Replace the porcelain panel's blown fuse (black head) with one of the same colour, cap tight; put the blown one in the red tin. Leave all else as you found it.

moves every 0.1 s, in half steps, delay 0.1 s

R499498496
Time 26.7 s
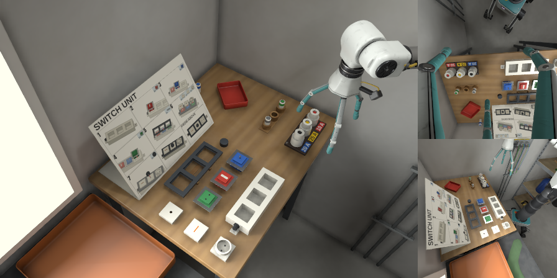C551 R591704421500600500406500465175t500404700i583548700m417548700e682644418

B500501503
B501504510
B503508521
B504512532
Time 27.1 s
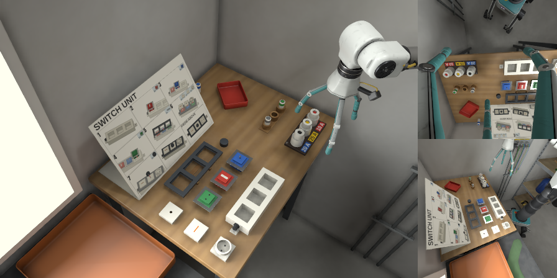C551 R587704419499600500407499463175t500404700i583548700m417548700e677644419

B505516543
B506520552
B507523560
R496498497 B508526567
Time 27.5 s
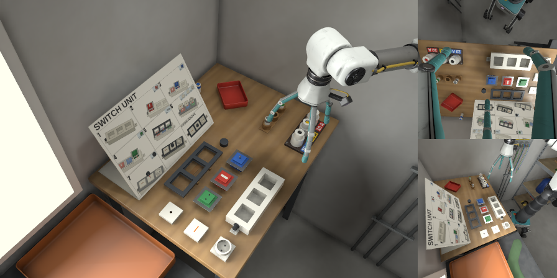C551 R562704410500600500414500450175t500404700i583548700m417548700e651643423

B508527574
B509529579
B509530582
B509532583
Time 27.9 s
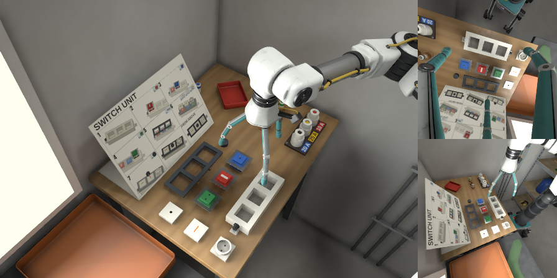C551 R526704389500600500427500432175t500404700i583548700m417548700e610643421

B508532583
B508531582
B508530580
B508528576
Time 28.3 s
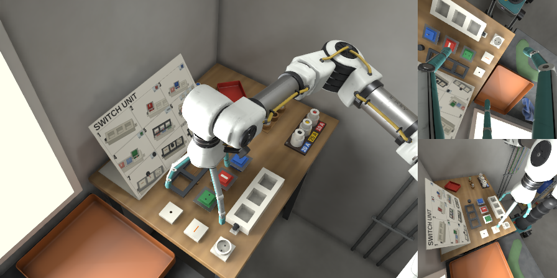C551 R495704357500600500445500416175t500404700i583548700m417548700e569643409

B508526570
B507523563
B506520554
B505517545
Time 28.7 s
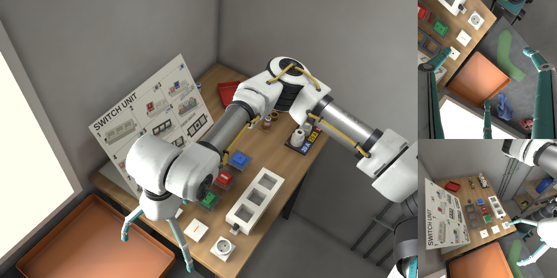C551 R476704329500600500462500408175t500404700i583548700m417548700e540644394

B504513536
B503509526
B502505514
hold
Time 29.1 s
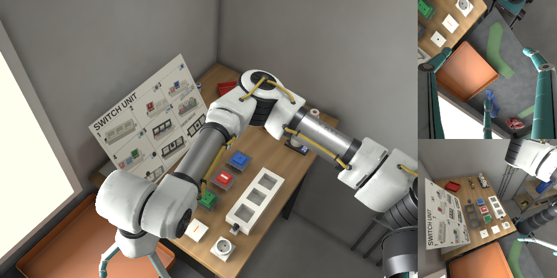C551 R470704315500600500469500405175t500404700i583548700m417548700e528644386

hold
hold
hold
hold
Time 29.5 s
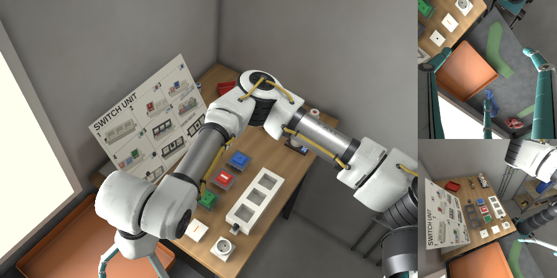C551 R470704316500600500469500405175t500404700i583548700m417548700e529644386

hold
hold
hold
hold
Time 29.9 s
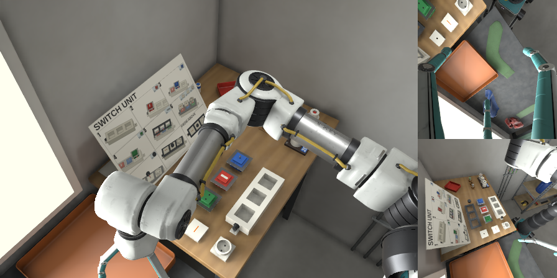C551 R470704316500600500469500405175t500404700i583548700m417548700e528644385

R514500512500512500500t500502500i498499500m502499500
R530504530500528500500t500508500i493496500m507496500
R552508558500548500500t500512500i490494500m510494500
R571512580500566500500t500511500i490494500m510494500
R583516594500578500500t500511500i491495500m509495500
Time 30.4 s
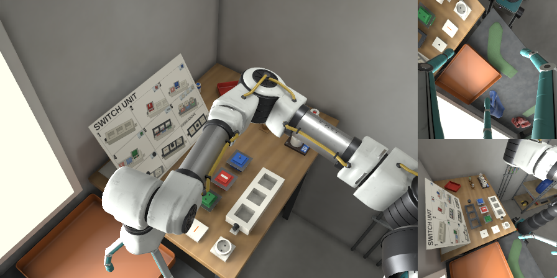C551 R474705321500600500454500411158t500414700i574543700m426543700e535644393

R590516601502584500500t500511500i490495500m510495500
R592518603502586500500t500511500i491495500m509495500e608506587
R592516603502586498500t500511500i491494500m509494500e615504582
R592516603500586498500t500511500i491494500m509494500
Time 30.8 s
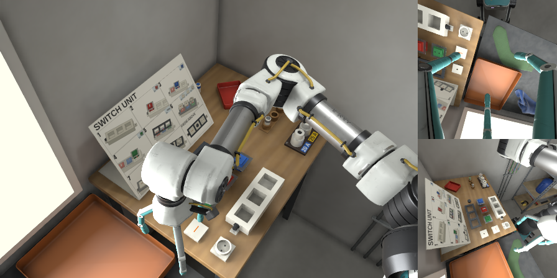C551 R488708338499600500420500440131t500428700i562536700m438536700e551646407

R590516603500586498500t500511500i490494500m510494500
R590518603500586500500t500511500i490495500m510495500
R590518603500588500500t500511500i490495500m510495500
R592516601500588500500t500511500i490494500m510494500
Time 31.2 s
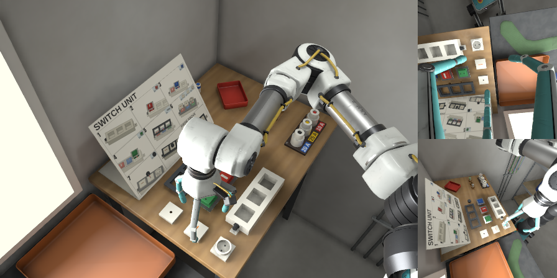C551 R502711354500600500401499483102t500443700i550529700m450529700e572648418

R592516601500588498500t500512500i490494500m510494500
R590516601502586498500t500512500i490494500m510494500
R590516603502586498500t500512500i490494500m510494500
R590516603502586498500t500512500i489494500m511494500
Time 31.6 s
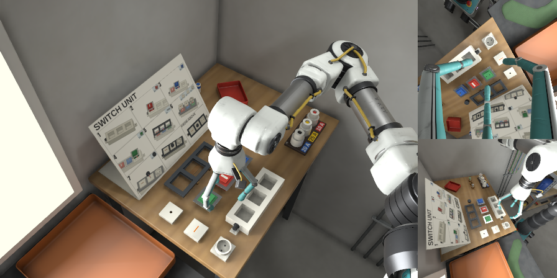C551 R517714371500600500405500531073t500458700i538522700m462522700e595651423

R592516603500586500500t500505500i489494500m511494500
R592516603500586500500t500506500i495497500m505497500
R590516603502586500500t500502499
R590516603502586500500t500513497i487492496m513492496e636518476
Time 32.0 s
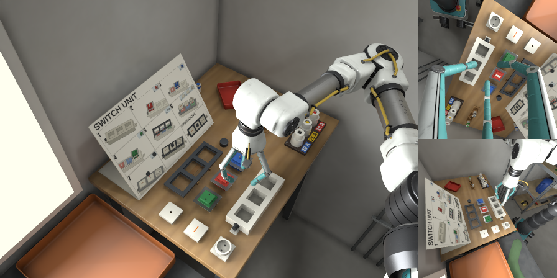C551 R531717388499600499429500571050t500468700i527516700m473516700e618654422

R590516603502586498500t500502500i498499500m502499500e630518473
R590516603500586500500t500509498i488493497m512493497e625520466
R590516603500586500500t500495502i506503502m494503502e616516463
R590516603502586500500t500496501e608516460
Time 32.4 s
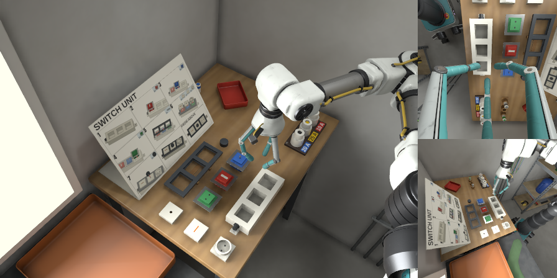C551 R545720405500600499469500595031t500476698i518511698m481511698e638657417

R590516601502586500500e595514457
R590516601502586498500
R590518603500586500500
R590520601500586500500
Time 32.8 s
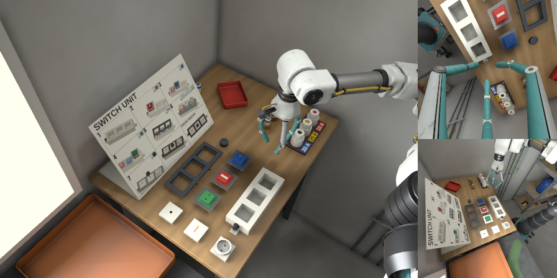C551 R559723421500600500516500599045t500471700i525514700m475514700e652658411

R585524598502586500500e560508464
R578532589502584498500
R569540578502580498500
R559550567502574500500
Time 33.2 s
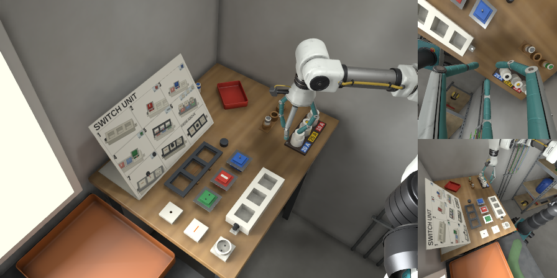C551 R572727437500600499559501581046t500471700i525514700m475514700e660659406

R554556558502570500500
R547560550502568500500e515504490
R542560547502564500500
R536554542502558500500
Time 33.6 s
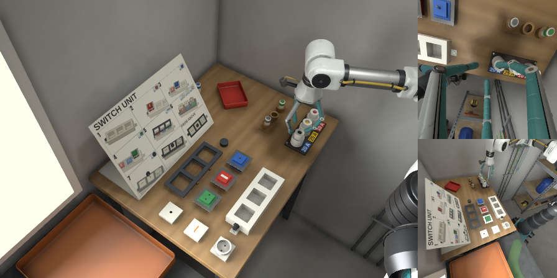C551 R581736446500600499585500552046t500471700i525514700m475514700e663659403

R530544532502548500500
R521528520500532500500
hold
hold
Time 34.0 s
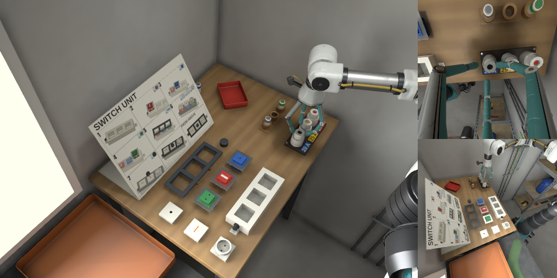C551 R585743452500600500595500530046t500471700i525514700m475514700e663659403

hold
R500498498502500500500
hold
hold
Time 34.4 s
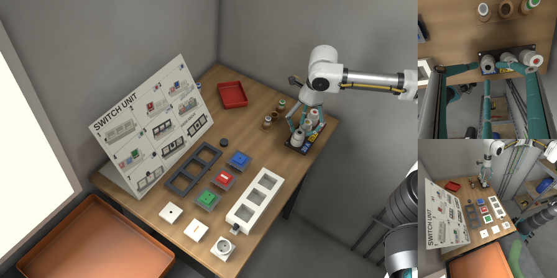C551 R586744452500600500596500528046t500471700i525514700m475514700e663659403

hold
R500510500
R500522500
R500534500
R502538500
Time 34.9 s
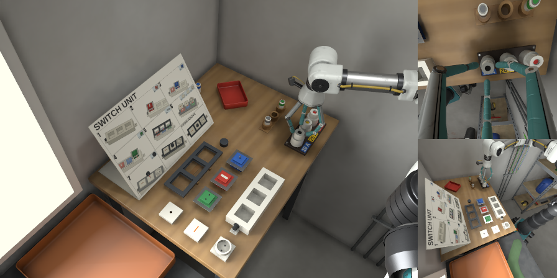C551 R586746452500600500596500528046t500471700i525514700m475514700e663659403

R502532500
R502524498t500503500i497499500m503499500e493508505
R500514498t500505500i495498500m505498500
R500508498t500505500
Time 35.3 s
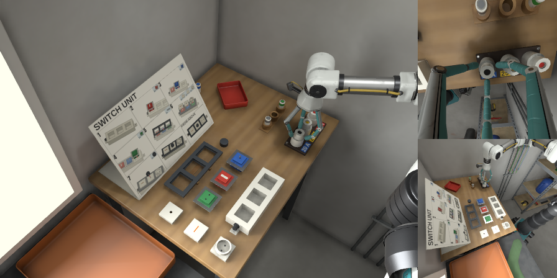C551 R586751453500600500596500528043t500472700i524514700m476514700e662659404

Rt500505500i495497500m505497500
R499500496500496500500t500505500i495497500m505497500
R499498496500486500500t500503499i496498499m504498499
R499498496500474500500t500508498i491494497m510494497
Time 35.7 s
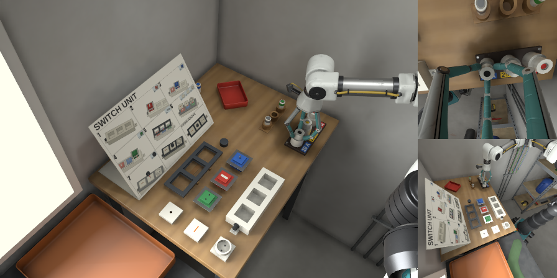C551 R586752453500600500596500529031t500478700i519511700m481511700e662659404

R500498498500460500500t500513496i484490494m517490494
R500496498500452500500t500515495i481488492m520489492
R499496496500448500500t500516494i481486491m523489491
R501496496500446500500i482484492m525491491e498504502
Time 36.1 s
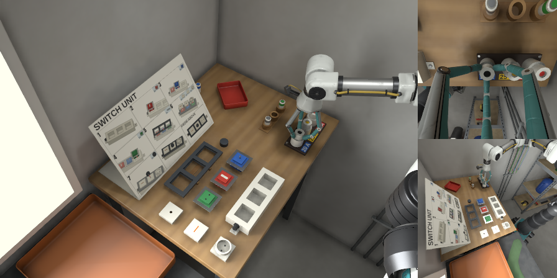C551 R586753453500600500588500547028t500480699i515513699m480508699e662659404

R501496496500444502500t500516495i483481492m526493491
R502496498500444502500i484479492m527495491
R500496498500438500500i485478492m527496491
R500496498500432500500i486477491m528498491
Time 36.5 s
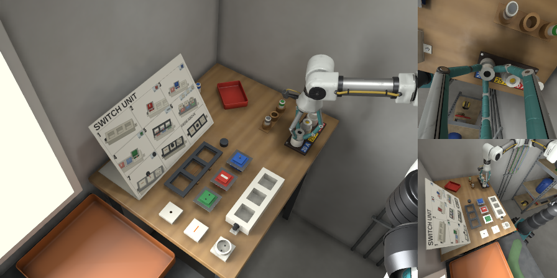C551 R586753453500600500570500571028t500480698i514515699m480505699e662659404

R500496498500418500500i487475491m528500491e493498505
R500494498500402500500m529501491
R500494498500384500500i487475491e498500502
R498494498502368502500i482480492m525496492
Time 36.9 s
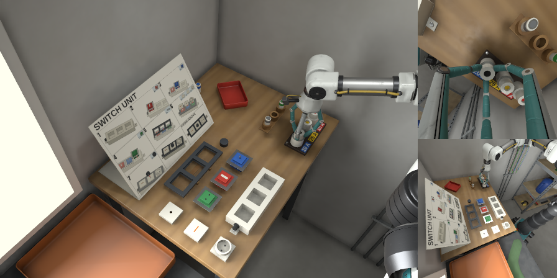C551 R586752452500600500533500595028t500480698i520510699m485512698e662658404

R496496499500358502500i479483491m518491493e496498502
R494496497500354502500i475485491m515489494
R494496497500352500500e495500505
R496494497500352500500i475484490m516489493
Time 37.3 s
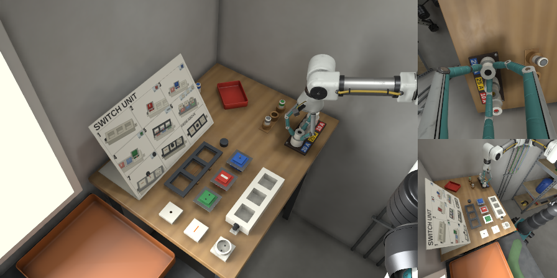C551 R586752453500600500459500591027t500480698i520509699m487512698e662657404

R495496495500352500500
R497496494500352500500e493498505
R497496494500352500500
R499496494500352500500
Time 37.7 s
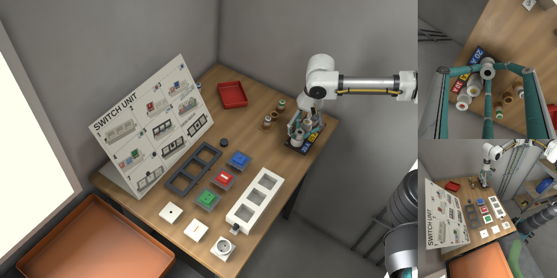C551 R586752453500600500406500534027t500480698i519510699m485511698e662657404

R499496494500352500500e498498502
R499496494500352500500i478483490m519489493
R499496496500352500500e498500502
R501496496500354500500
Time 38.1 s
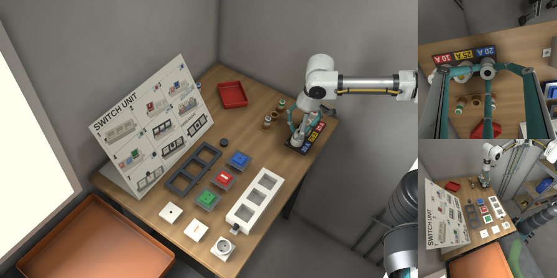C551 R586752453500600500410500456027t500480698i519510699m485511699e662656404

R501496496500354500500e496498502
R501496496500352500500t500513496i481485492m515491494
R501496496500352500500t500515495i479484491m517489493e496500502
R502496498500352500500t500516495i478484490m518489493
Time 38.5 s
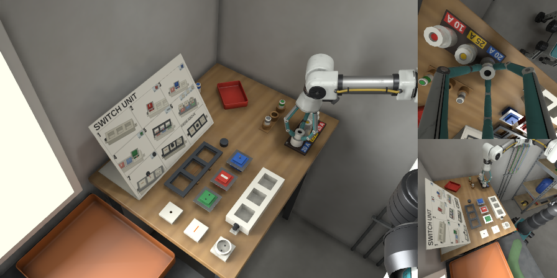C551 R585752453500600500469500405027t500480698i519510699m484511699e661655404

R502496498500352500500
R502496498500352500500t501511497i485487494m512494496e496498502
R502496498500352502500t501512497i483486493m514492495
R502496500500360502500t501514496i481484492m517491494
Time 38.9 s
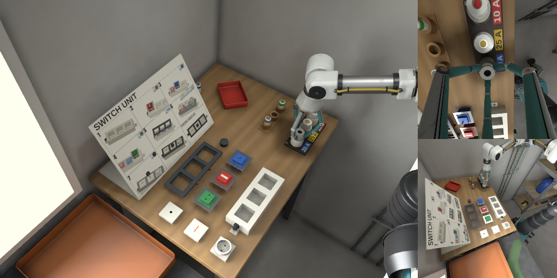C551 R586752452500600500547500412028t500479698i518511699m484510699e661655405

R502496500502398502500t501511497i485487494m512493496e496502502
R500496500502440500500t501513496i483486493m514492495
Rt501515496i481484492m517491494
Rt501516495i479483491m520489493
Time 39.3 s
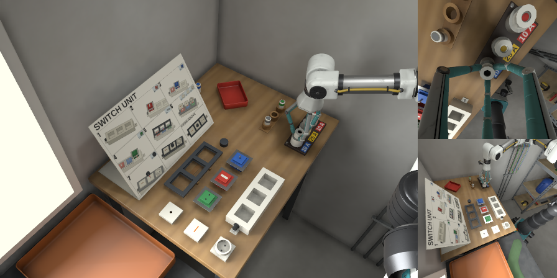C551 R586752452500600500585500448028t500479698i518511699m483510699e661654404

Rt501516495
Rt501516495
R500494500t500508498i489491496m510495497
R500492500t500500501i500500501m501500500
R500488498500528500500t500499500i501500500m499500500
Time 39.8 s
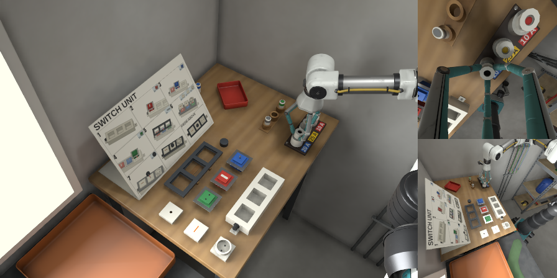C551 R586752452500600500587500450029t500479699i518511699m483511699e661655404

R500484498500574500500t500499500i502500500m499501500
R500486498500618500500t500498499i502501499m499501499e500504500
R500488498500644500500t500497499i502502499m499500499e500508500
R500494498500654500500t500495500i504502500m495502500e500510500
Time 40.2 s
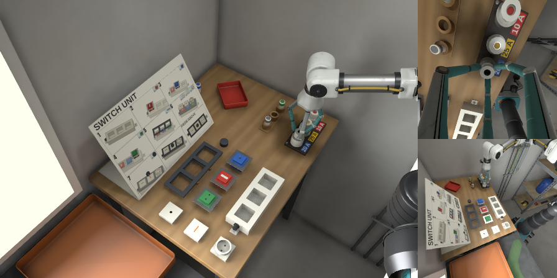C551 R586750453500600500552500415034t500476698i521512699m481512699e662655404

R500496498500658500500
R499498496500660500500t500498501i503501501e498504502
R499496496500660500500t500499501
R500496498500660500500e498506502
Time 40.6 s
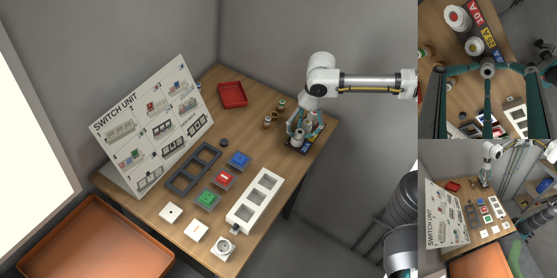C551 R586750453500600500480500402042t500472699i524514699m476514699e662655404

R502498498500660500500
R500498498500660500500e496508502
R501498496500660500500
R501498496498658500500e496508502
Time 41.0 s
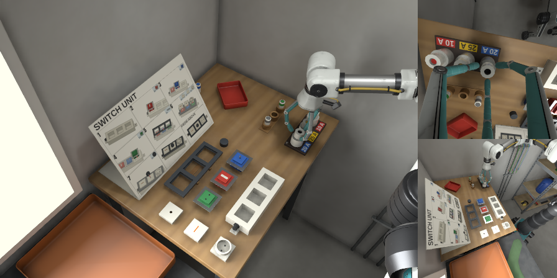C551 R586750453500600500408500462043t500472700i524514700m476514699e662656404

R501496496498658500500
R500496498500660500500e496510502
R500498498500660500500
R500498498500660500500
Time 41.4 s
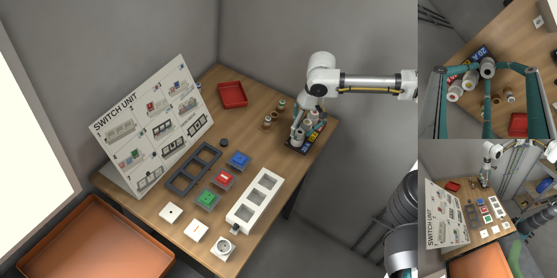C551 R586750453500600500411500545043t500472700i524514700m476514699e662657404

R500496498500660500500e498506502
R500496498500660500500
R500496498500660500500e496508502
R501502496500660500500t500505500i495498500m504498500
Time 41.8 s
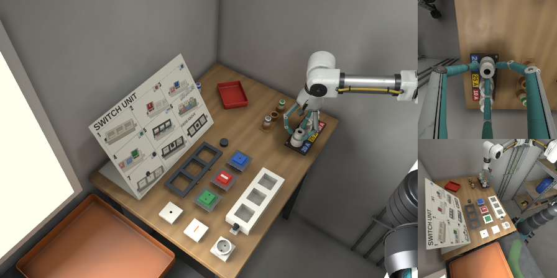C551 R586750453500600500477500597043t500472700i524514700m476514699e662657404

R500508498500660500500e496508502
R500510498500632500500t500505500i495497500m504497500e498508502
R500510498500584500500t500505500i496497500m504497500
R500504498500534500500t500502500i498499500m501499500
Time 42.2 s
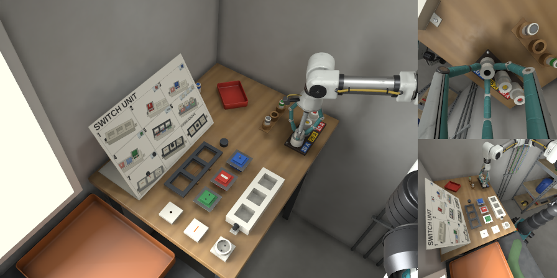C551 R586751453500600500545500589032t500477700i519511700m480512699e662658404

R499502496500498500500t500507498i492495497m508496498
R500500498500460500500t500513496i483491494m516490495
R502498498500416500500t500518494i477487491m522486491
R502498498500380500500m522487491e496500502
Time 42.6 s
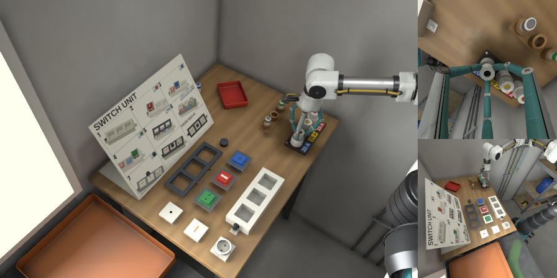C551 R586752453500600500537500593028t500480699i517511699m481510699e662658404

R502496498500358500500m522489491
R502496498500348500500i480487492
R502496498500344502500e496496502
R500496498500344502500
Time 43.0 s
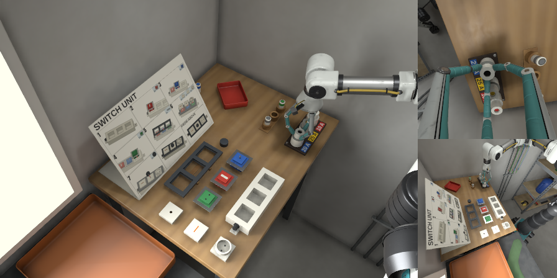C551 R586752453500600500460500592027t500480699i517510699m482510699e662657404

R502496498500344502500e496500502
R500496498502344500500
R500496498502344500500e496498502
R500496498502342500500
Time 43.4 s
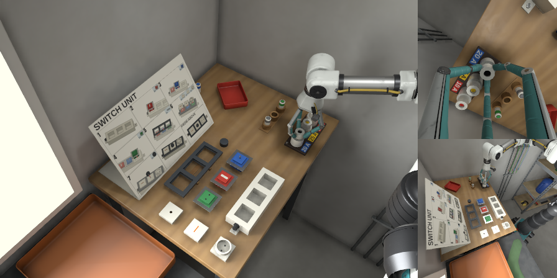C551 R586751452500600500409500541027t500480699i517510699m482510699e662657404

R500496498500342500500e498500502
R500496498500342500500
R500496498500344500500
R500498498500344500500i480486492m522490492e493498505
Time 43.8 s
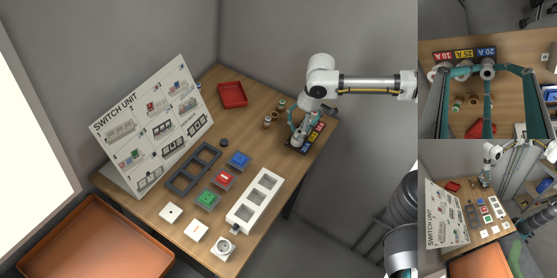C551 R586751453500600500414500449027t500480699i517510699m482510699e662656404

R500498498500344500500
R500496498500344500500e496502502
R500496498500344502500
R499496496500344502500
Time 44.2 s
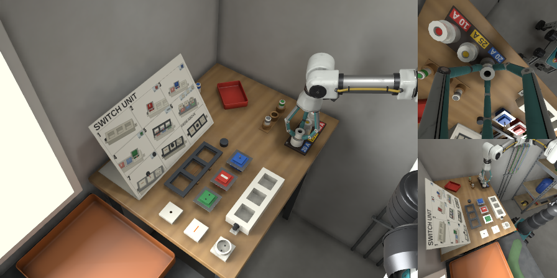C551 R586751453500600500471500404027t500480699i517510699m482511699e662655404

R499496496502342502500e496498502
R499496496502342500500
R499496496502342500500e496502502
R499498496500370500500t500513496i482489493m518491494
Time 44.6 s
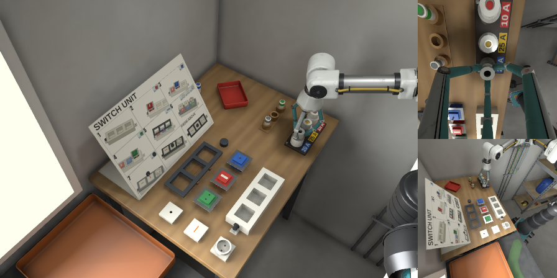C551 R586751453500600500562500421027t500480699i517510699m483511699e662654404

R500498498500414500500
Rt500510497i485491495m515493495
Rt500512496i483489493m517491494
Rt500511497i485490495m515492495
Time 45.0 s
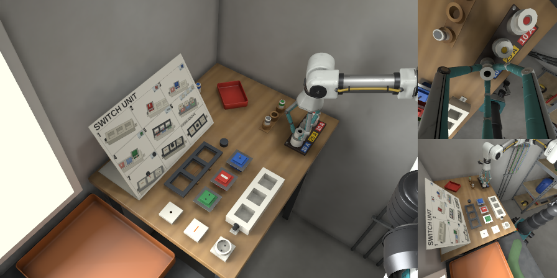C551 R586751453500600500586500449028t500480699i517510699m482511699e661654404

hold
Rt500508498i489493496m512494496
R499494496t500503499i496498499m504498499
R499492496500508500500t500499500i501500500m499500500
R499486496500548500500t500499500i501500500m499501500
R499484496500594500500t500498500i501501500m499501500e502506500
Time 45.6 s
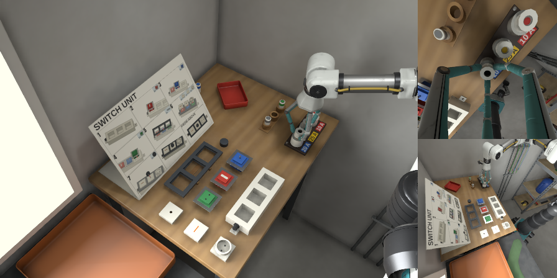C551 R586750453500600500583500444031t500478699i520511700m481511699e662654404

R502486498500632500500t500498500i501501500m498501500e500506500
R502490498500650500500t500495500i504503500m496502500e502508500
R502496498500658500500m496502500e496506502
R500496498500660500500
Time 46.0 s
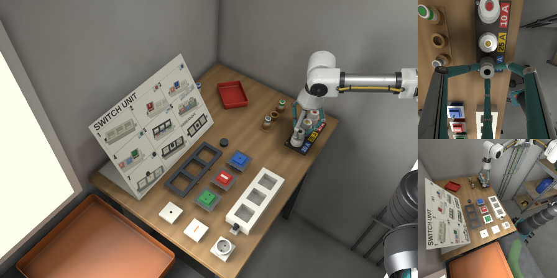C551 R586749452500600500534500406038t500474699i522513700m478513699e662655404

R502498498500660500500t500498500m498501500e496504502
R500498498500660500500
R500496498500660500500e496508502
R500498498500660500500
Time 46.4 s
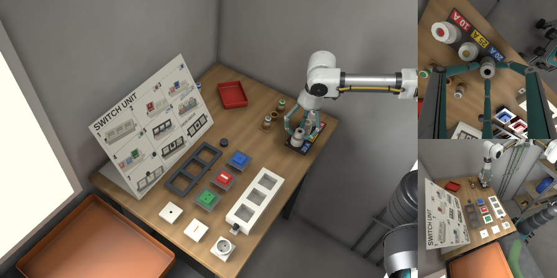C551 R586749453500600500441500420044t500472699i524514700m476514699e662655404

R500496498500660500500e496508502
R502498498500660500500
R502496498500658500500e498508502
R499498496498658500500
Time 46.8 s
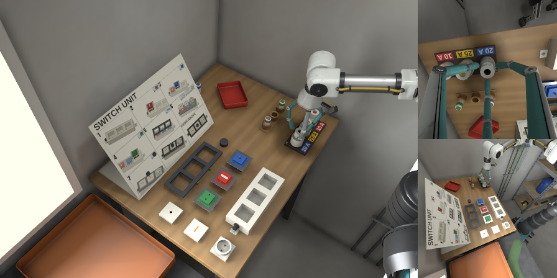C551 R586749453500600500402500483044t500472699i524514700m475515699e662656404

R500496498500660500500
R499498496500660500500e496506502
R500498498500660500500
R499498496500660500500e496510502
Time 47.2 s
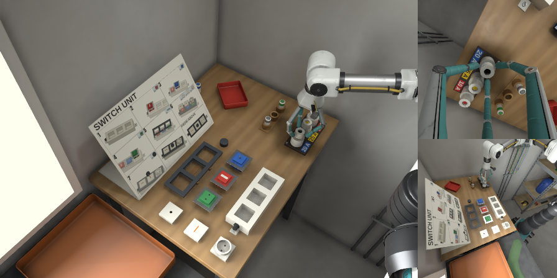C551 R586749453500600500430500572044t500472699i524514700m475515699e662656404

R500496498500660500500
R502498498500660500500t500502501i497498500m502499501e496508502
R500504498500660500500t500507501i495497500m504498501
R500510498500652500500t500504500m504497500e498508502
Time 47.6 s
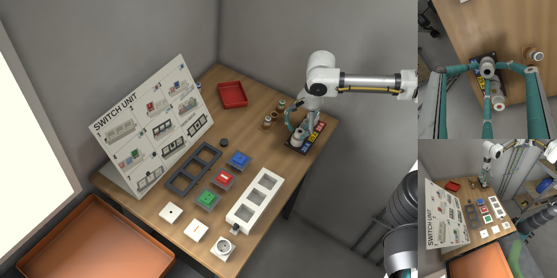C551 R586749453500600500510500600039t500474700i522512700m477514700e662657404

R500510498500608500500t500506500i495497500m505497500
R499506496t500503499i497498499m504498499
R501502496500514500500t500509498i491495497m510494497
R501500496500482500500t500514496i483491494m516490494
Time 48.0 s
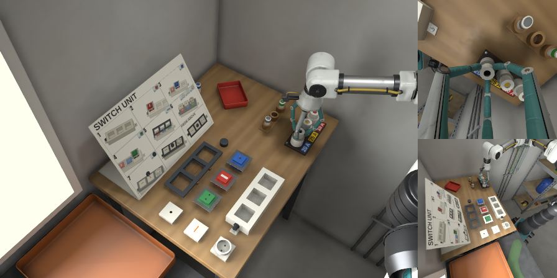C551 R586751453500600500553500585030t500479699i518510699m482512699e662658404

R502500498500438500500t500516495i480489493m519487493
R500498498500396502500i480489493e496500502
R502498498500366502500t500516495i480488492m520489492
R502498498500350502500t500517494i479487491m522489491e496500502
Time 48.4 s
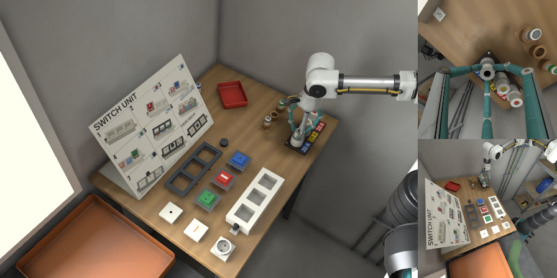C551 R586751453500600500511500599027t500480699i516511699m482510699e662657404

R502498498502346500500
R500498498502344500500m522489492e496498502
R500498498502344500500t500516495i479486492
R500498498500344500500e498500502
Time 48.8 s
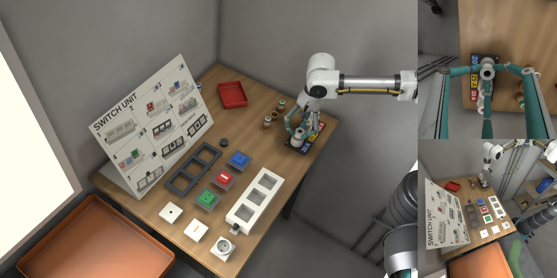C551 R586751452500600500434500575027t500480698i517510699m482510699e662656404

R500498498500344500500
R500498498500344500500e493498505
R500498498500342500500t500511497i486491495m515493495
R500498498500342500500t500513496i484489493m517492494e496500502
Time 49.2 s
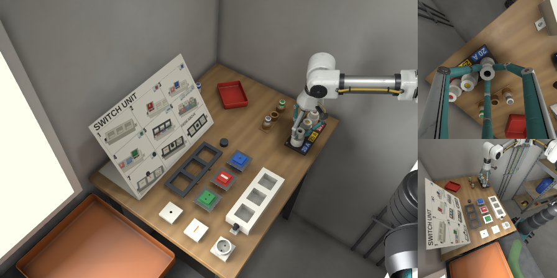C551 R586751452500600500401500511027t500480699i517510699m482510699e662656404

R500496498500342500500t500515496i481488493m520490493
R500498498502344500500t500517495i479487492m522489492
R500498498502344500500e498498502
R498498498500344500500
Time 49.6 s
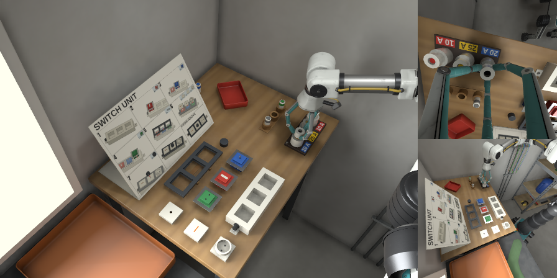C551 R586750453500600500434500425027t500480699i517510699m482510699e662655404

R500498498500344500500e496504502
R500498498500342500500t500514496i483488493m518491494
R499498496500342500500i481488493m520490493
R499496496500342500500t500516495i479486492m522489492e496496502
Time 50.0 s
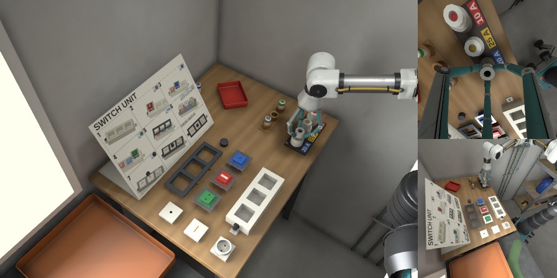C551 R586750453500600500513500401027t500480699i517510699m482510699e662655404

R499498496500344500500
R499498496500352502500e496502502
R499498496500390502500
hold
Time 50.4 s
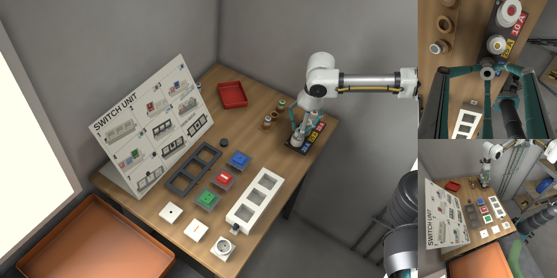C551 R586750453500600500580500440027t500480699i517510699m483511699e662654404

hold
R499498496500492500500
hold
hold
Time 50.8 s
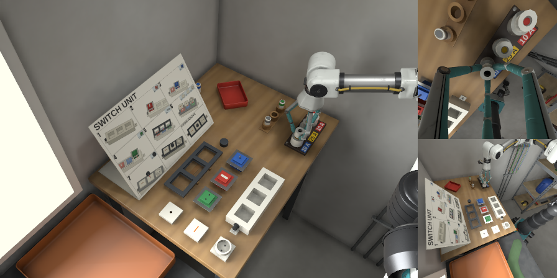C551 R586750453500600500586500449027t500480699i518510699m483511699e662654404

hold
R500496498t500508498i489494497m511494497
R500492498500508500500t500501500i500500501m500500501
R500488498500548500500t500499500i501500500m499500500
R499484496500594500500t500498500i501500500m499501500e500502500
R499486496500632500500t500498500i501501499m499500499e500504500
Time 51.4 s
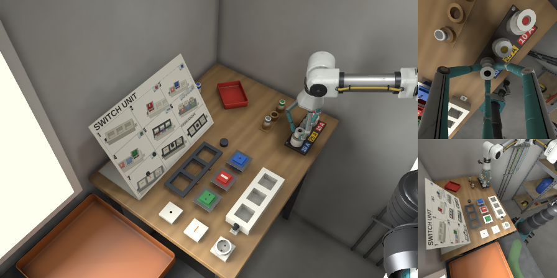C551 R586750453500600500580500440031t500478699i520510700m481512700e662654404

R500490498500650500500t500498499i501502499m498501499e502508500
R502494498500658500500t500495500i504504499m495502500e496506502
R502496498500660500500i504503500
R502498498500660498500e498504502
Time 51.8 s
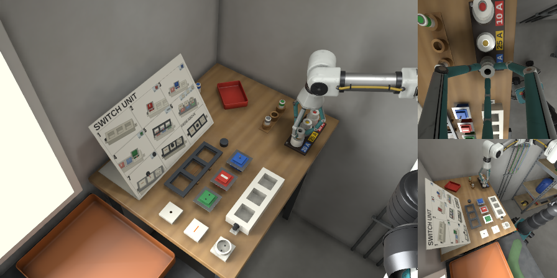C551 R586748453500600500513500401039t500474699i523513699m478513699e662654404

R500496498500660500500
R500498498500660500500m499500500e498508502
R500498498500660500500
R500498498500660500500
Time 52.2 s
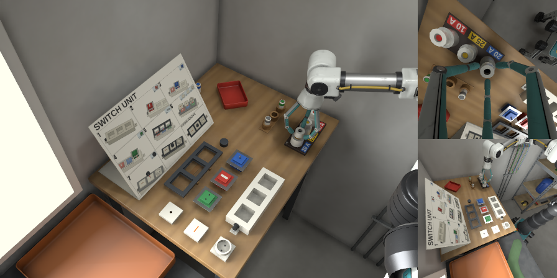C551 R586748453500600500432500426043t500473699i525514699m476514699e662655404

R500498498500660500500e496504502
R500498498500660500500
R502498498498660500500e496510502
R502496498498660500500
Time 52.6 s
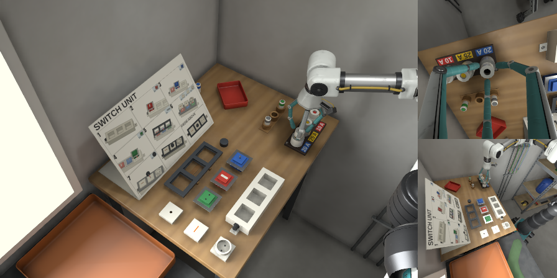C551 R586748453500600500400500504043t500473699i525514699m476514699e662655404

R500496498500660500500e498508502
R499496496500658500500
R499498496500658500500e496508502
R501498496500658500500
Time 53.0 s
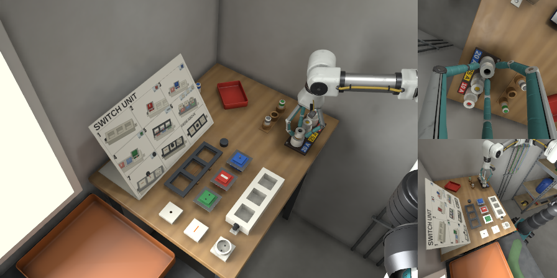C551 R586748453500600500438500579043t500473699i525514699m476514699e662656404

R500498498500660500500t500501500i498499500m502499500e496508502
R500502498500660500500t500504500i496498500m504498500
R500508498500652500500e498508502
R500510498500610500500t500504500i496498500m504498500
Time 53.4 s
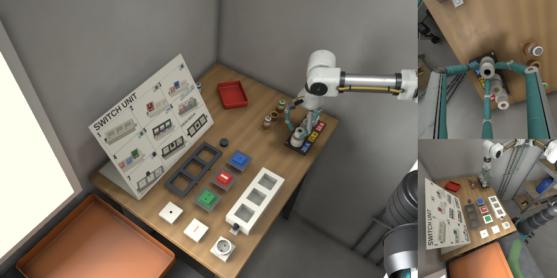C551 R586748453500600500509500600039t500474699i523513699m477513699e662657404

R500508498500560500500t500503500i496498500m504498500
R501504496500514500500t500503500i496498500
R499500496500482500500i497498499m503498499
R499498496500438500500t500506498i492495497m509494497
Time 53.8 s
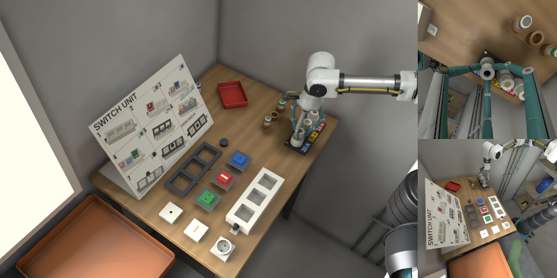C551 R586750453500600500552500585031t500478699i519511699m481511699e662657404

R500498498500396500500t500510497i486491495m515491495e496498502
R500498498500366500500t500510497m515492495
R500496498500352500500m515493495e496500502
R499496496500346500500t500510497
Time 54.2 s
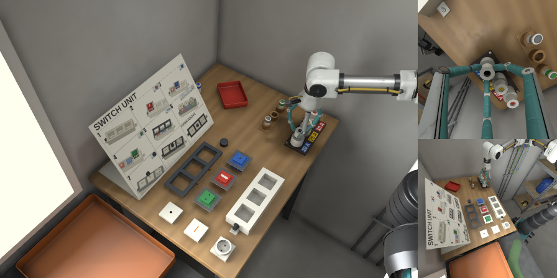C551 R586750453500600500501500600028t500479698i517511699m482510699e662657404

R499496496500344502500e496498502
R500496498500344502500i488491495m515494495
R500496498500344502500e496500502
R500496498500344500500
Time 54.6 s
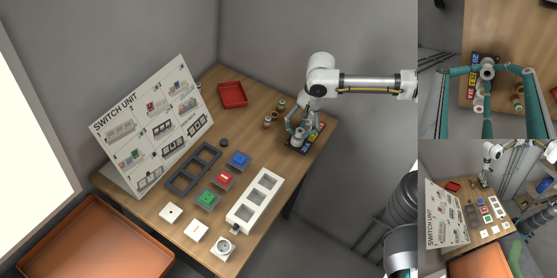C551 R586750453500600500426500568028t500480698i517511699m482510699e662656404

R500496498502344500500
R500496498502344500500e498498502
R500496498502344500500
R500496498500344500500e498502502
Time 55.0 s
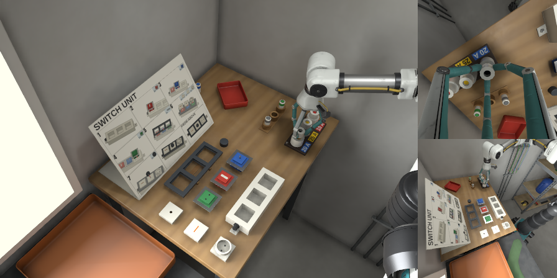C551 R586750453500600500401500490028t500479698i517510699m482510699e662655404

R500496498500344500500t500511497i486490495m516493495
R499496496500344500500t500510497i487490495m514494495e496500502
R499496496500344500500
R499494496500344500500e496500502
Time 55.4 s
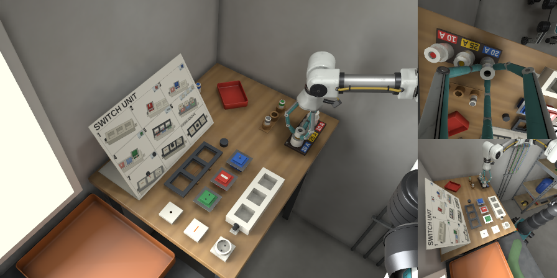C551 R586750453500600500442500419028t500480698i518510699m483510699e662655404

R500494498500344500500
R500494498500344500500
R500494498502344502500e496498502
R500494498502344502500i485491495m515493495
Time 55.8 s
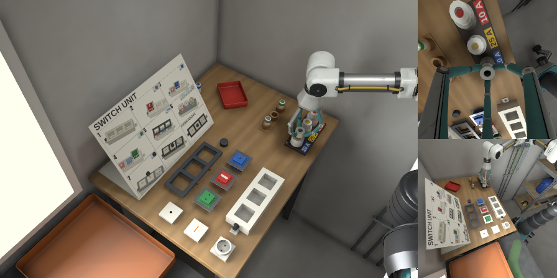C551 R586750453500600500522499402028t500480698i518510699m483511699e661654404

R500494498500352502500t500512496i483489494m517491494e500500500
R500494498500390500500t500514496i480488493m519490493
Rt500515495i479487492m520489492
hold
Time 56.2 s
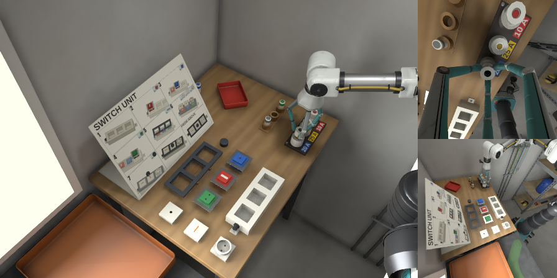C551 R586749453500600500582500442027t500480698i518510699m483511698e662654404

Rt500509498i486491495m513492496
hold
hold
R501478496i485492495
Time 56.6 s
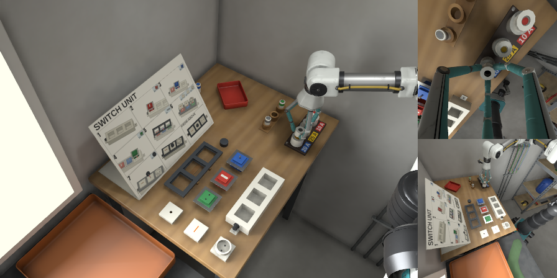C551 R586749453500600500585500448028t500480698i518510699m483511699e662654404

R500458498
R498440498500512500500
R494438503500526500500e502508500
R485452508500556500500
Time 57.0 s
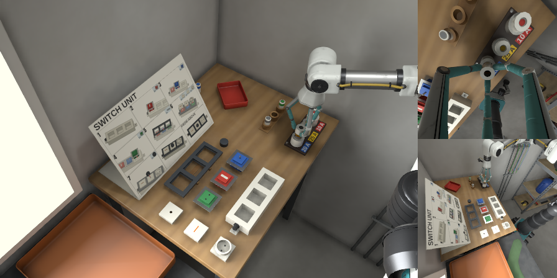C551 R585743453500600500584500446028t500480698i518510699m483511699e662653404

R476472515500584500500
R470490520500610500500
R465496523500624500500t500510497i485491495m515492495e463506525
R465498523500632500500t500512496i482490493m517490493e463510525
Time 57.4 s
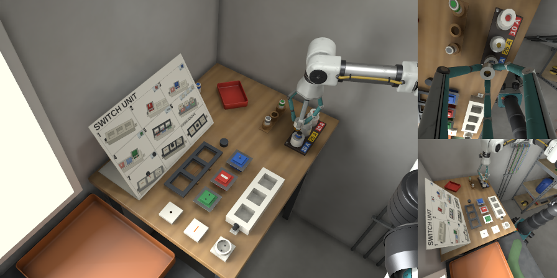C551 R582739455500600500552500414028t500480698i518510699m483511699e659654406

R465498523500634500500t500514496i480488493m519489493
R465498525500632500500t500515495i479488492m520488492
R465502523500628500500
R470514520500610500500
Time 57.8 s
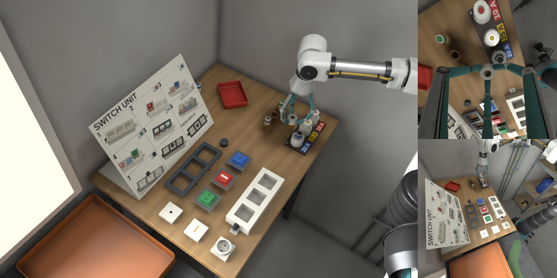C551 R576739460500600500482500402027t500480698i518510699m483510699e653655410

R475532513500588500500
R487558508500556500500
R492578503t500511497i482490494m517490494e475508513
R500584498t500508498i486492495m514492496e479508511
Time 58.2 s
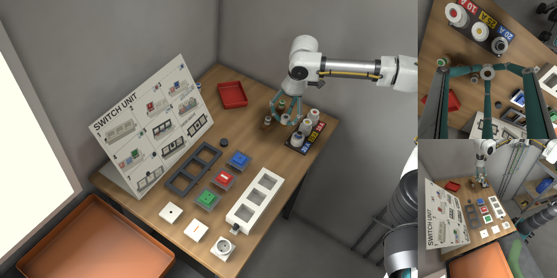C551 R572745462500600500440500420027t500480698i518510699m483510699e649655412

R499580496e479510511
R502560498
R502542498t500507498i489494496m511494496
R502522498t500502499i496498499m504498499
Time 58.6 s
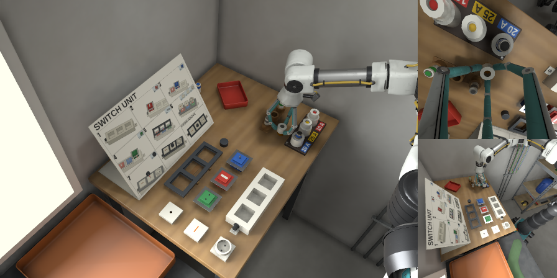C551 R572758462500600500438500421028t500480698i518510699m483510699e646656414

R501510496t500499500i501500500m499500500
Rt500499500i501501500m499501500
Rt500499500i501501500m498501500
Rt500498500i502501500m498501500
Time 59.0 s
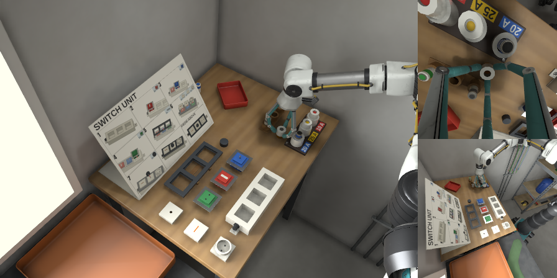C551 R572760462499600500438500421032t500478698i519511699m481511699e646656414

Rt500495500i505503500m495503500
Rt500495501m495503500
Rt500496501i504502500m496502500
Rt500497501
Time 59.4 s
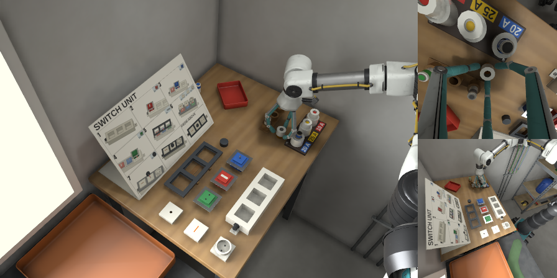C551 R572760462500600500438500421042t500473699i524514699m476514699e646656414

hold
R501494496
hold
hold
R501496496
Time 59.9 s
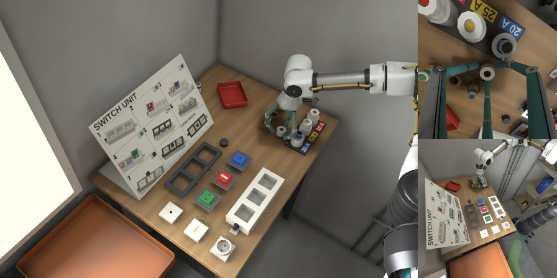C551 R572760462500600500438500421045t500471700i525514699m475515699e646656414

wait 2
R501486496
R501470496t500503500i499499500m502499500
R501440496t500502500i498499500
R503416496500502500500t500508498i491495498m510494498
R511408491500508500500t500502500i497499500m502499500
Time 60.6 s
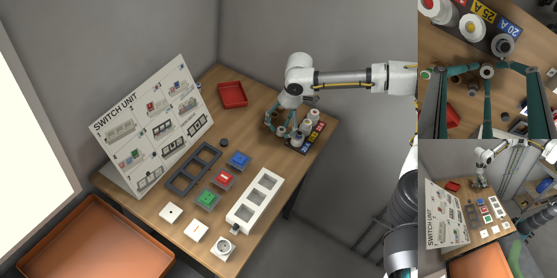C551 R572755462499600500438500421041t500473699i524514699m477514699e648655413

R524418483500518498500t500506499i494497499m506496499
R546446464500532498500t500498501i502501501m497502501e551498471
R564474451500544500500i502501501e564500462
R570494447500548500500
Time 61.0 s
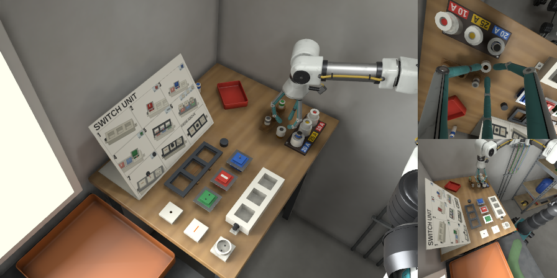C551 R576743459500600500430500428032t500477699i519511698m481511699e655655409

R563502454500542500500
R540502469500528500500
hold
hold
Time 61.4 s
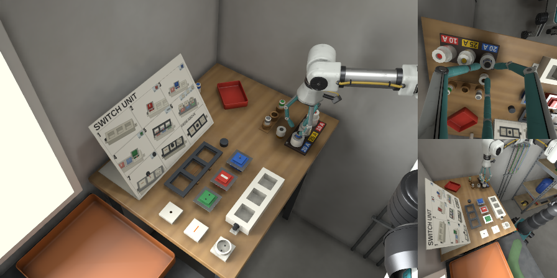C551 R585744452500600501417500445036t500475699i521512699m479512699e663654403

hold
hold
R500518498
R500536498
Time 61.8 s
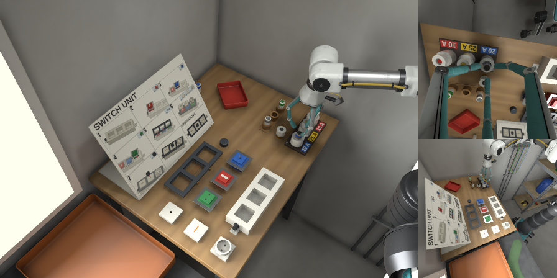C551 R586744452500600500416500446036t500475699i521512699m479512699e663654403

R502546498
R502542498t500502500i498499500m502499500
R502530498t500508500i493496500m507496500
R500516498500502500500t500504500i498499500m501499500
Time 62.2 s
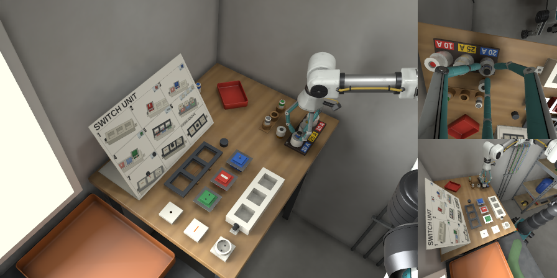C551 R586751452500600500416500446031t500478699i519511699m481511699e662653404

R500506498t500505498i494496498m506496498
Rt500502500i499499500m501499500
R500498498500500500500t500504501i497498501m503498501
Rt500502501i498499501m502499501
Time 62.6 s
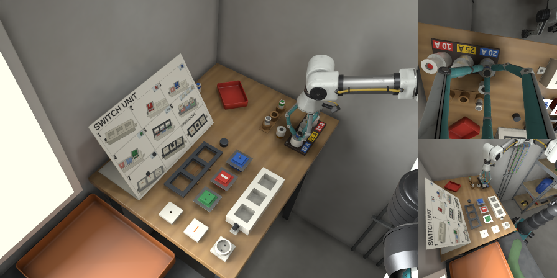C551 R586752452500600500416500446022t500483699i515509699m485509699e661653404

Rt500504500i496498500m504498500
Rt500503499i496498499m504498499
Rt500507498i492495497m509495497
Rt500509497i490494496m511493496
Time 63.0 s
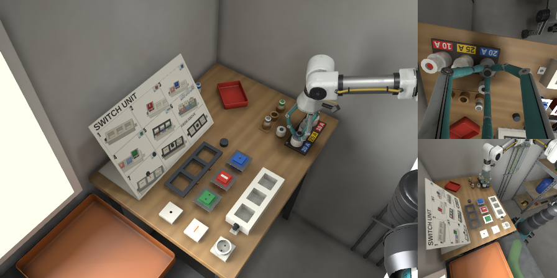C551 R586752452500600500416500446018t500485699i513508699m486509700e661653405

R499496496
R501490496t500507497m509493496
R501474496
R502452498e507506495
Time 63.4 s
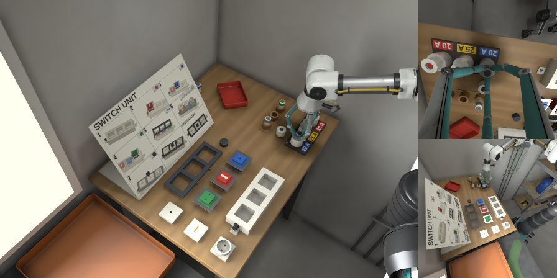C551 R586752452500600500416500446017t500485699i513507699m487508699e662653404

R500430498
R496414502500498500500
R484416514502490502500
R466428533506478501500
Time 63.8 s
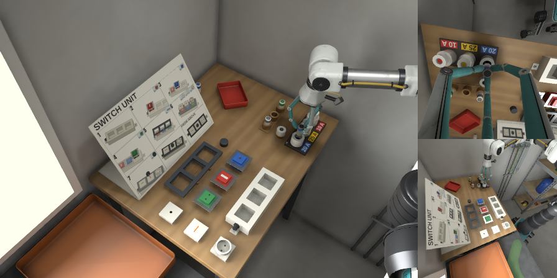C551 R585740453500600500416500445017t500485699i513507699m486508699e663654403

R444454554510466503500
R430476569514456502500
R419492579519452504500e433512543
R416498583521450503500
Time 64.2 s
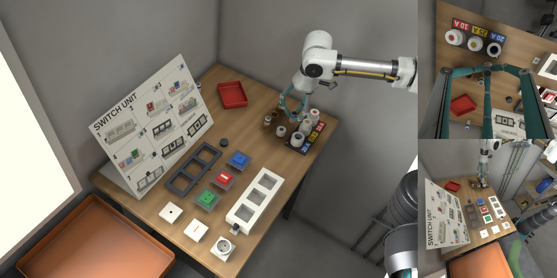C551 R576735463498600506430503429017t500485699i513507699m486508699e655654409

R414500584521448503500
R414502586522448501500
R414502584522448499500t500508498i490495496m510493496
R414502584522448499500
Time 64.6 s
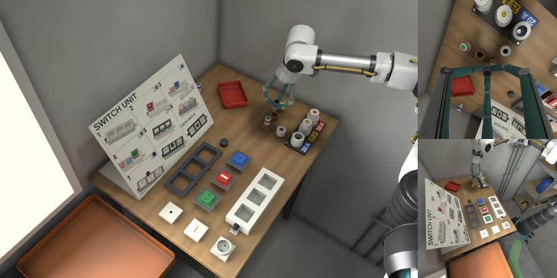C551 R564735476494599515449509415017t500485699i513507699m486508699e647655413

R416500583524448497500m511492496
R416502583524450497500m510493496
R416504583524452495500t500509497i489494496m512492495
R416510583524458497500t500510497i488493495m514491494
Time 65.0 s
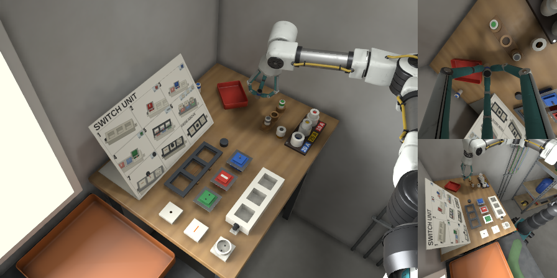C551 R548736492490596525478522405017t500485699i512507699m486508699e630657420

R420522581522468497500t500511497i487493495
R427534574520478499500
R437536563516488502500
R452534549512494502500e426514507
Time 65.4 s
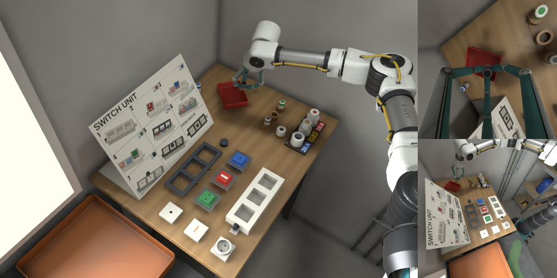C551 R536741506487594532493532405017t500485699i512507699m487508699e616660423

R470522530508498503500
Rt500507498i492495497m509493496
R496500502504500501500
hold
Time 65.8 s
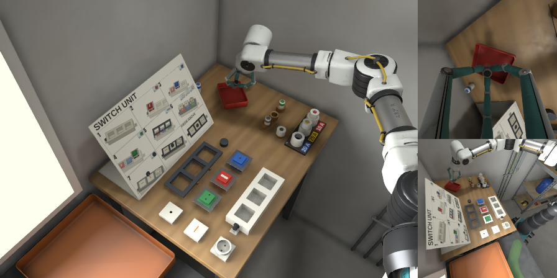C551 R531744510486592536493535407017t500485699i512507699m486508699e611661423

hold
hold
R497514492
R493532491
R491552491
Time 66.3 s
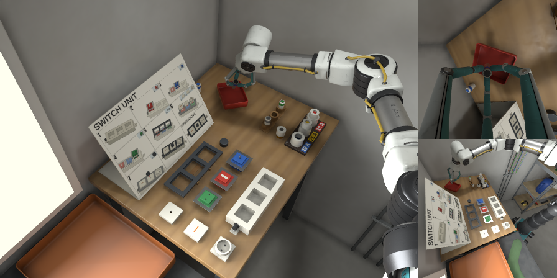C551 R531745510485592536493536407017t500485699i512507699m486508699e610661423

R493558493
R497548494
R499534494t500505498i494496498m507495497
R499518494t500502499i498499499m502498499
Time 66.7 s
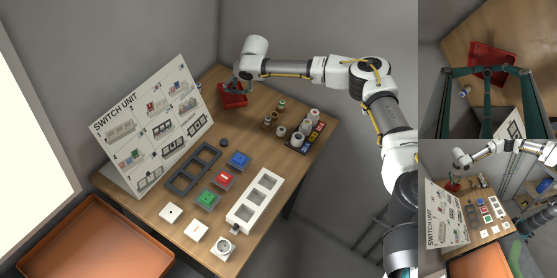C551 R530753510486592536493536407017t500485699i512507699m486508699e608663423

R501510496t500499500i501500500m499500500
Rt500499500i501501500m499501500
Rt500498500i501501500m498501500
Rt500498500i502501500m498501500
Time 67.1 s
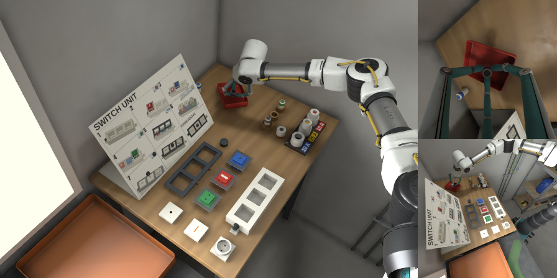C551 R530756510485592536493536407021t500483699i514508699m485509699e607664423

Rt500494500i505503500m495503500
Rt500492500i508504500m494504500
hold
Ri504502500
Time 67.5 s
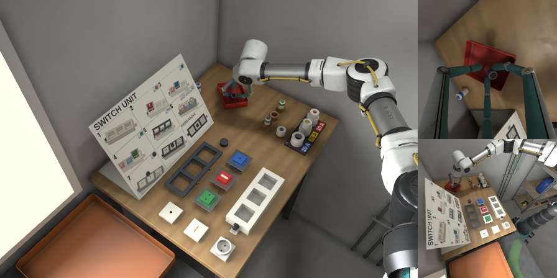C551 R530756510485592536493536407035t500476699i520511699m479512699e607664423

hold
Rm499500500
hold
hold
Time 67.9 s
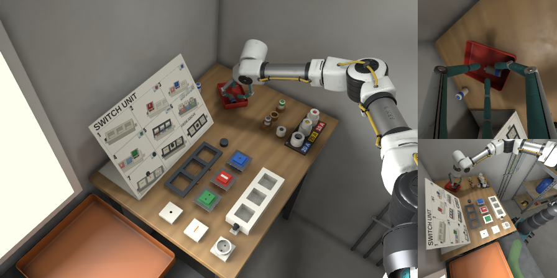C551 R530756510485592536493536407039t500474699i523513699m478513699e607664423

R501486494
R503476492
R506452485
R507434479498500500500t500501500i499500500m501500500
R506430467492498501500t500503499i495498499m505497499
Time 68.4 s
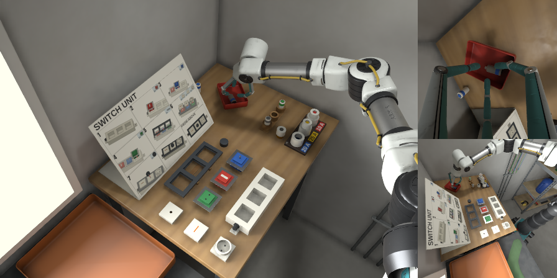C551 R530752509485592536493536407039t500474699i523513699m477513699e610662423

R503438457484498502500t500501500i499500500m501500500
R497456446476498503500t500503500i496498499m504498499
R494474440472498504500t500499501i502501501m498501501
R495486444474498503500
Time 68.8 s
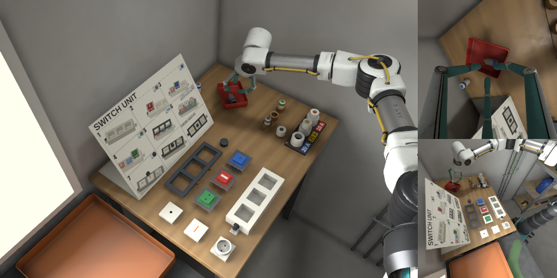C551 R530744502484595528494528404032t500477699i519511698m480511699e613660423

R496494452478498503500m498501501
R498496468
hold
hold
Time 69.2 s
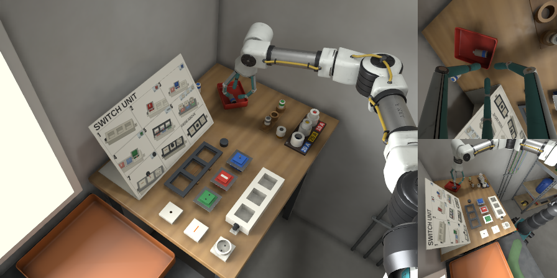C551 R529743495482597518494517402036t500475699i521512699m479512700e613660423

hold
hold
hold
B501493504
B502481511
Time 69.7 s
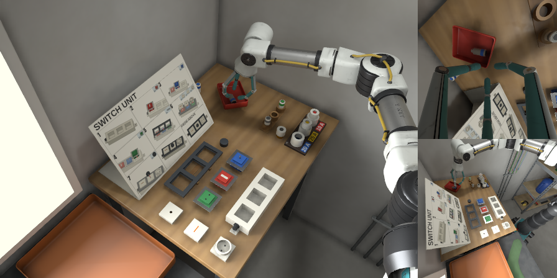C551 R529743494482597517494516402036t500475699i521512699m479512700e613660424

B504467519
B505456524
B506450528
B506449529
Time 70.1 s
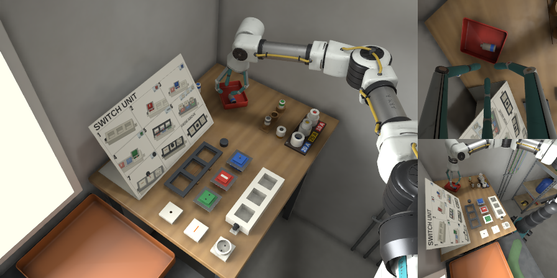C551 R519743503481597516500517401036t500475699i521512699m479512700e606660441

B506453527
B505461523
B503472517
B502486509
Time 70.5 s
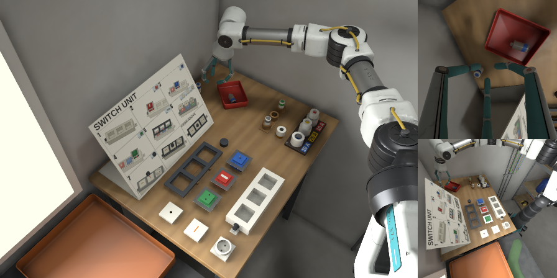C551 R507745517480597514506516401036t500475699i521512699m479512700e600660455

hold
hold
hold
hold
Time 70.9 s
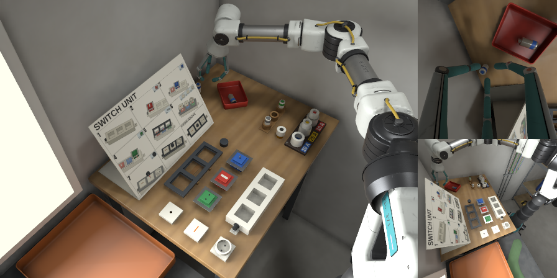C551 R504743517480597515508517402036t500475699i521512699m479512700e599659459

hold
hold
hold
hold
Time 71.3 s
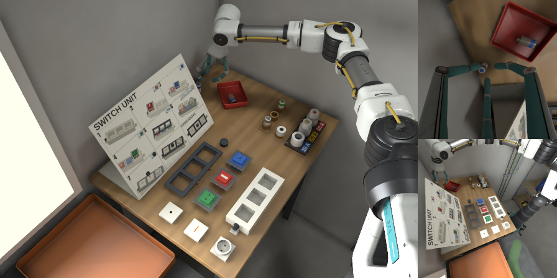C551 R504743518480597515508516402036t500475699i521512699m479512700e598660459

hold
hold
R484504498
R464512501
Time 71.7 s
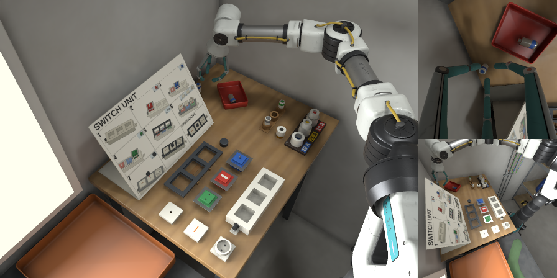C551 R504743518480597514508516402036t500475699i521512699m479512700e597660459

R448526503
R444538503
R460546503
R478548501
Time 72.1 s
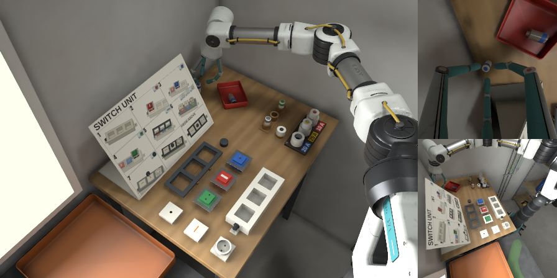C551 R496748519480597514508516402036t500475699i521512699m479512700e587662458

R494542499
R500534498t500502500i498499500m503499500
R501520496t500508500i493496500m507496500
R501512496t500501500i499499500m502499500
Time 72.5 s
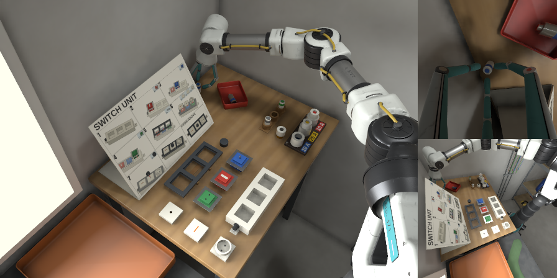C551 R495754519480597514508516402036t500476699i521512699m479512700e585664457

Rt500505499i493496498m507496498
Rt500502500i498499500m502499500
Rt500504500i497498500m504498500
Rt500503501i498499501m502498501
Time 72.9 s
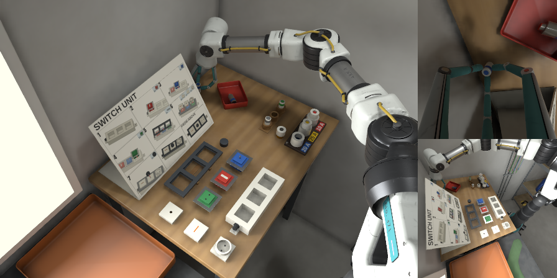C551 R494756519480597514508516402021t500482699i515509699m486508699e584665457

Rt500504500i497498500m503498500
Rt500504498i496497498m504497498
Rt500508497i490494496m510494496
R501494496t500511496i485491494m515491494
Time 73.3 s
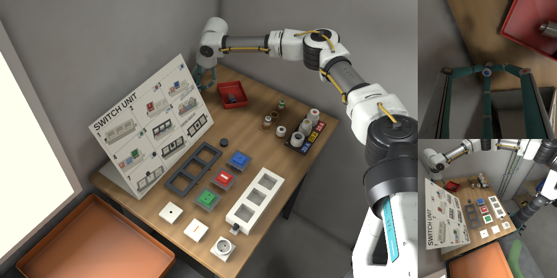C551 R494756519480597514508516402019t500484699i514508699m487508699e584665457

R501482496
R503464496i487492495
R504440498m514492494
R503420496i487493495
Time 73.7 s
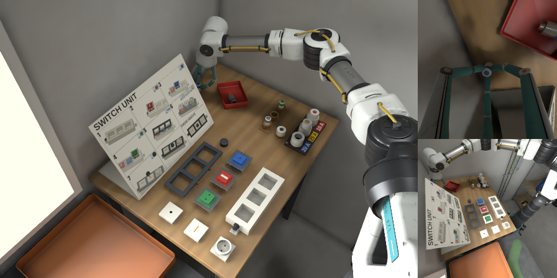C551 R494755519480597514508516402017t500484699i513507699m488507699e585664457

R511408493
R525406487
R540422481
R552444477
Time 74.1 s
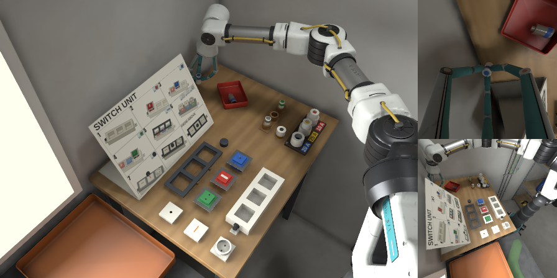C551 R496741518480597515508517402017t500484699i513507699m488507699e591660458

R548468478
hold
hold
hold
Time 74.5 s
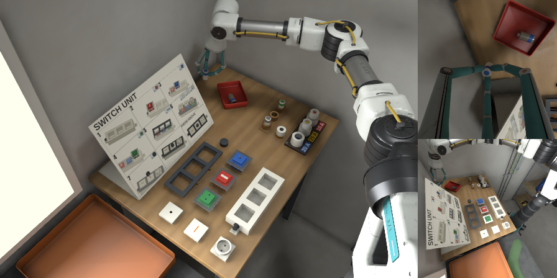C551 R503736516480597515508517402017t500484699i513507699m488507699e598659459

hold
hold
hold
B499508494
B498523484
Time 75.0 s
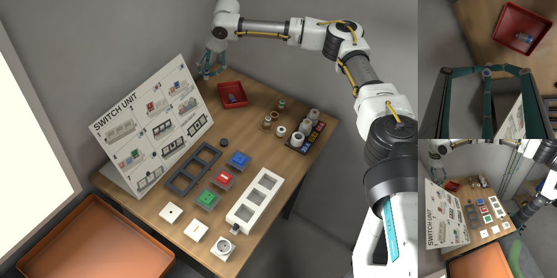C551 R503736516480597514508516402017t500484699i513507699m488507699e599659458

B497541474
Ri486493495m513491495 B497553467
B497557464
B497553466
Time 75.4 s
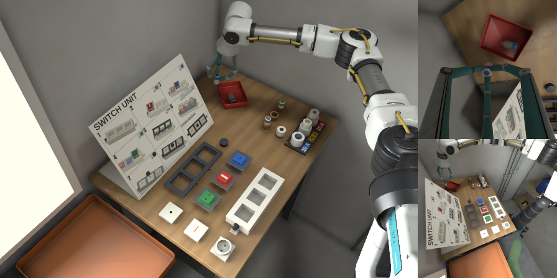C551 R517736506481597516500516401017t500484699i513507699m488507699e611658438

B497543472
B497527481
hold
hold
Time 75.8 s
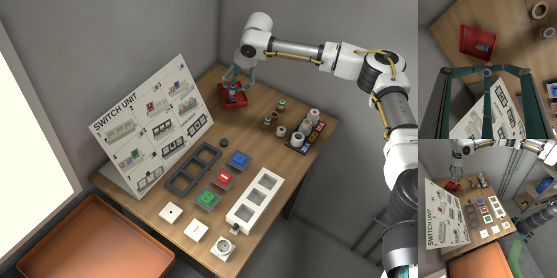C551 R529734492482597518493517402017t500484699i513508699m488507699e615659424

hold
hold
hold
hold
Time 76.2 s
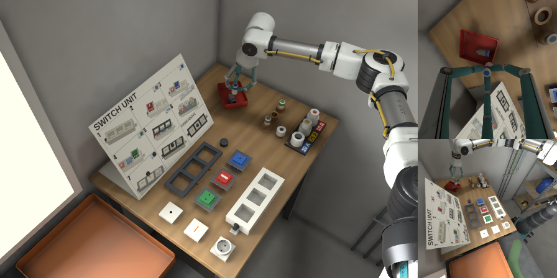C551 R530737498482597517493516401017t500484699i513507699m488507699e615659426

hold
hold
R501496496
hold
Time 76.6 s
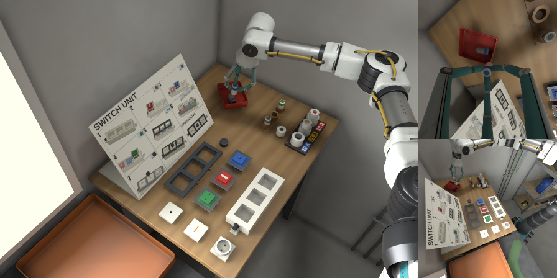C551 R529735495482597517493517402017t500484699i513508699m488507699e615659425

hold
hold
hold
R505496493
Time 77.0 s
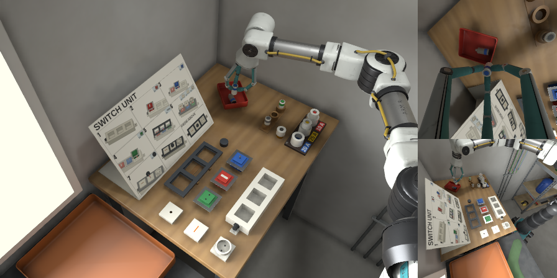C551 R529736496482597517493516402017t500484699i513508699m488507699e615659425

R520496483
R540496467
R570496447498500498500
R594496429
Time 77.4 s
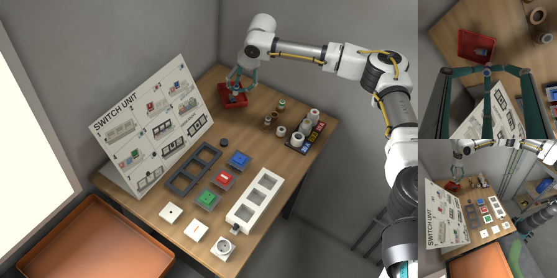C551 R533736493482597518493517402017t500484699i513507699m488507699e622658424

R610496417
R615496410498500498500
R617496408496500497500
R615496408e612474449
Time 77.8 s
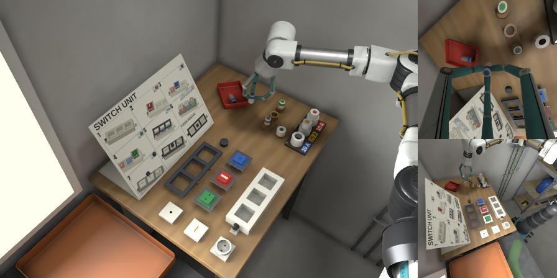C551 R549736481483597517493516402017t500484699i513508699m488507699e642653418

R615498408496500497500e608476444
R617498408496500497500e609478436
R617498408e604478430
R614498411496500497500e597478427
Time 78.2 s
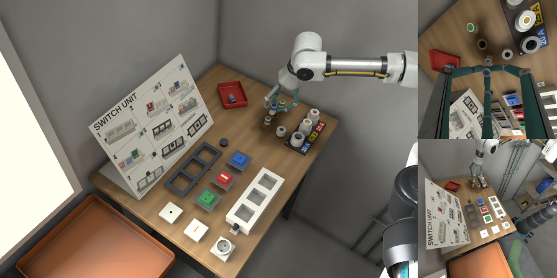C551 R565736468485598516493515401017t500484699i513508699m487507699e656650411

R602510418e584480431
R586522432e569484439
R558538452
R533544474
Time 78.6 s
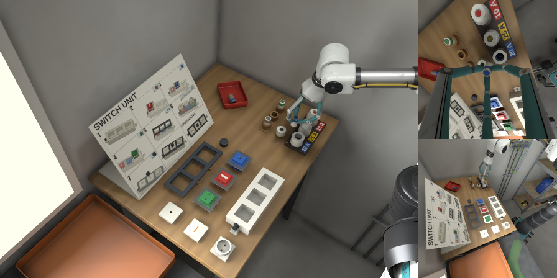C551 R583738454486598514494513401017t500484699i513508699m487507699e672646397

R513536488498500498500
hold
hold
hold
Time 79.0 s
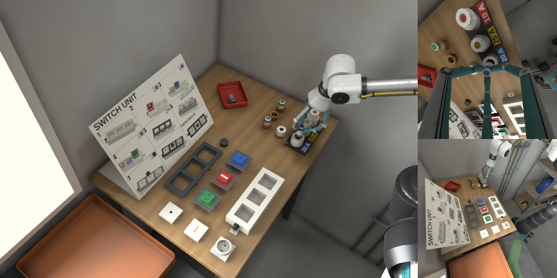C551 R586743452486598513494513401017t500484699i513508699m487507699e673646397

hold
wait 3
R498498498
Ri487492495m514492494
hold
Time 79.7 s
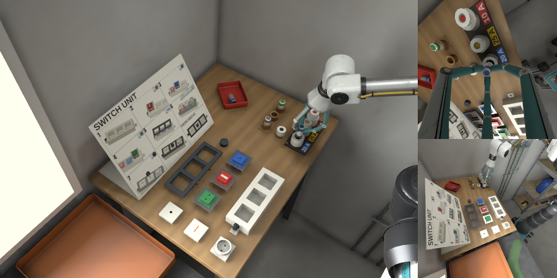C551 R586744452487598513494512401017t500484699i513507699m488507699e672646398

hold
hold
R498500496
R498502496
R498510496
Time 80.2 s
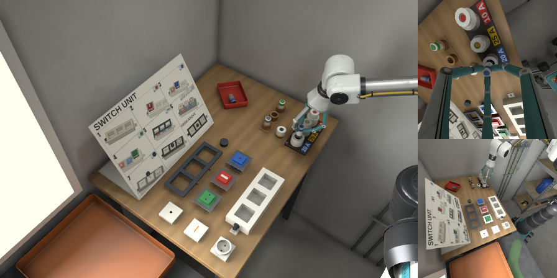C551 R586744452487598513494512401017t500484699i513507699m488507699e672646398

R499518496
R500526498
R500530498
R500530498
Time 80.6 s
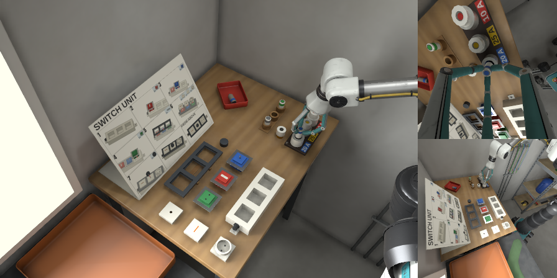C551 R586748452487598513494512401017t500484699i513507699m488507699e671646399

R500524498
R500516498
hold
hold
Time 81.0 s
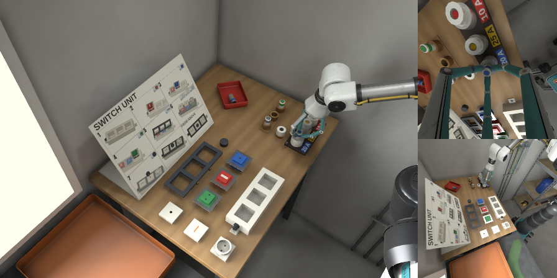C551 R586751452487598513494512401017t500484699i513507699m488507699e670646399

hold
hold
R499500496e498510502
R500502498t500508497i490495496m510493496
R500502498t500503499i496498499m503498499
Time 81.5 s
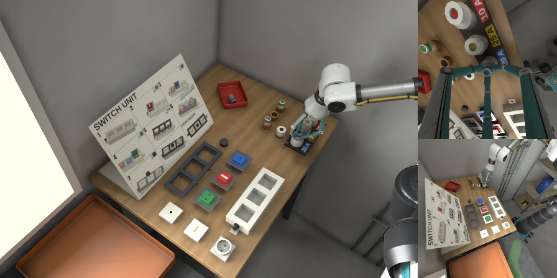C551 R586752452487598513494512401017t500484699i513507699m488507699e670647399

R500502498t500499500i501500500m499500500
Rt500499500i501500500m499501500
Rt500498500i502501500m499501500
Rt500498500i502501500m498501500
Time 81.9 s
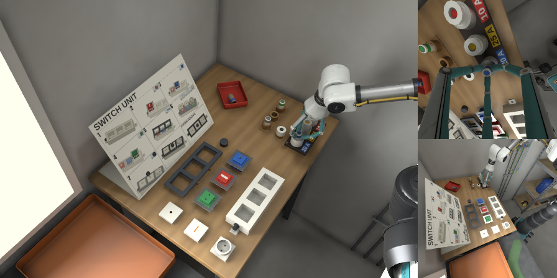C551 R586752452487598513494512401021t500482699i515508699m486509699e670647400

Rt500494500i505503500m495503500
Rt500494500i505503500m494503500
Ri505503500m495503500
hold
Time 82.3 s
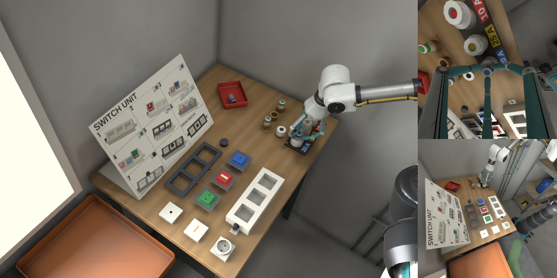C551 R586752452487598513494512401034t500476699i520511699m480512699e670647400

R500490498t500499501
R500478498i502501501
R498460498500502500500t500495500i505503500m495502500
R494440501498506500500i504503500
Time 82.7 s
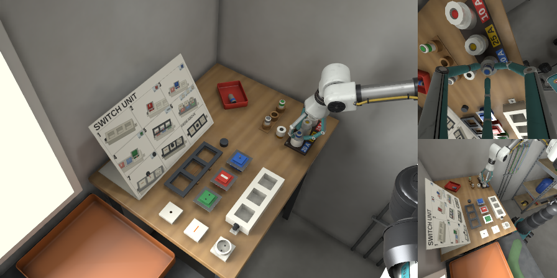C551 R586750452487598513493512401039t500474700i523513699m478513699e671647399

R483440508494518499500
R466456520487536496500t500499500
R452478532483554492500e433524559
R439494542478568489500
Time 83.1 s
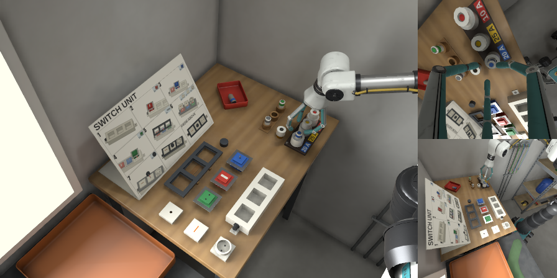C551 R582743455490599510478507403046t500471699i526515699m474514699e667647403

R437506542480570486500
R442518538482564488500
R457532528489550489500
R474544515493530493500
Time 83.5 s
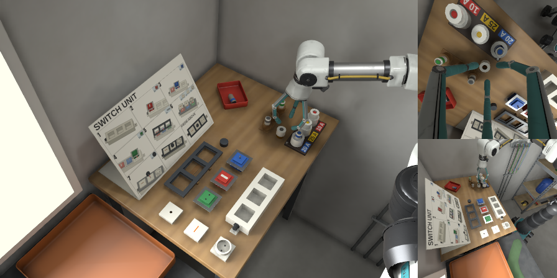C551 R574744461498600502449501414046t500470699i526515699m474514699e655651411

R489542506
hold
hold
hold
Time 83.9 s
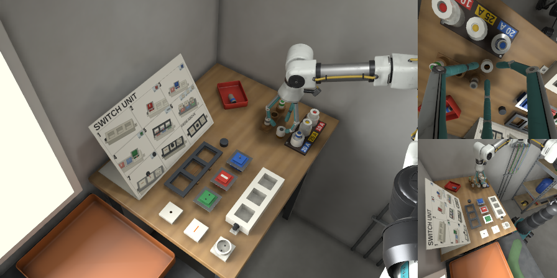C551 R572751462500600500441500419046t500470699i526515699m474514699e648652415

hold
hold
hold
R503498496
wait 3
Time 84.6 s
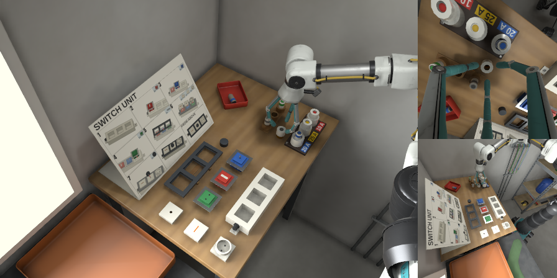C551 R572751462500600500441500419046t500470699i526515699m474514699e648652415

hold
R502510498
R502524498
R502536498500502500500
R502540498
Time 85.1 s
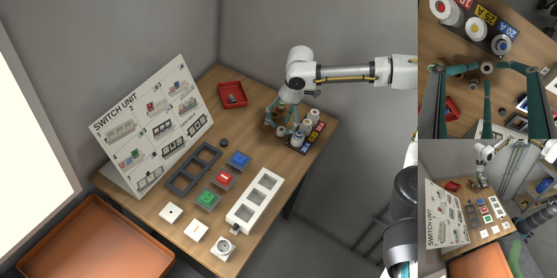C551 R572753462500600500441500419046t500470699i526515699m474514699e648653416

R500534498
R501526496t500502500i498499500m502499500
R500516498t500508500i493496500m507496500
Rt500501500i498499500m502499500
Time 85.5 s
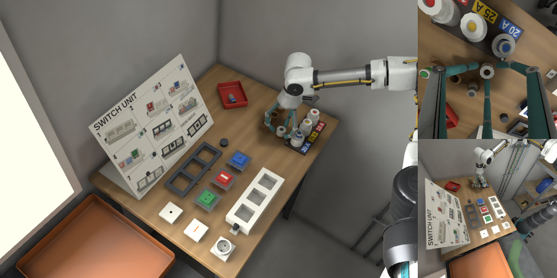C551 R572759462500600500440500420044t500472699i525514699m475514699e646653416

Rt500507499i491495498m509495498
Rt500503500i498499500m502499500
R501498496i497498501m503498501
Rt500501500i498499500m502499500
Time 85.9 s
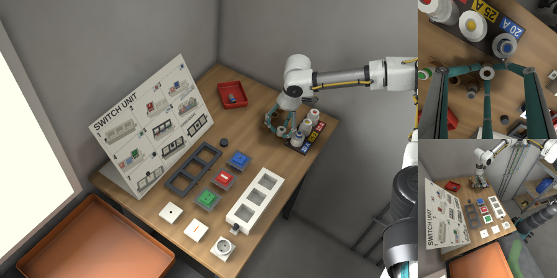C551 R572760462500600500440500420031t500478699i519511699m481511699e646653417

Rt500508498i488493496m512493496
Rt500514495i480489492m520489492
R502496498t500516494i479488491m521488491
R502494498t500515495i480488492
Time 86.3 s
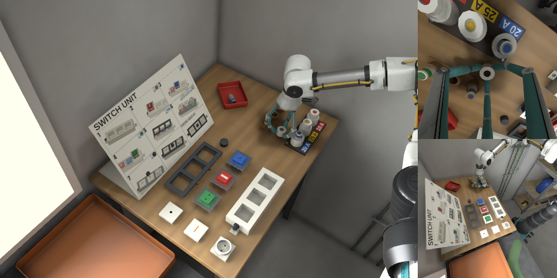C551 R572760462500600500440500420027t500480698i517510698m483510699e646653417

R502482498
R502462498t500514496
R500436498
R499408496e517498492
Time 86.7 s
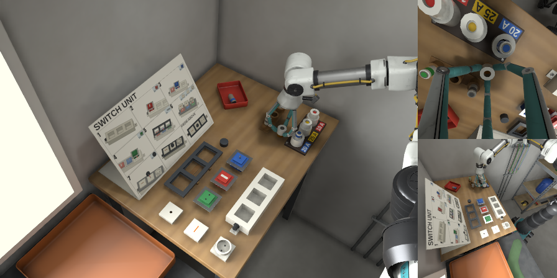C551 R572756462500600500440500420027t500480698i517510698m483510698e647652416

R503400494500492500500e521498489
R507404493500480500500e521500489
R517426488500454500500
R524454481500424500500
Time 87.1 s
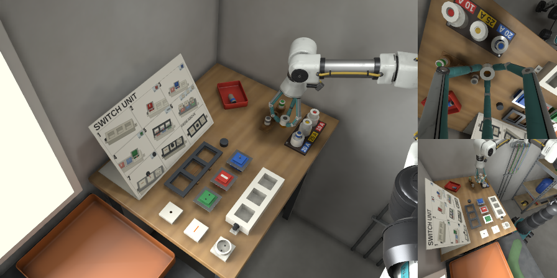C551 R573742461500600500448500415027t500480698i517510698m483510698e651652414

R531478476500398500500
R537492471500380500500e534492480
R539496471500372500500e537496477
R540496469500368500500
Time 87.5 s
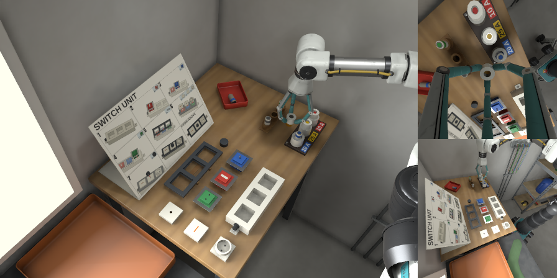C551 R578739458500600500504500400027t500480698i517510698m483510698e657650410

R541498471500370500500i479489492
R539498471500374500500
R531504476500394500500e528498480
R524514481500420500500e517500488
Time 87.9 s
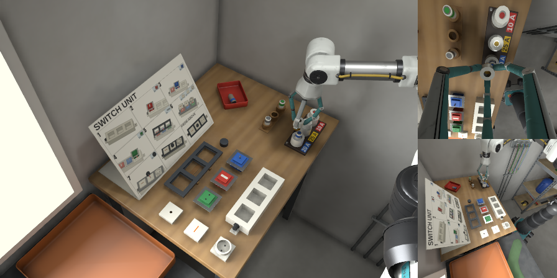C551 R584739454500600500566500425027t500480698i517511698m483510698e662649406

R515518488500450500500
R509514493
R503506496
hold
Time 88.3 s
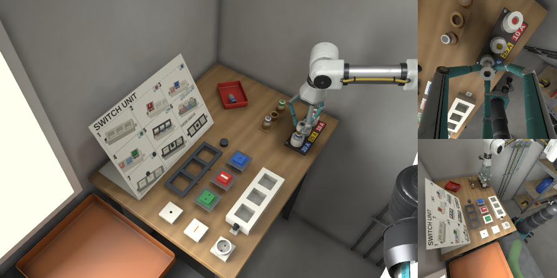C551 R586742452500600500581500441027t500480698i517511698m483510698e664649405

hold
Rt500513496m521489492
R500498498
R500508498
R500520498500498500500
R500530498
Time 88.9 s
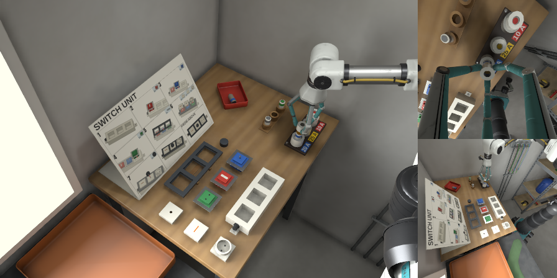C551 R586743452500600500581500441027t500480698i517511698m483510698e663649406

R502532498
R500530498
R502526498
hold
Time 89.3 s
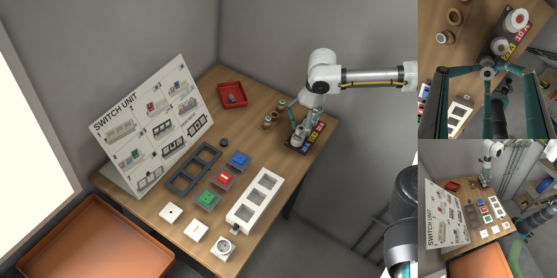C551 R586748452500600500582500442027t500480698i517511698m483510698e662649407

hold
R499500496
hold
hold
hold
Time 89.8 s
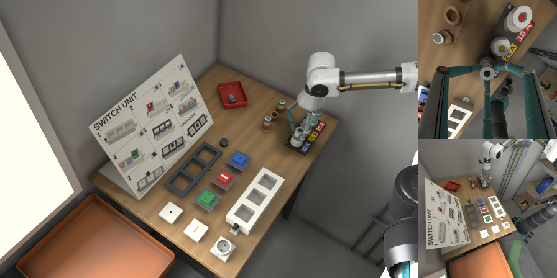C551 R586750452500600500581500442027t500480698i517510698m483510698e662649407

hold
R499498496
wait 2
R499498496500544500500
R498496496500590500500e498508502
R498496496500626500500
R498498496500640500500
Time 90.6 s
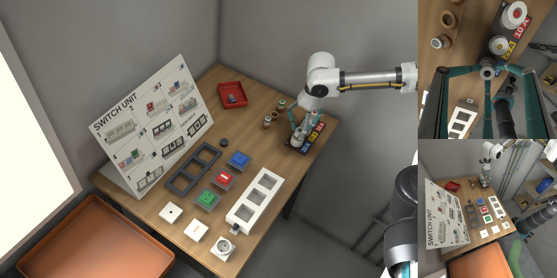C551 R586750452500600500564500423027t500480698i518510698m484510698e662649407

R499498496500644500500t500513497i477490491e496504502
R499498496500646500500
R499498496500648500500e496506502
R500498498500648500500
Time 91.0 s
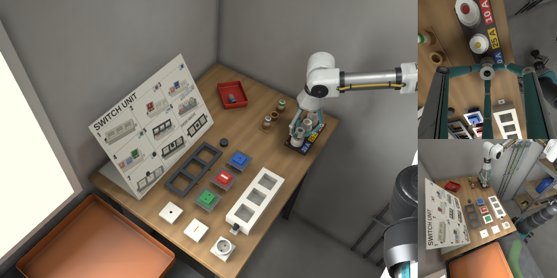C551 R586750452500600500491500400027t500479698i517510698m484510698e662649407

R500498498500648500500e498508502
R500498498500648500500
R500498498500648500500
R500498498500648500500e498508502
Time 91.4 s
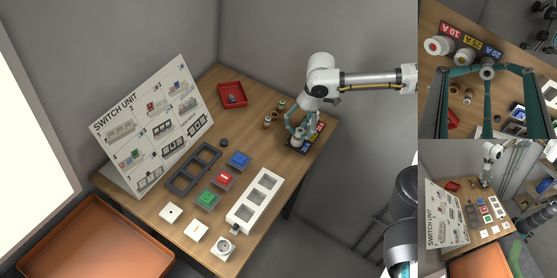C551 R586750452500600500422500437027t500479699i517510698m483510698e662650407

R499498496500646500500
R499498496500646500500
R501498496500646500500t500514496i478491492
R499498496500648500500e496502502
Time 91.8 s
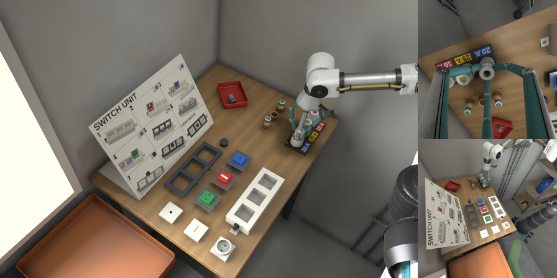C551 R586750453500600500401500512027t500479699i517510698m483510698e662650407

R499498496500648502500
R499498496500648502500e500510500
R499498496500648502500
R499498496498646500500
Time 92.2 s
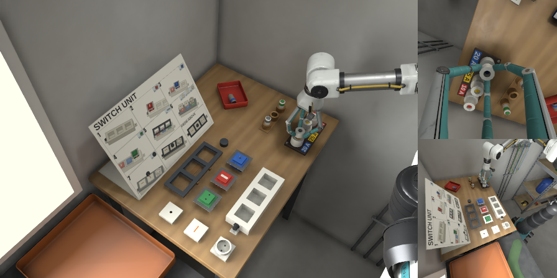C551 R586750453500600500439500579027t500479698i516511698m482510698e662651407

R499498496498646500500e498506502
R499498496500646500500
R499498496500648500500
R499498496500648500500e498508502
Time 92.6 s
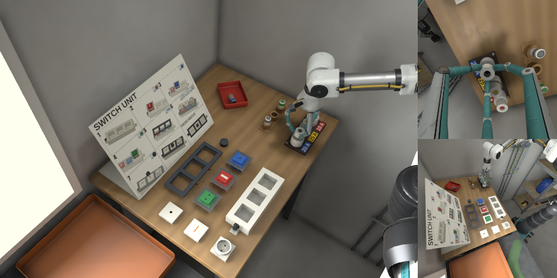C551 R586751453500600500514500599027t500480698i517511698m483510698e662651407

R499498496500648500500t500512496m521487491
R499498496500648500500
R499498496500646500500e496504502
R499498496500640500500
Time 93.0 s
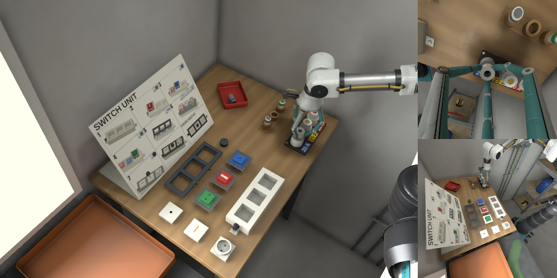C551 R586751453500600500581500559027t500480698i517511698m483510698e662652407

R499496496500602500500
R499496496500560500500
hold
hold
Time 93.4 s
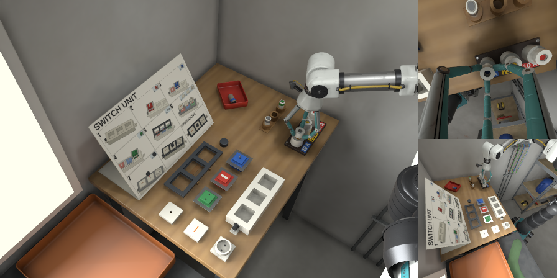C551 R586751453500600500600500509027t500480698i517511698m483510698e662652407

hold
hold
R499494496t500506498i489494496m511494496
R499490496500492500500t500499500i500500501m500500501
R499486496500452500500i501501500m499500500e502506500
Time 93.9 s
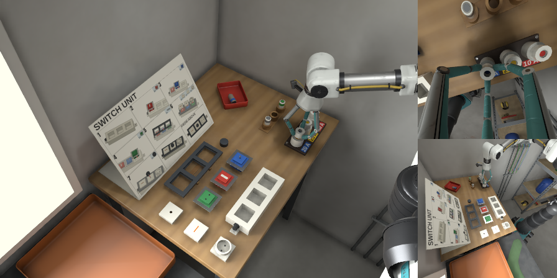C551 R586751452500600500600500507028t500479698i518511698m483511698e662652407

R499482496500406502500t500499500i501501500m499501500e500502500
R500486498500368502500t500498500i501500499m499501499e500502500
R500490498502352500500t500497500i501500499m498501499e496502502
R500494498502346500500i502500500m498501500e496500502
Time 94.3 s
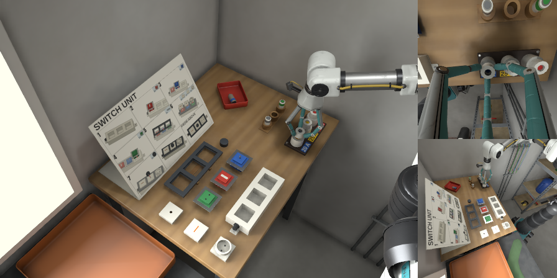C551 R586749452500600500585500553033t500477698i520513699m481512699e663652406

R500496498502344500500
R502498498500342500500e496496502
R502498498500342500500t500499500i501501500m498501500
R500498498500342500500t500498501i502501501e498504502
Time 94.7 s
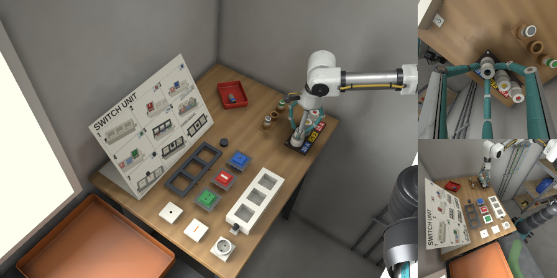C551 R586749452500600500517500599037t500475698i522513699m479513699e663651406

R500496498500344500500t500497501m498501501
R500496498500344500500m498501501
R501498496500344500500i501500500e496498502
R499498496500342500500
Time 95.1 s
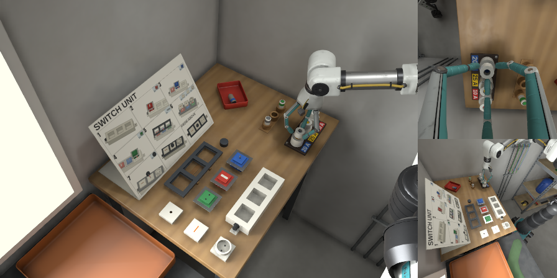C551 R586748452500600500437500578042t500472699i524514700m476514700e663651406

R500498498500342500500
R500496498502342500500e496498502
R500498498502344500500
R500498498502344500500e498506502
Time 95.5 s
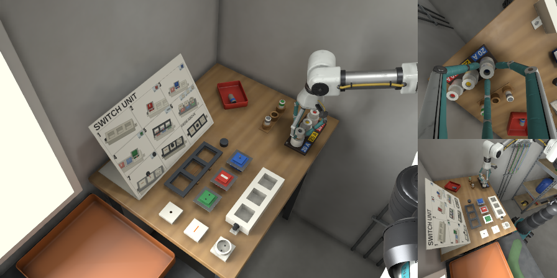C551 R586748452500600500400500503043t500472699i524514700m476514700e662650406

R502498498500344500500
R500498498500342500500
R500498498500342500500e496500502
R499496496500342500500
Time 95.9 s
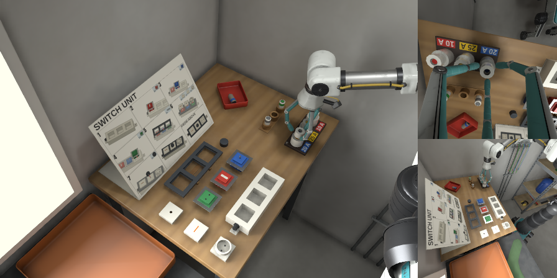C551 R586749452500600500432500427043t500472699i524514700m476514700e662650407

R499498496500342500500t500502500i497498500m503498500
R501504496500344500500t500504500i495497500m504497500e496498502
R500510498502352500500m504497500
R500510498502392500500t500504500i495497500m504498500
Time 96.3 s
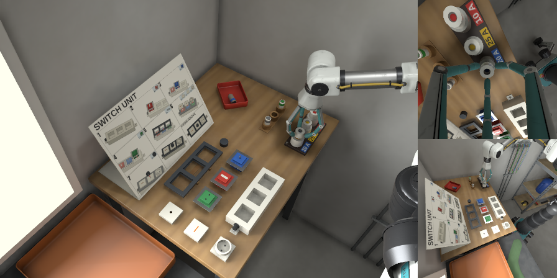C551 R586749452500600500510500400036t500475699i521512700m479512700e662650407

R500506498500442500500t500504500m504498500
R500502498500486502500t500504500i500499500
R500500498500518502500t500504499i493495497m506497498
R500500498500562500500t500508497i486492495m511494496e498506502
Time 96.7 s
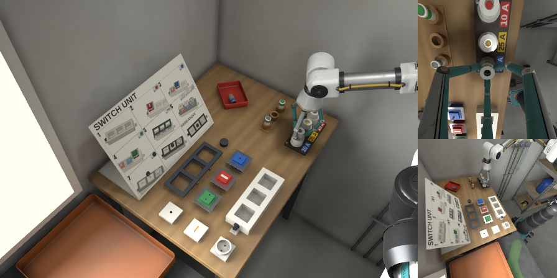C551 R586750452500600500542500409031t500478699i520512700m482511700e662649407

R499498496500606500500t500511496i482490493m515491494
R500498498500638500500i482491494m514491495e498510502
R500498498500654500500
R501498496500658500500
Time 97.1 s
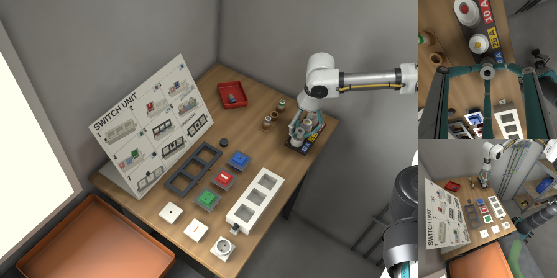C551 R586751452500600500489500401028t500479698i519510699m483510699e662650407

R499498496500660500500e498508502
R499498496500662500500
R499498496500662500500
R501498496498662500500i484492495m514493495e498508502
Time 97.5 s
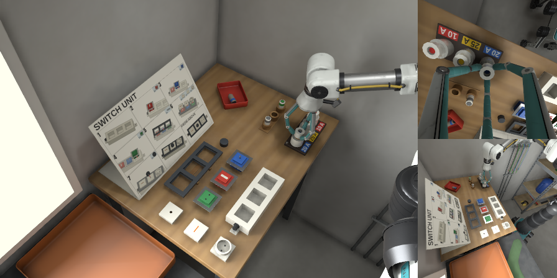C551 R586751452500600500417500444028t500478699i518510699m483509699e662650407

R501498496498660500500
R501498496498660500500t500512497m516492495
R499498496500660500500t500514496i482490493m519491493e496506502
R499498496500662500500t500515495i480488492m521489492
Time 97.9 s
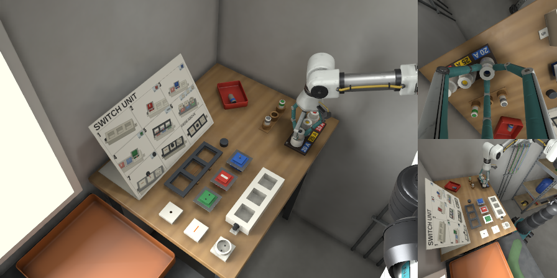C551 R586751453500600500404500527028t500479698i517511699m482509699e662651407

R499498496500662500500t500515495i479487491m523489491
R499498496500662500500e498506502
R499498496500660500500
R499498496500660500500
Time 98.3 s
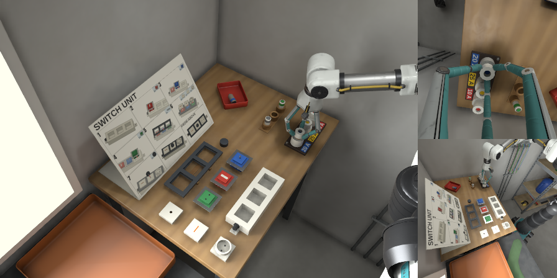C551 R586751453500600500459500591028t500480698i517511699m482510699e662651407

R499498496500660500500e496508502
R499498496500662500500
R498498496500662500500
R498496496500662502500e496508502
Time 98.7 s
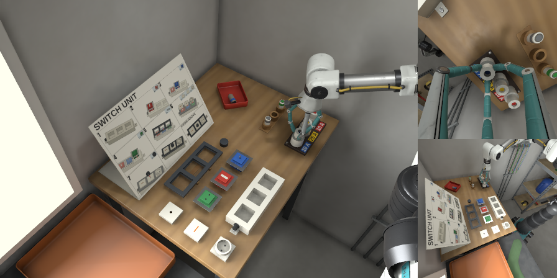C551 R586751452500600500544500590028t500480698i517511699m483511699e662652407

R498496496500652502500
R499496496500612502500
Ri477486491m521486491
R500496498500528500500
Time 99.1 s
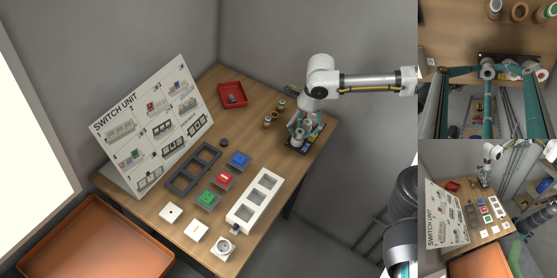C551 R586751452500600500594500535028t500480698i518511699m483511699e662652406

hold
hold
Rt500511497i480489493m518489493
Rt500508498i484491494m514491495
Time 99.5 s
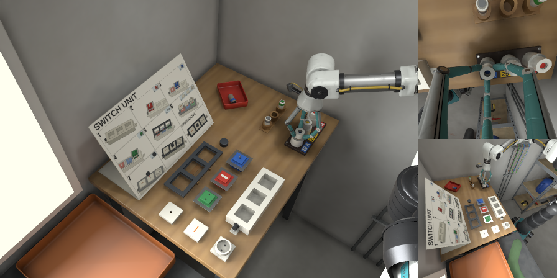C551 R586751452500600500596500528028t500479698i518511699m483510699e662652407

Rt500504499i492495498m507496498
R498492496t500501500i500499500m501500500
R498488496500472500500t500499500i501500500m499500500
R499484496500426500500t500499500i501500500m499500500e502504500
R500484498500380500500t500498499i501500499m499500499e502502500
R502490498500352500500t500497500i502501500m499501500e496502502
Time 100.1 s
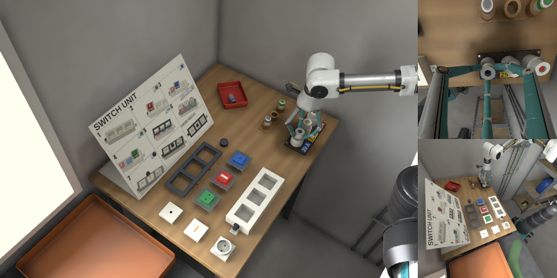C551 R586750452500600500588500547032t500478698i520512700m480511699e663652406

R502494498500342500500i503501500m498502500e496500502
R500498498500338500500i502501500
R500496498500336500500t500498501i503501500m497502500
R500498498500336500500t500497501i502501500e498500502
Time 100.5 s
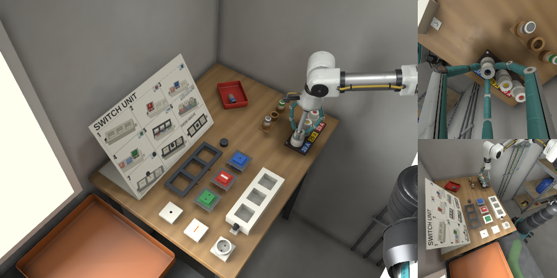C551 R586749452500600500523500597037t500476698i523513699m478513699e663652406

R502498498500336500500t500497501m498501500
R500498498500336500500
R502498498500336500500t500499500m499500500e496498502
R499496496500336500500t500499500
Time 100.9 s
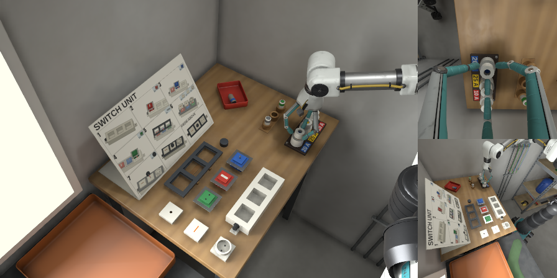C551 R586749452500600500438500579042t500473699i524514699m476514699e662651407

R499498496500336500500e496500502
R499496496500336500500
R500498498500336500500e498504502
R500496498500336500500
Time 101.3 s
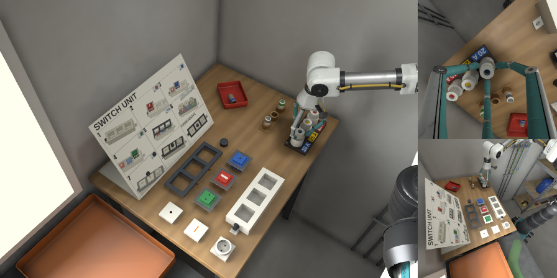C551 R586749452500600500400500502043t500472699i524514699m476514699e662651407

R500498498500336502500
R500498498500336502500e496498502
R500498498502336502500
R502496498502336500500e500500500
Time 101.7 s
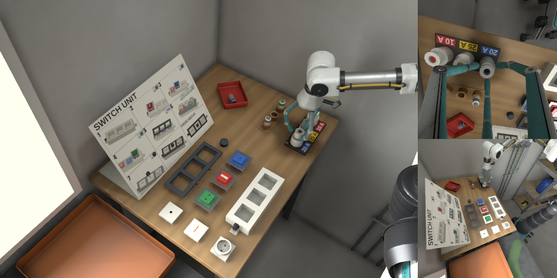C551 R585749452500600500436499423043t500472699i524514699m476514699e662650407

R502500498502336500500t500504500i496498500m504498500
R501506496502336500500
R499510496500364500500t500504500i496498500m504498500e493500505
R499510496500412500500t500504500i496497500m504498500e495506505
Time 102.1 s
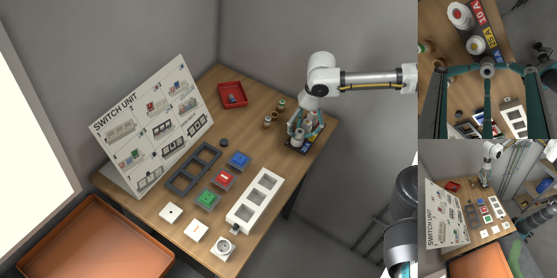C551 R586750452500600500508500400037t500475699i521513699m478512699e662650407

R500506498500464500500t500504500i496498500m504498500
R500500498500500500500i496498499m503498499
R500498498500540500500t500507498i490494497m509495497
R500500498500586500500t500511496i484490494m514491495
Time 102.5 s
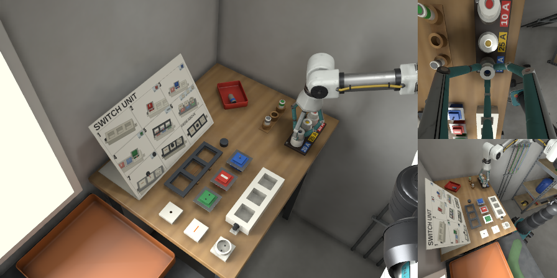C551 R586751452500600500541500409030t500478700i519511700m482511699e662650407

R500500498500624500500t500511496m513492495e496504502
R500498498500648500500
R499498496500656500500
R501498496500660500500e496504502
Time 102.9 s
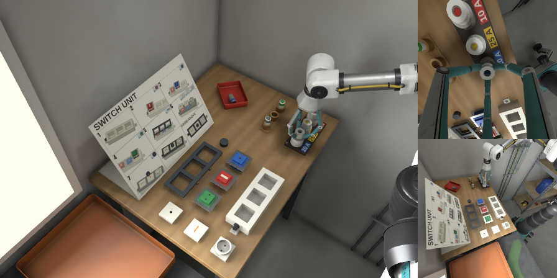C551 R586751452500600500479500402028t500479698i518510699m484510698e662650407

R501498496500660500500i485492495m511492496
R501498496500660500500e498512502
R501498496500660500500t500512497i484492495m513492496
R499498496500662500500t500514496i483490493m516491494
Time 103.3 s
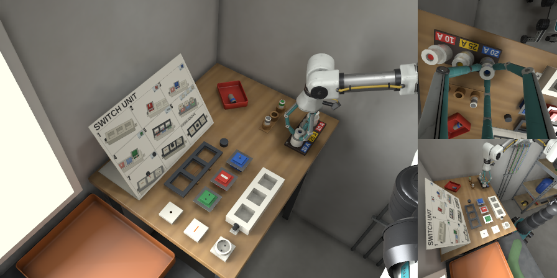C551 R586751452500600500412500453028t500479698i517510699m483509698e662651407

R499498496500662500500t500515496i481489493m519490493e496504502
R499498496498662500500t500516495i480488492m520489492
R499498496498660500500e496506502
R499498496498660500500
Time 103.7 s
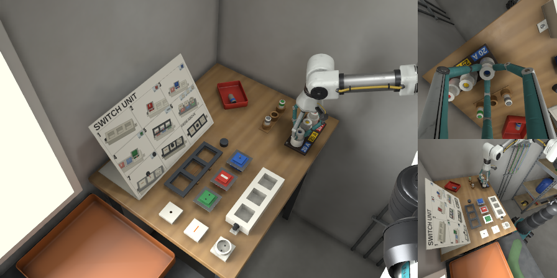C551 R586752453500600500407500538027t500479698i517511699m483510699e662651407

R499498496500660500500e498508502
R499498496500662500500
R499498496500662500500e498508502
R499498496500662500500
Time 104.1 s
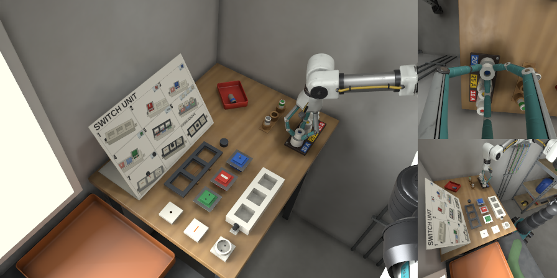C551 R586752453500600500469500595027t500480698i517511699m483510699e662652407

R499498496500660500500e496508502
R498498496500660500500
R498498496500660500500e498510502
R498498496500662500500t500515496i480486492m520488492
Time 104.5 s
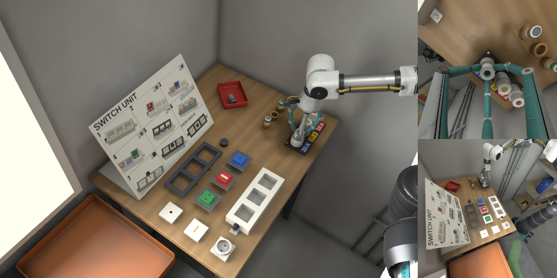C551 R586752453500600500553500585027t500480698i517511699m483510698e662652407

R498498496500636500500
R498498496500588500500
R498498496500544502500
hold
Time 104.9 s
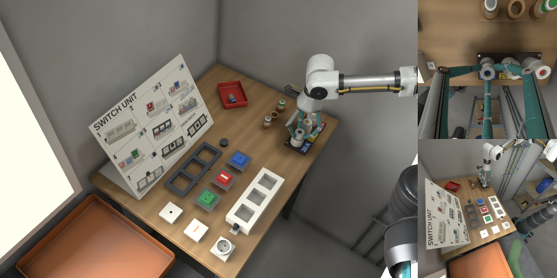C551 R586752452500600500595500532027t500480698i518511699m484511698e662653407

hold
R499498496500500500500
R498496498t500511497i484490494m514490495
R498494498t500504499i494497498m505497498
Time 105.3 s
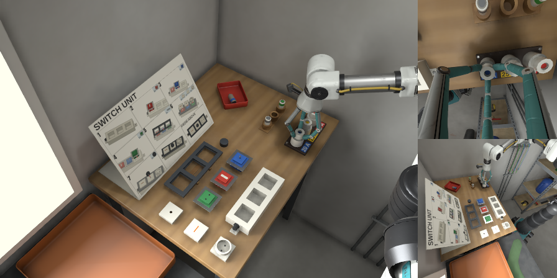C551 R586752452500600500596500528027t500480698i518510699m484511698e662653407

R498492498500492500500t500499500i501500500m499500500
R500486498500454500500t500499500i501500500m499501500e500504500
R500484498500410500500t500498500i501500500m499500500e500504500
R499486496500374500500t500498500i502501500m499501500e500502500
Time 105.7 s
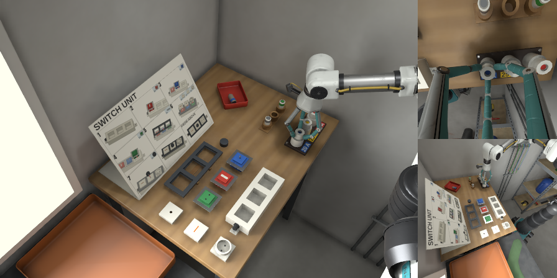C551 R586751452500600500594500534031t500479699i519512699m481512699e662653407

R500490498500356500500t500495500i504502500m496502500e496500502
R500494498500352500500i504502500m495503500e496496502
R502496498500350500500t500496501m496502500
R502498498500350500500m498500500e496496502
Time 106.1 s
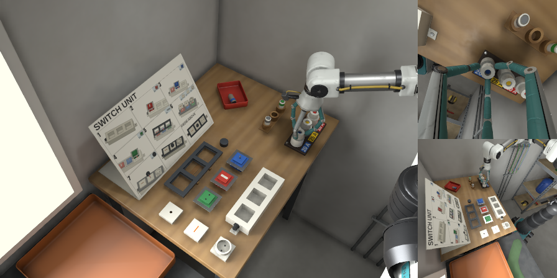C551 R585750452500600500540500592041t500474699i523514699m477514699e662652407

R500498498500348500500
R500498498500348500500e498502502
R500498498500348500500
R500498498500348500500
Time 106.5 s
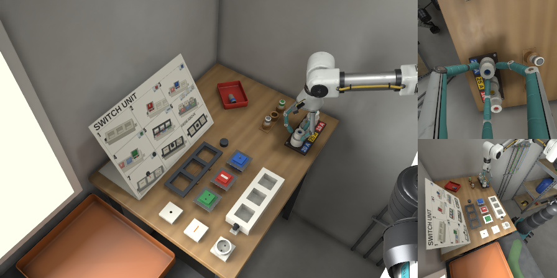C551 R586750452500600500460500592043t500472700i524514699m476514699e662652407

R500498498500348500500e496498502
R499496496500348500500
R499496496500350500500e496502502
R501496496500350500500
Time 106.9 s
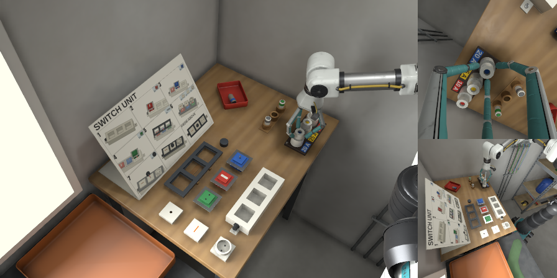C551 R586750452500600500406500533043t500472700i524514699m476514699e662651407

R502498498500350502500
R502498498500348502500e496502502
R500498498500348500500
R500498498502348500500
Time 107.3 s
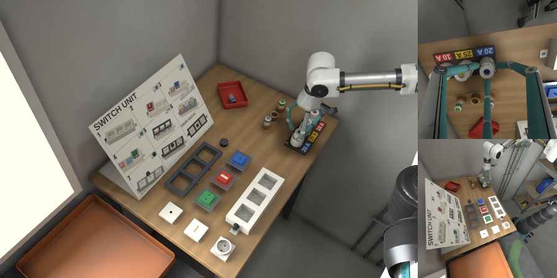C551 R586750452500600500411500454043t500472700i524514699m476514699e662651407

R500498498502348500500t500503500i498498500m502499500e496500502
R499504496502350500500t500505500i496497500m503498500
R501508496500358500500t500505500m503498500
R502510498500396500500t500505500i496498500m503498500
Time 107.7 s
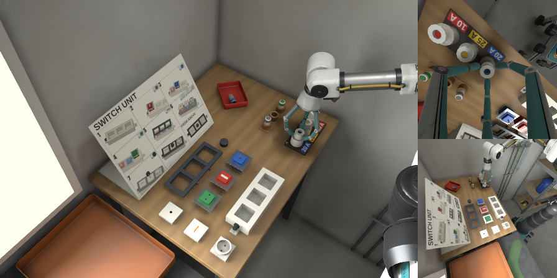C551 R586750452500600500474500404037t500476699i521512699m478513699e662650407

R500506498500444500500t500501500i496498500m503498500
R500502498500486500500m503498501e498508502
R499500496500518500500t500499500i501500500m503498501
R499500496500560500500t500508498i493495498m506497498
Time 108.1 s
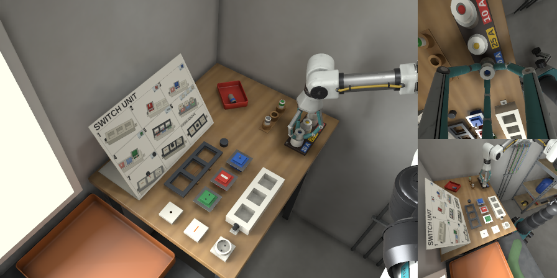C551 R586752452500600500506500400032t500477700i519511700m481511700e662650407

R500500498500602500500t500515496i485491495m513492495
R500500498500632500500i483491494m513492494e498506502
R499498496500644500500t500513496
R499498496500648500500
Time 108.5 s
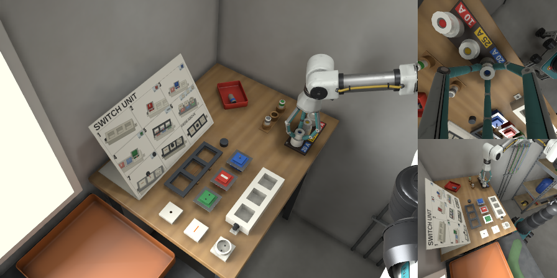C551 R586752452500600500455500411028t500479699i518510699m483510699e662651407

R499498496500650500500i484493495m511491496e496504502
R499498496500652500500t500513496i483492494m513490495
R499498496500652500500t500515495i481491493m515489494e496508502
R499498496500652500500t500517494i480489492m518489493
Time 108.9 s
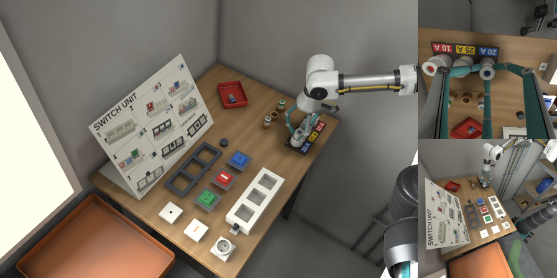C551 R586752453500600500404500471028t500479699i517510699m482510699e662651407

R499498496500652500500t500518494i479488492m519488492e498510502
R499496496500652500500
R499496496500652500500t500517495
R499498496500652500500e496506502
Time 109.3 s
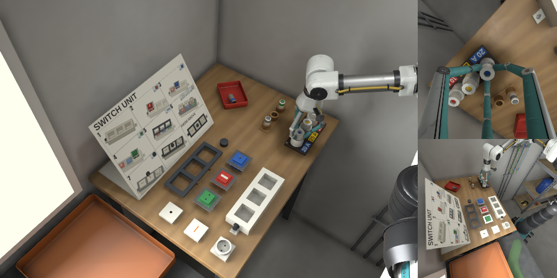C551 R586752453500600500414500551027t500480698i517511699m482510698e662652407

R499498496500652500500
R499498496500652502500
R499496496500650502500e500506500
R499496496500640500500
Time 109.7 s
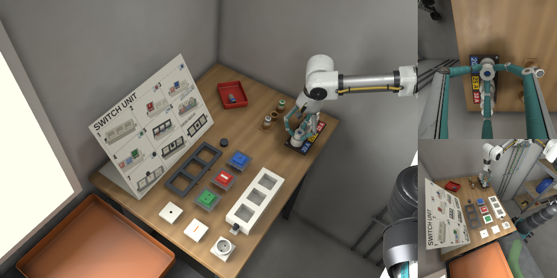C551 R586753452500600500479500598027t500480698i516511699m482510698e662652407

R499496496500626500500
R499498496500612500500e498508502
R499496496500600500500i478487491m519485492
R500496498500590500500i477490491m517483492
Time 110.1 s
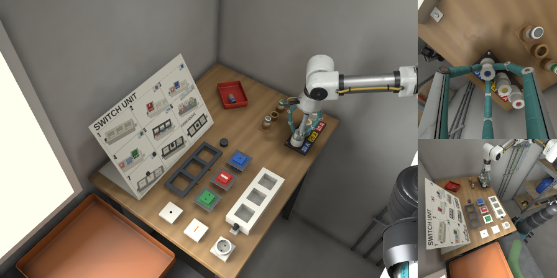C551 R586753452500600500545500589027t500481698i519509699m485513698e662653407

R498496498500582500500i475492491m515480492
R498496498500572500500i473495491m512479493
R498496498500562500500
R498496498500544500500i472497491m512477493
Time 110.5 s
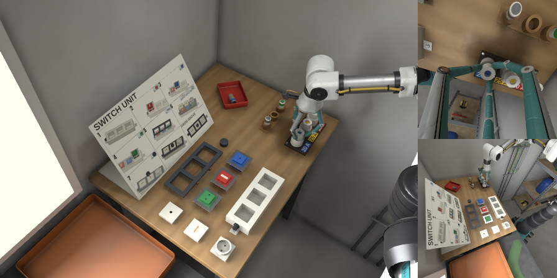C551 R586753452500600500578500562027t500481698i520507699m486515698e662653407

Rm511475493
Ri473500492m511473492
Ri474502492m510472492
hold
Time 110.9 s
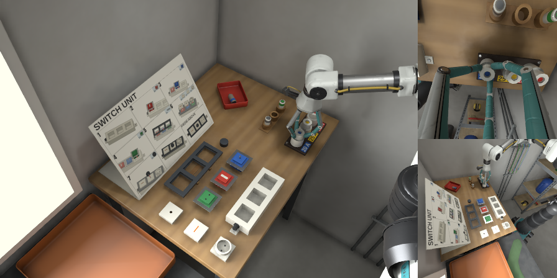C551 R585753453500600500586500550027t500481698i518505698m485516699e662652407

Ri474504492
Rt500508498i488499497m508489497
Rt500499500i500499500m501500500
Ri501500500m499500500
Rt500498500i501501500m498499500
Rt500498500i500502500m497499500
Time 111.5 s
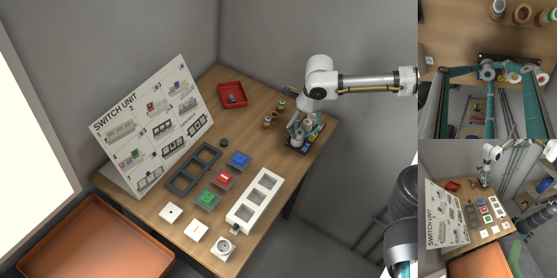C551 R585752452500600500587500550031t500479698i521505699m485518699e662652407

Rt500497500i501502500m497500500
Rt500491500i507508500m491501500
Rt500492501i507511500m491500500
R502498498t500494501i505508500m493499500
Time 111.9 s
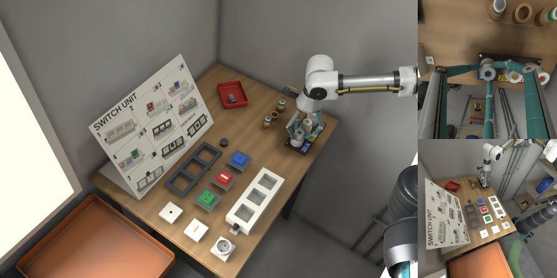C551 R585752452500600500587500550046t500471699i526513699m476518699e662652407

Ri501503500m497498500
R502486498t500499500e500508500
R502466498e507508495
R500448498t500494500i504503500m495502500
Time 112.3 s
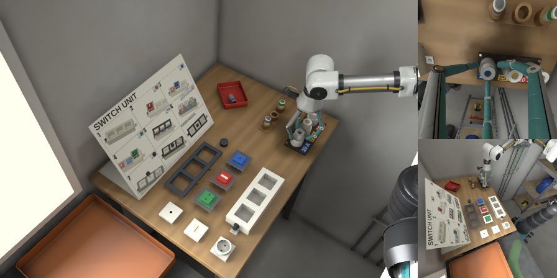C551 R586751452500600500587500550050t500469699i528516699m473516699e662653407

R499440496500496500500t500488500i509506500m490505500
R499428494500486500500t500488500i510506500m489506500
R500410486500474500500t500493500
R502392469500464500500
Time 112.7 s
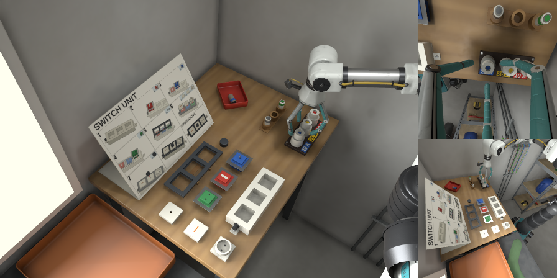C551 R585741452500600500584500555074t500456699i537522699m463522699e664653405

R505384447500456500500e525498479
R506394435500458500500e525506479
R506414435500462500500e522508481
R504440449500474500500e513502488
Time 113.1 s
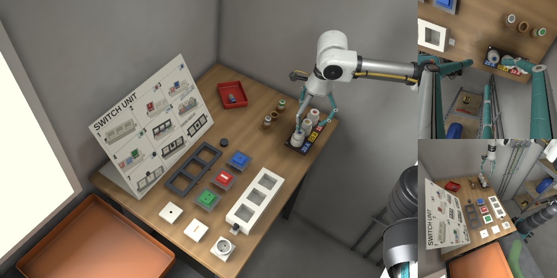C551 R586724444499600500569500572075t500456699i538522699m462522699e669653401

R502466467
hold
hold
hold
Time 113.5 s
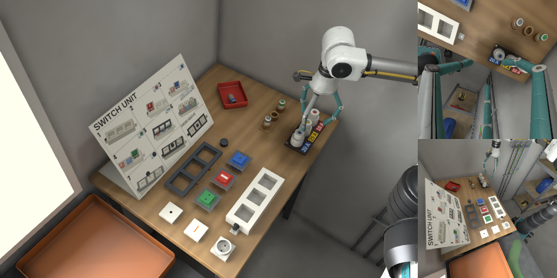C551 R586720440499600500565500576075t500456699i538522699m462522699e670653400

hold
hold
hold
hold
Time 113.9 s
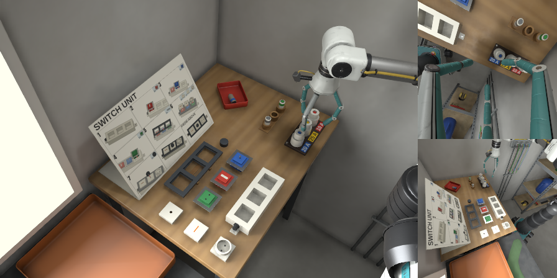C551 R586720440500600500565500576075t500456699i538522699m462522699e670652400

hold
hold
hold
hold
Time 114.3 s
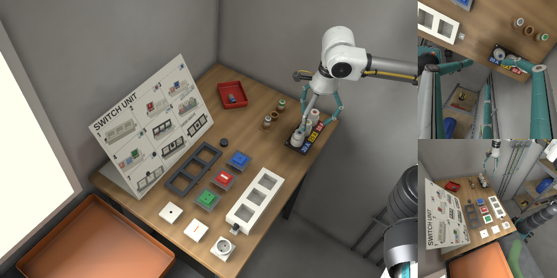C551 R586720440500600500565500576075t500456699i538522699m462522699e670652400

done
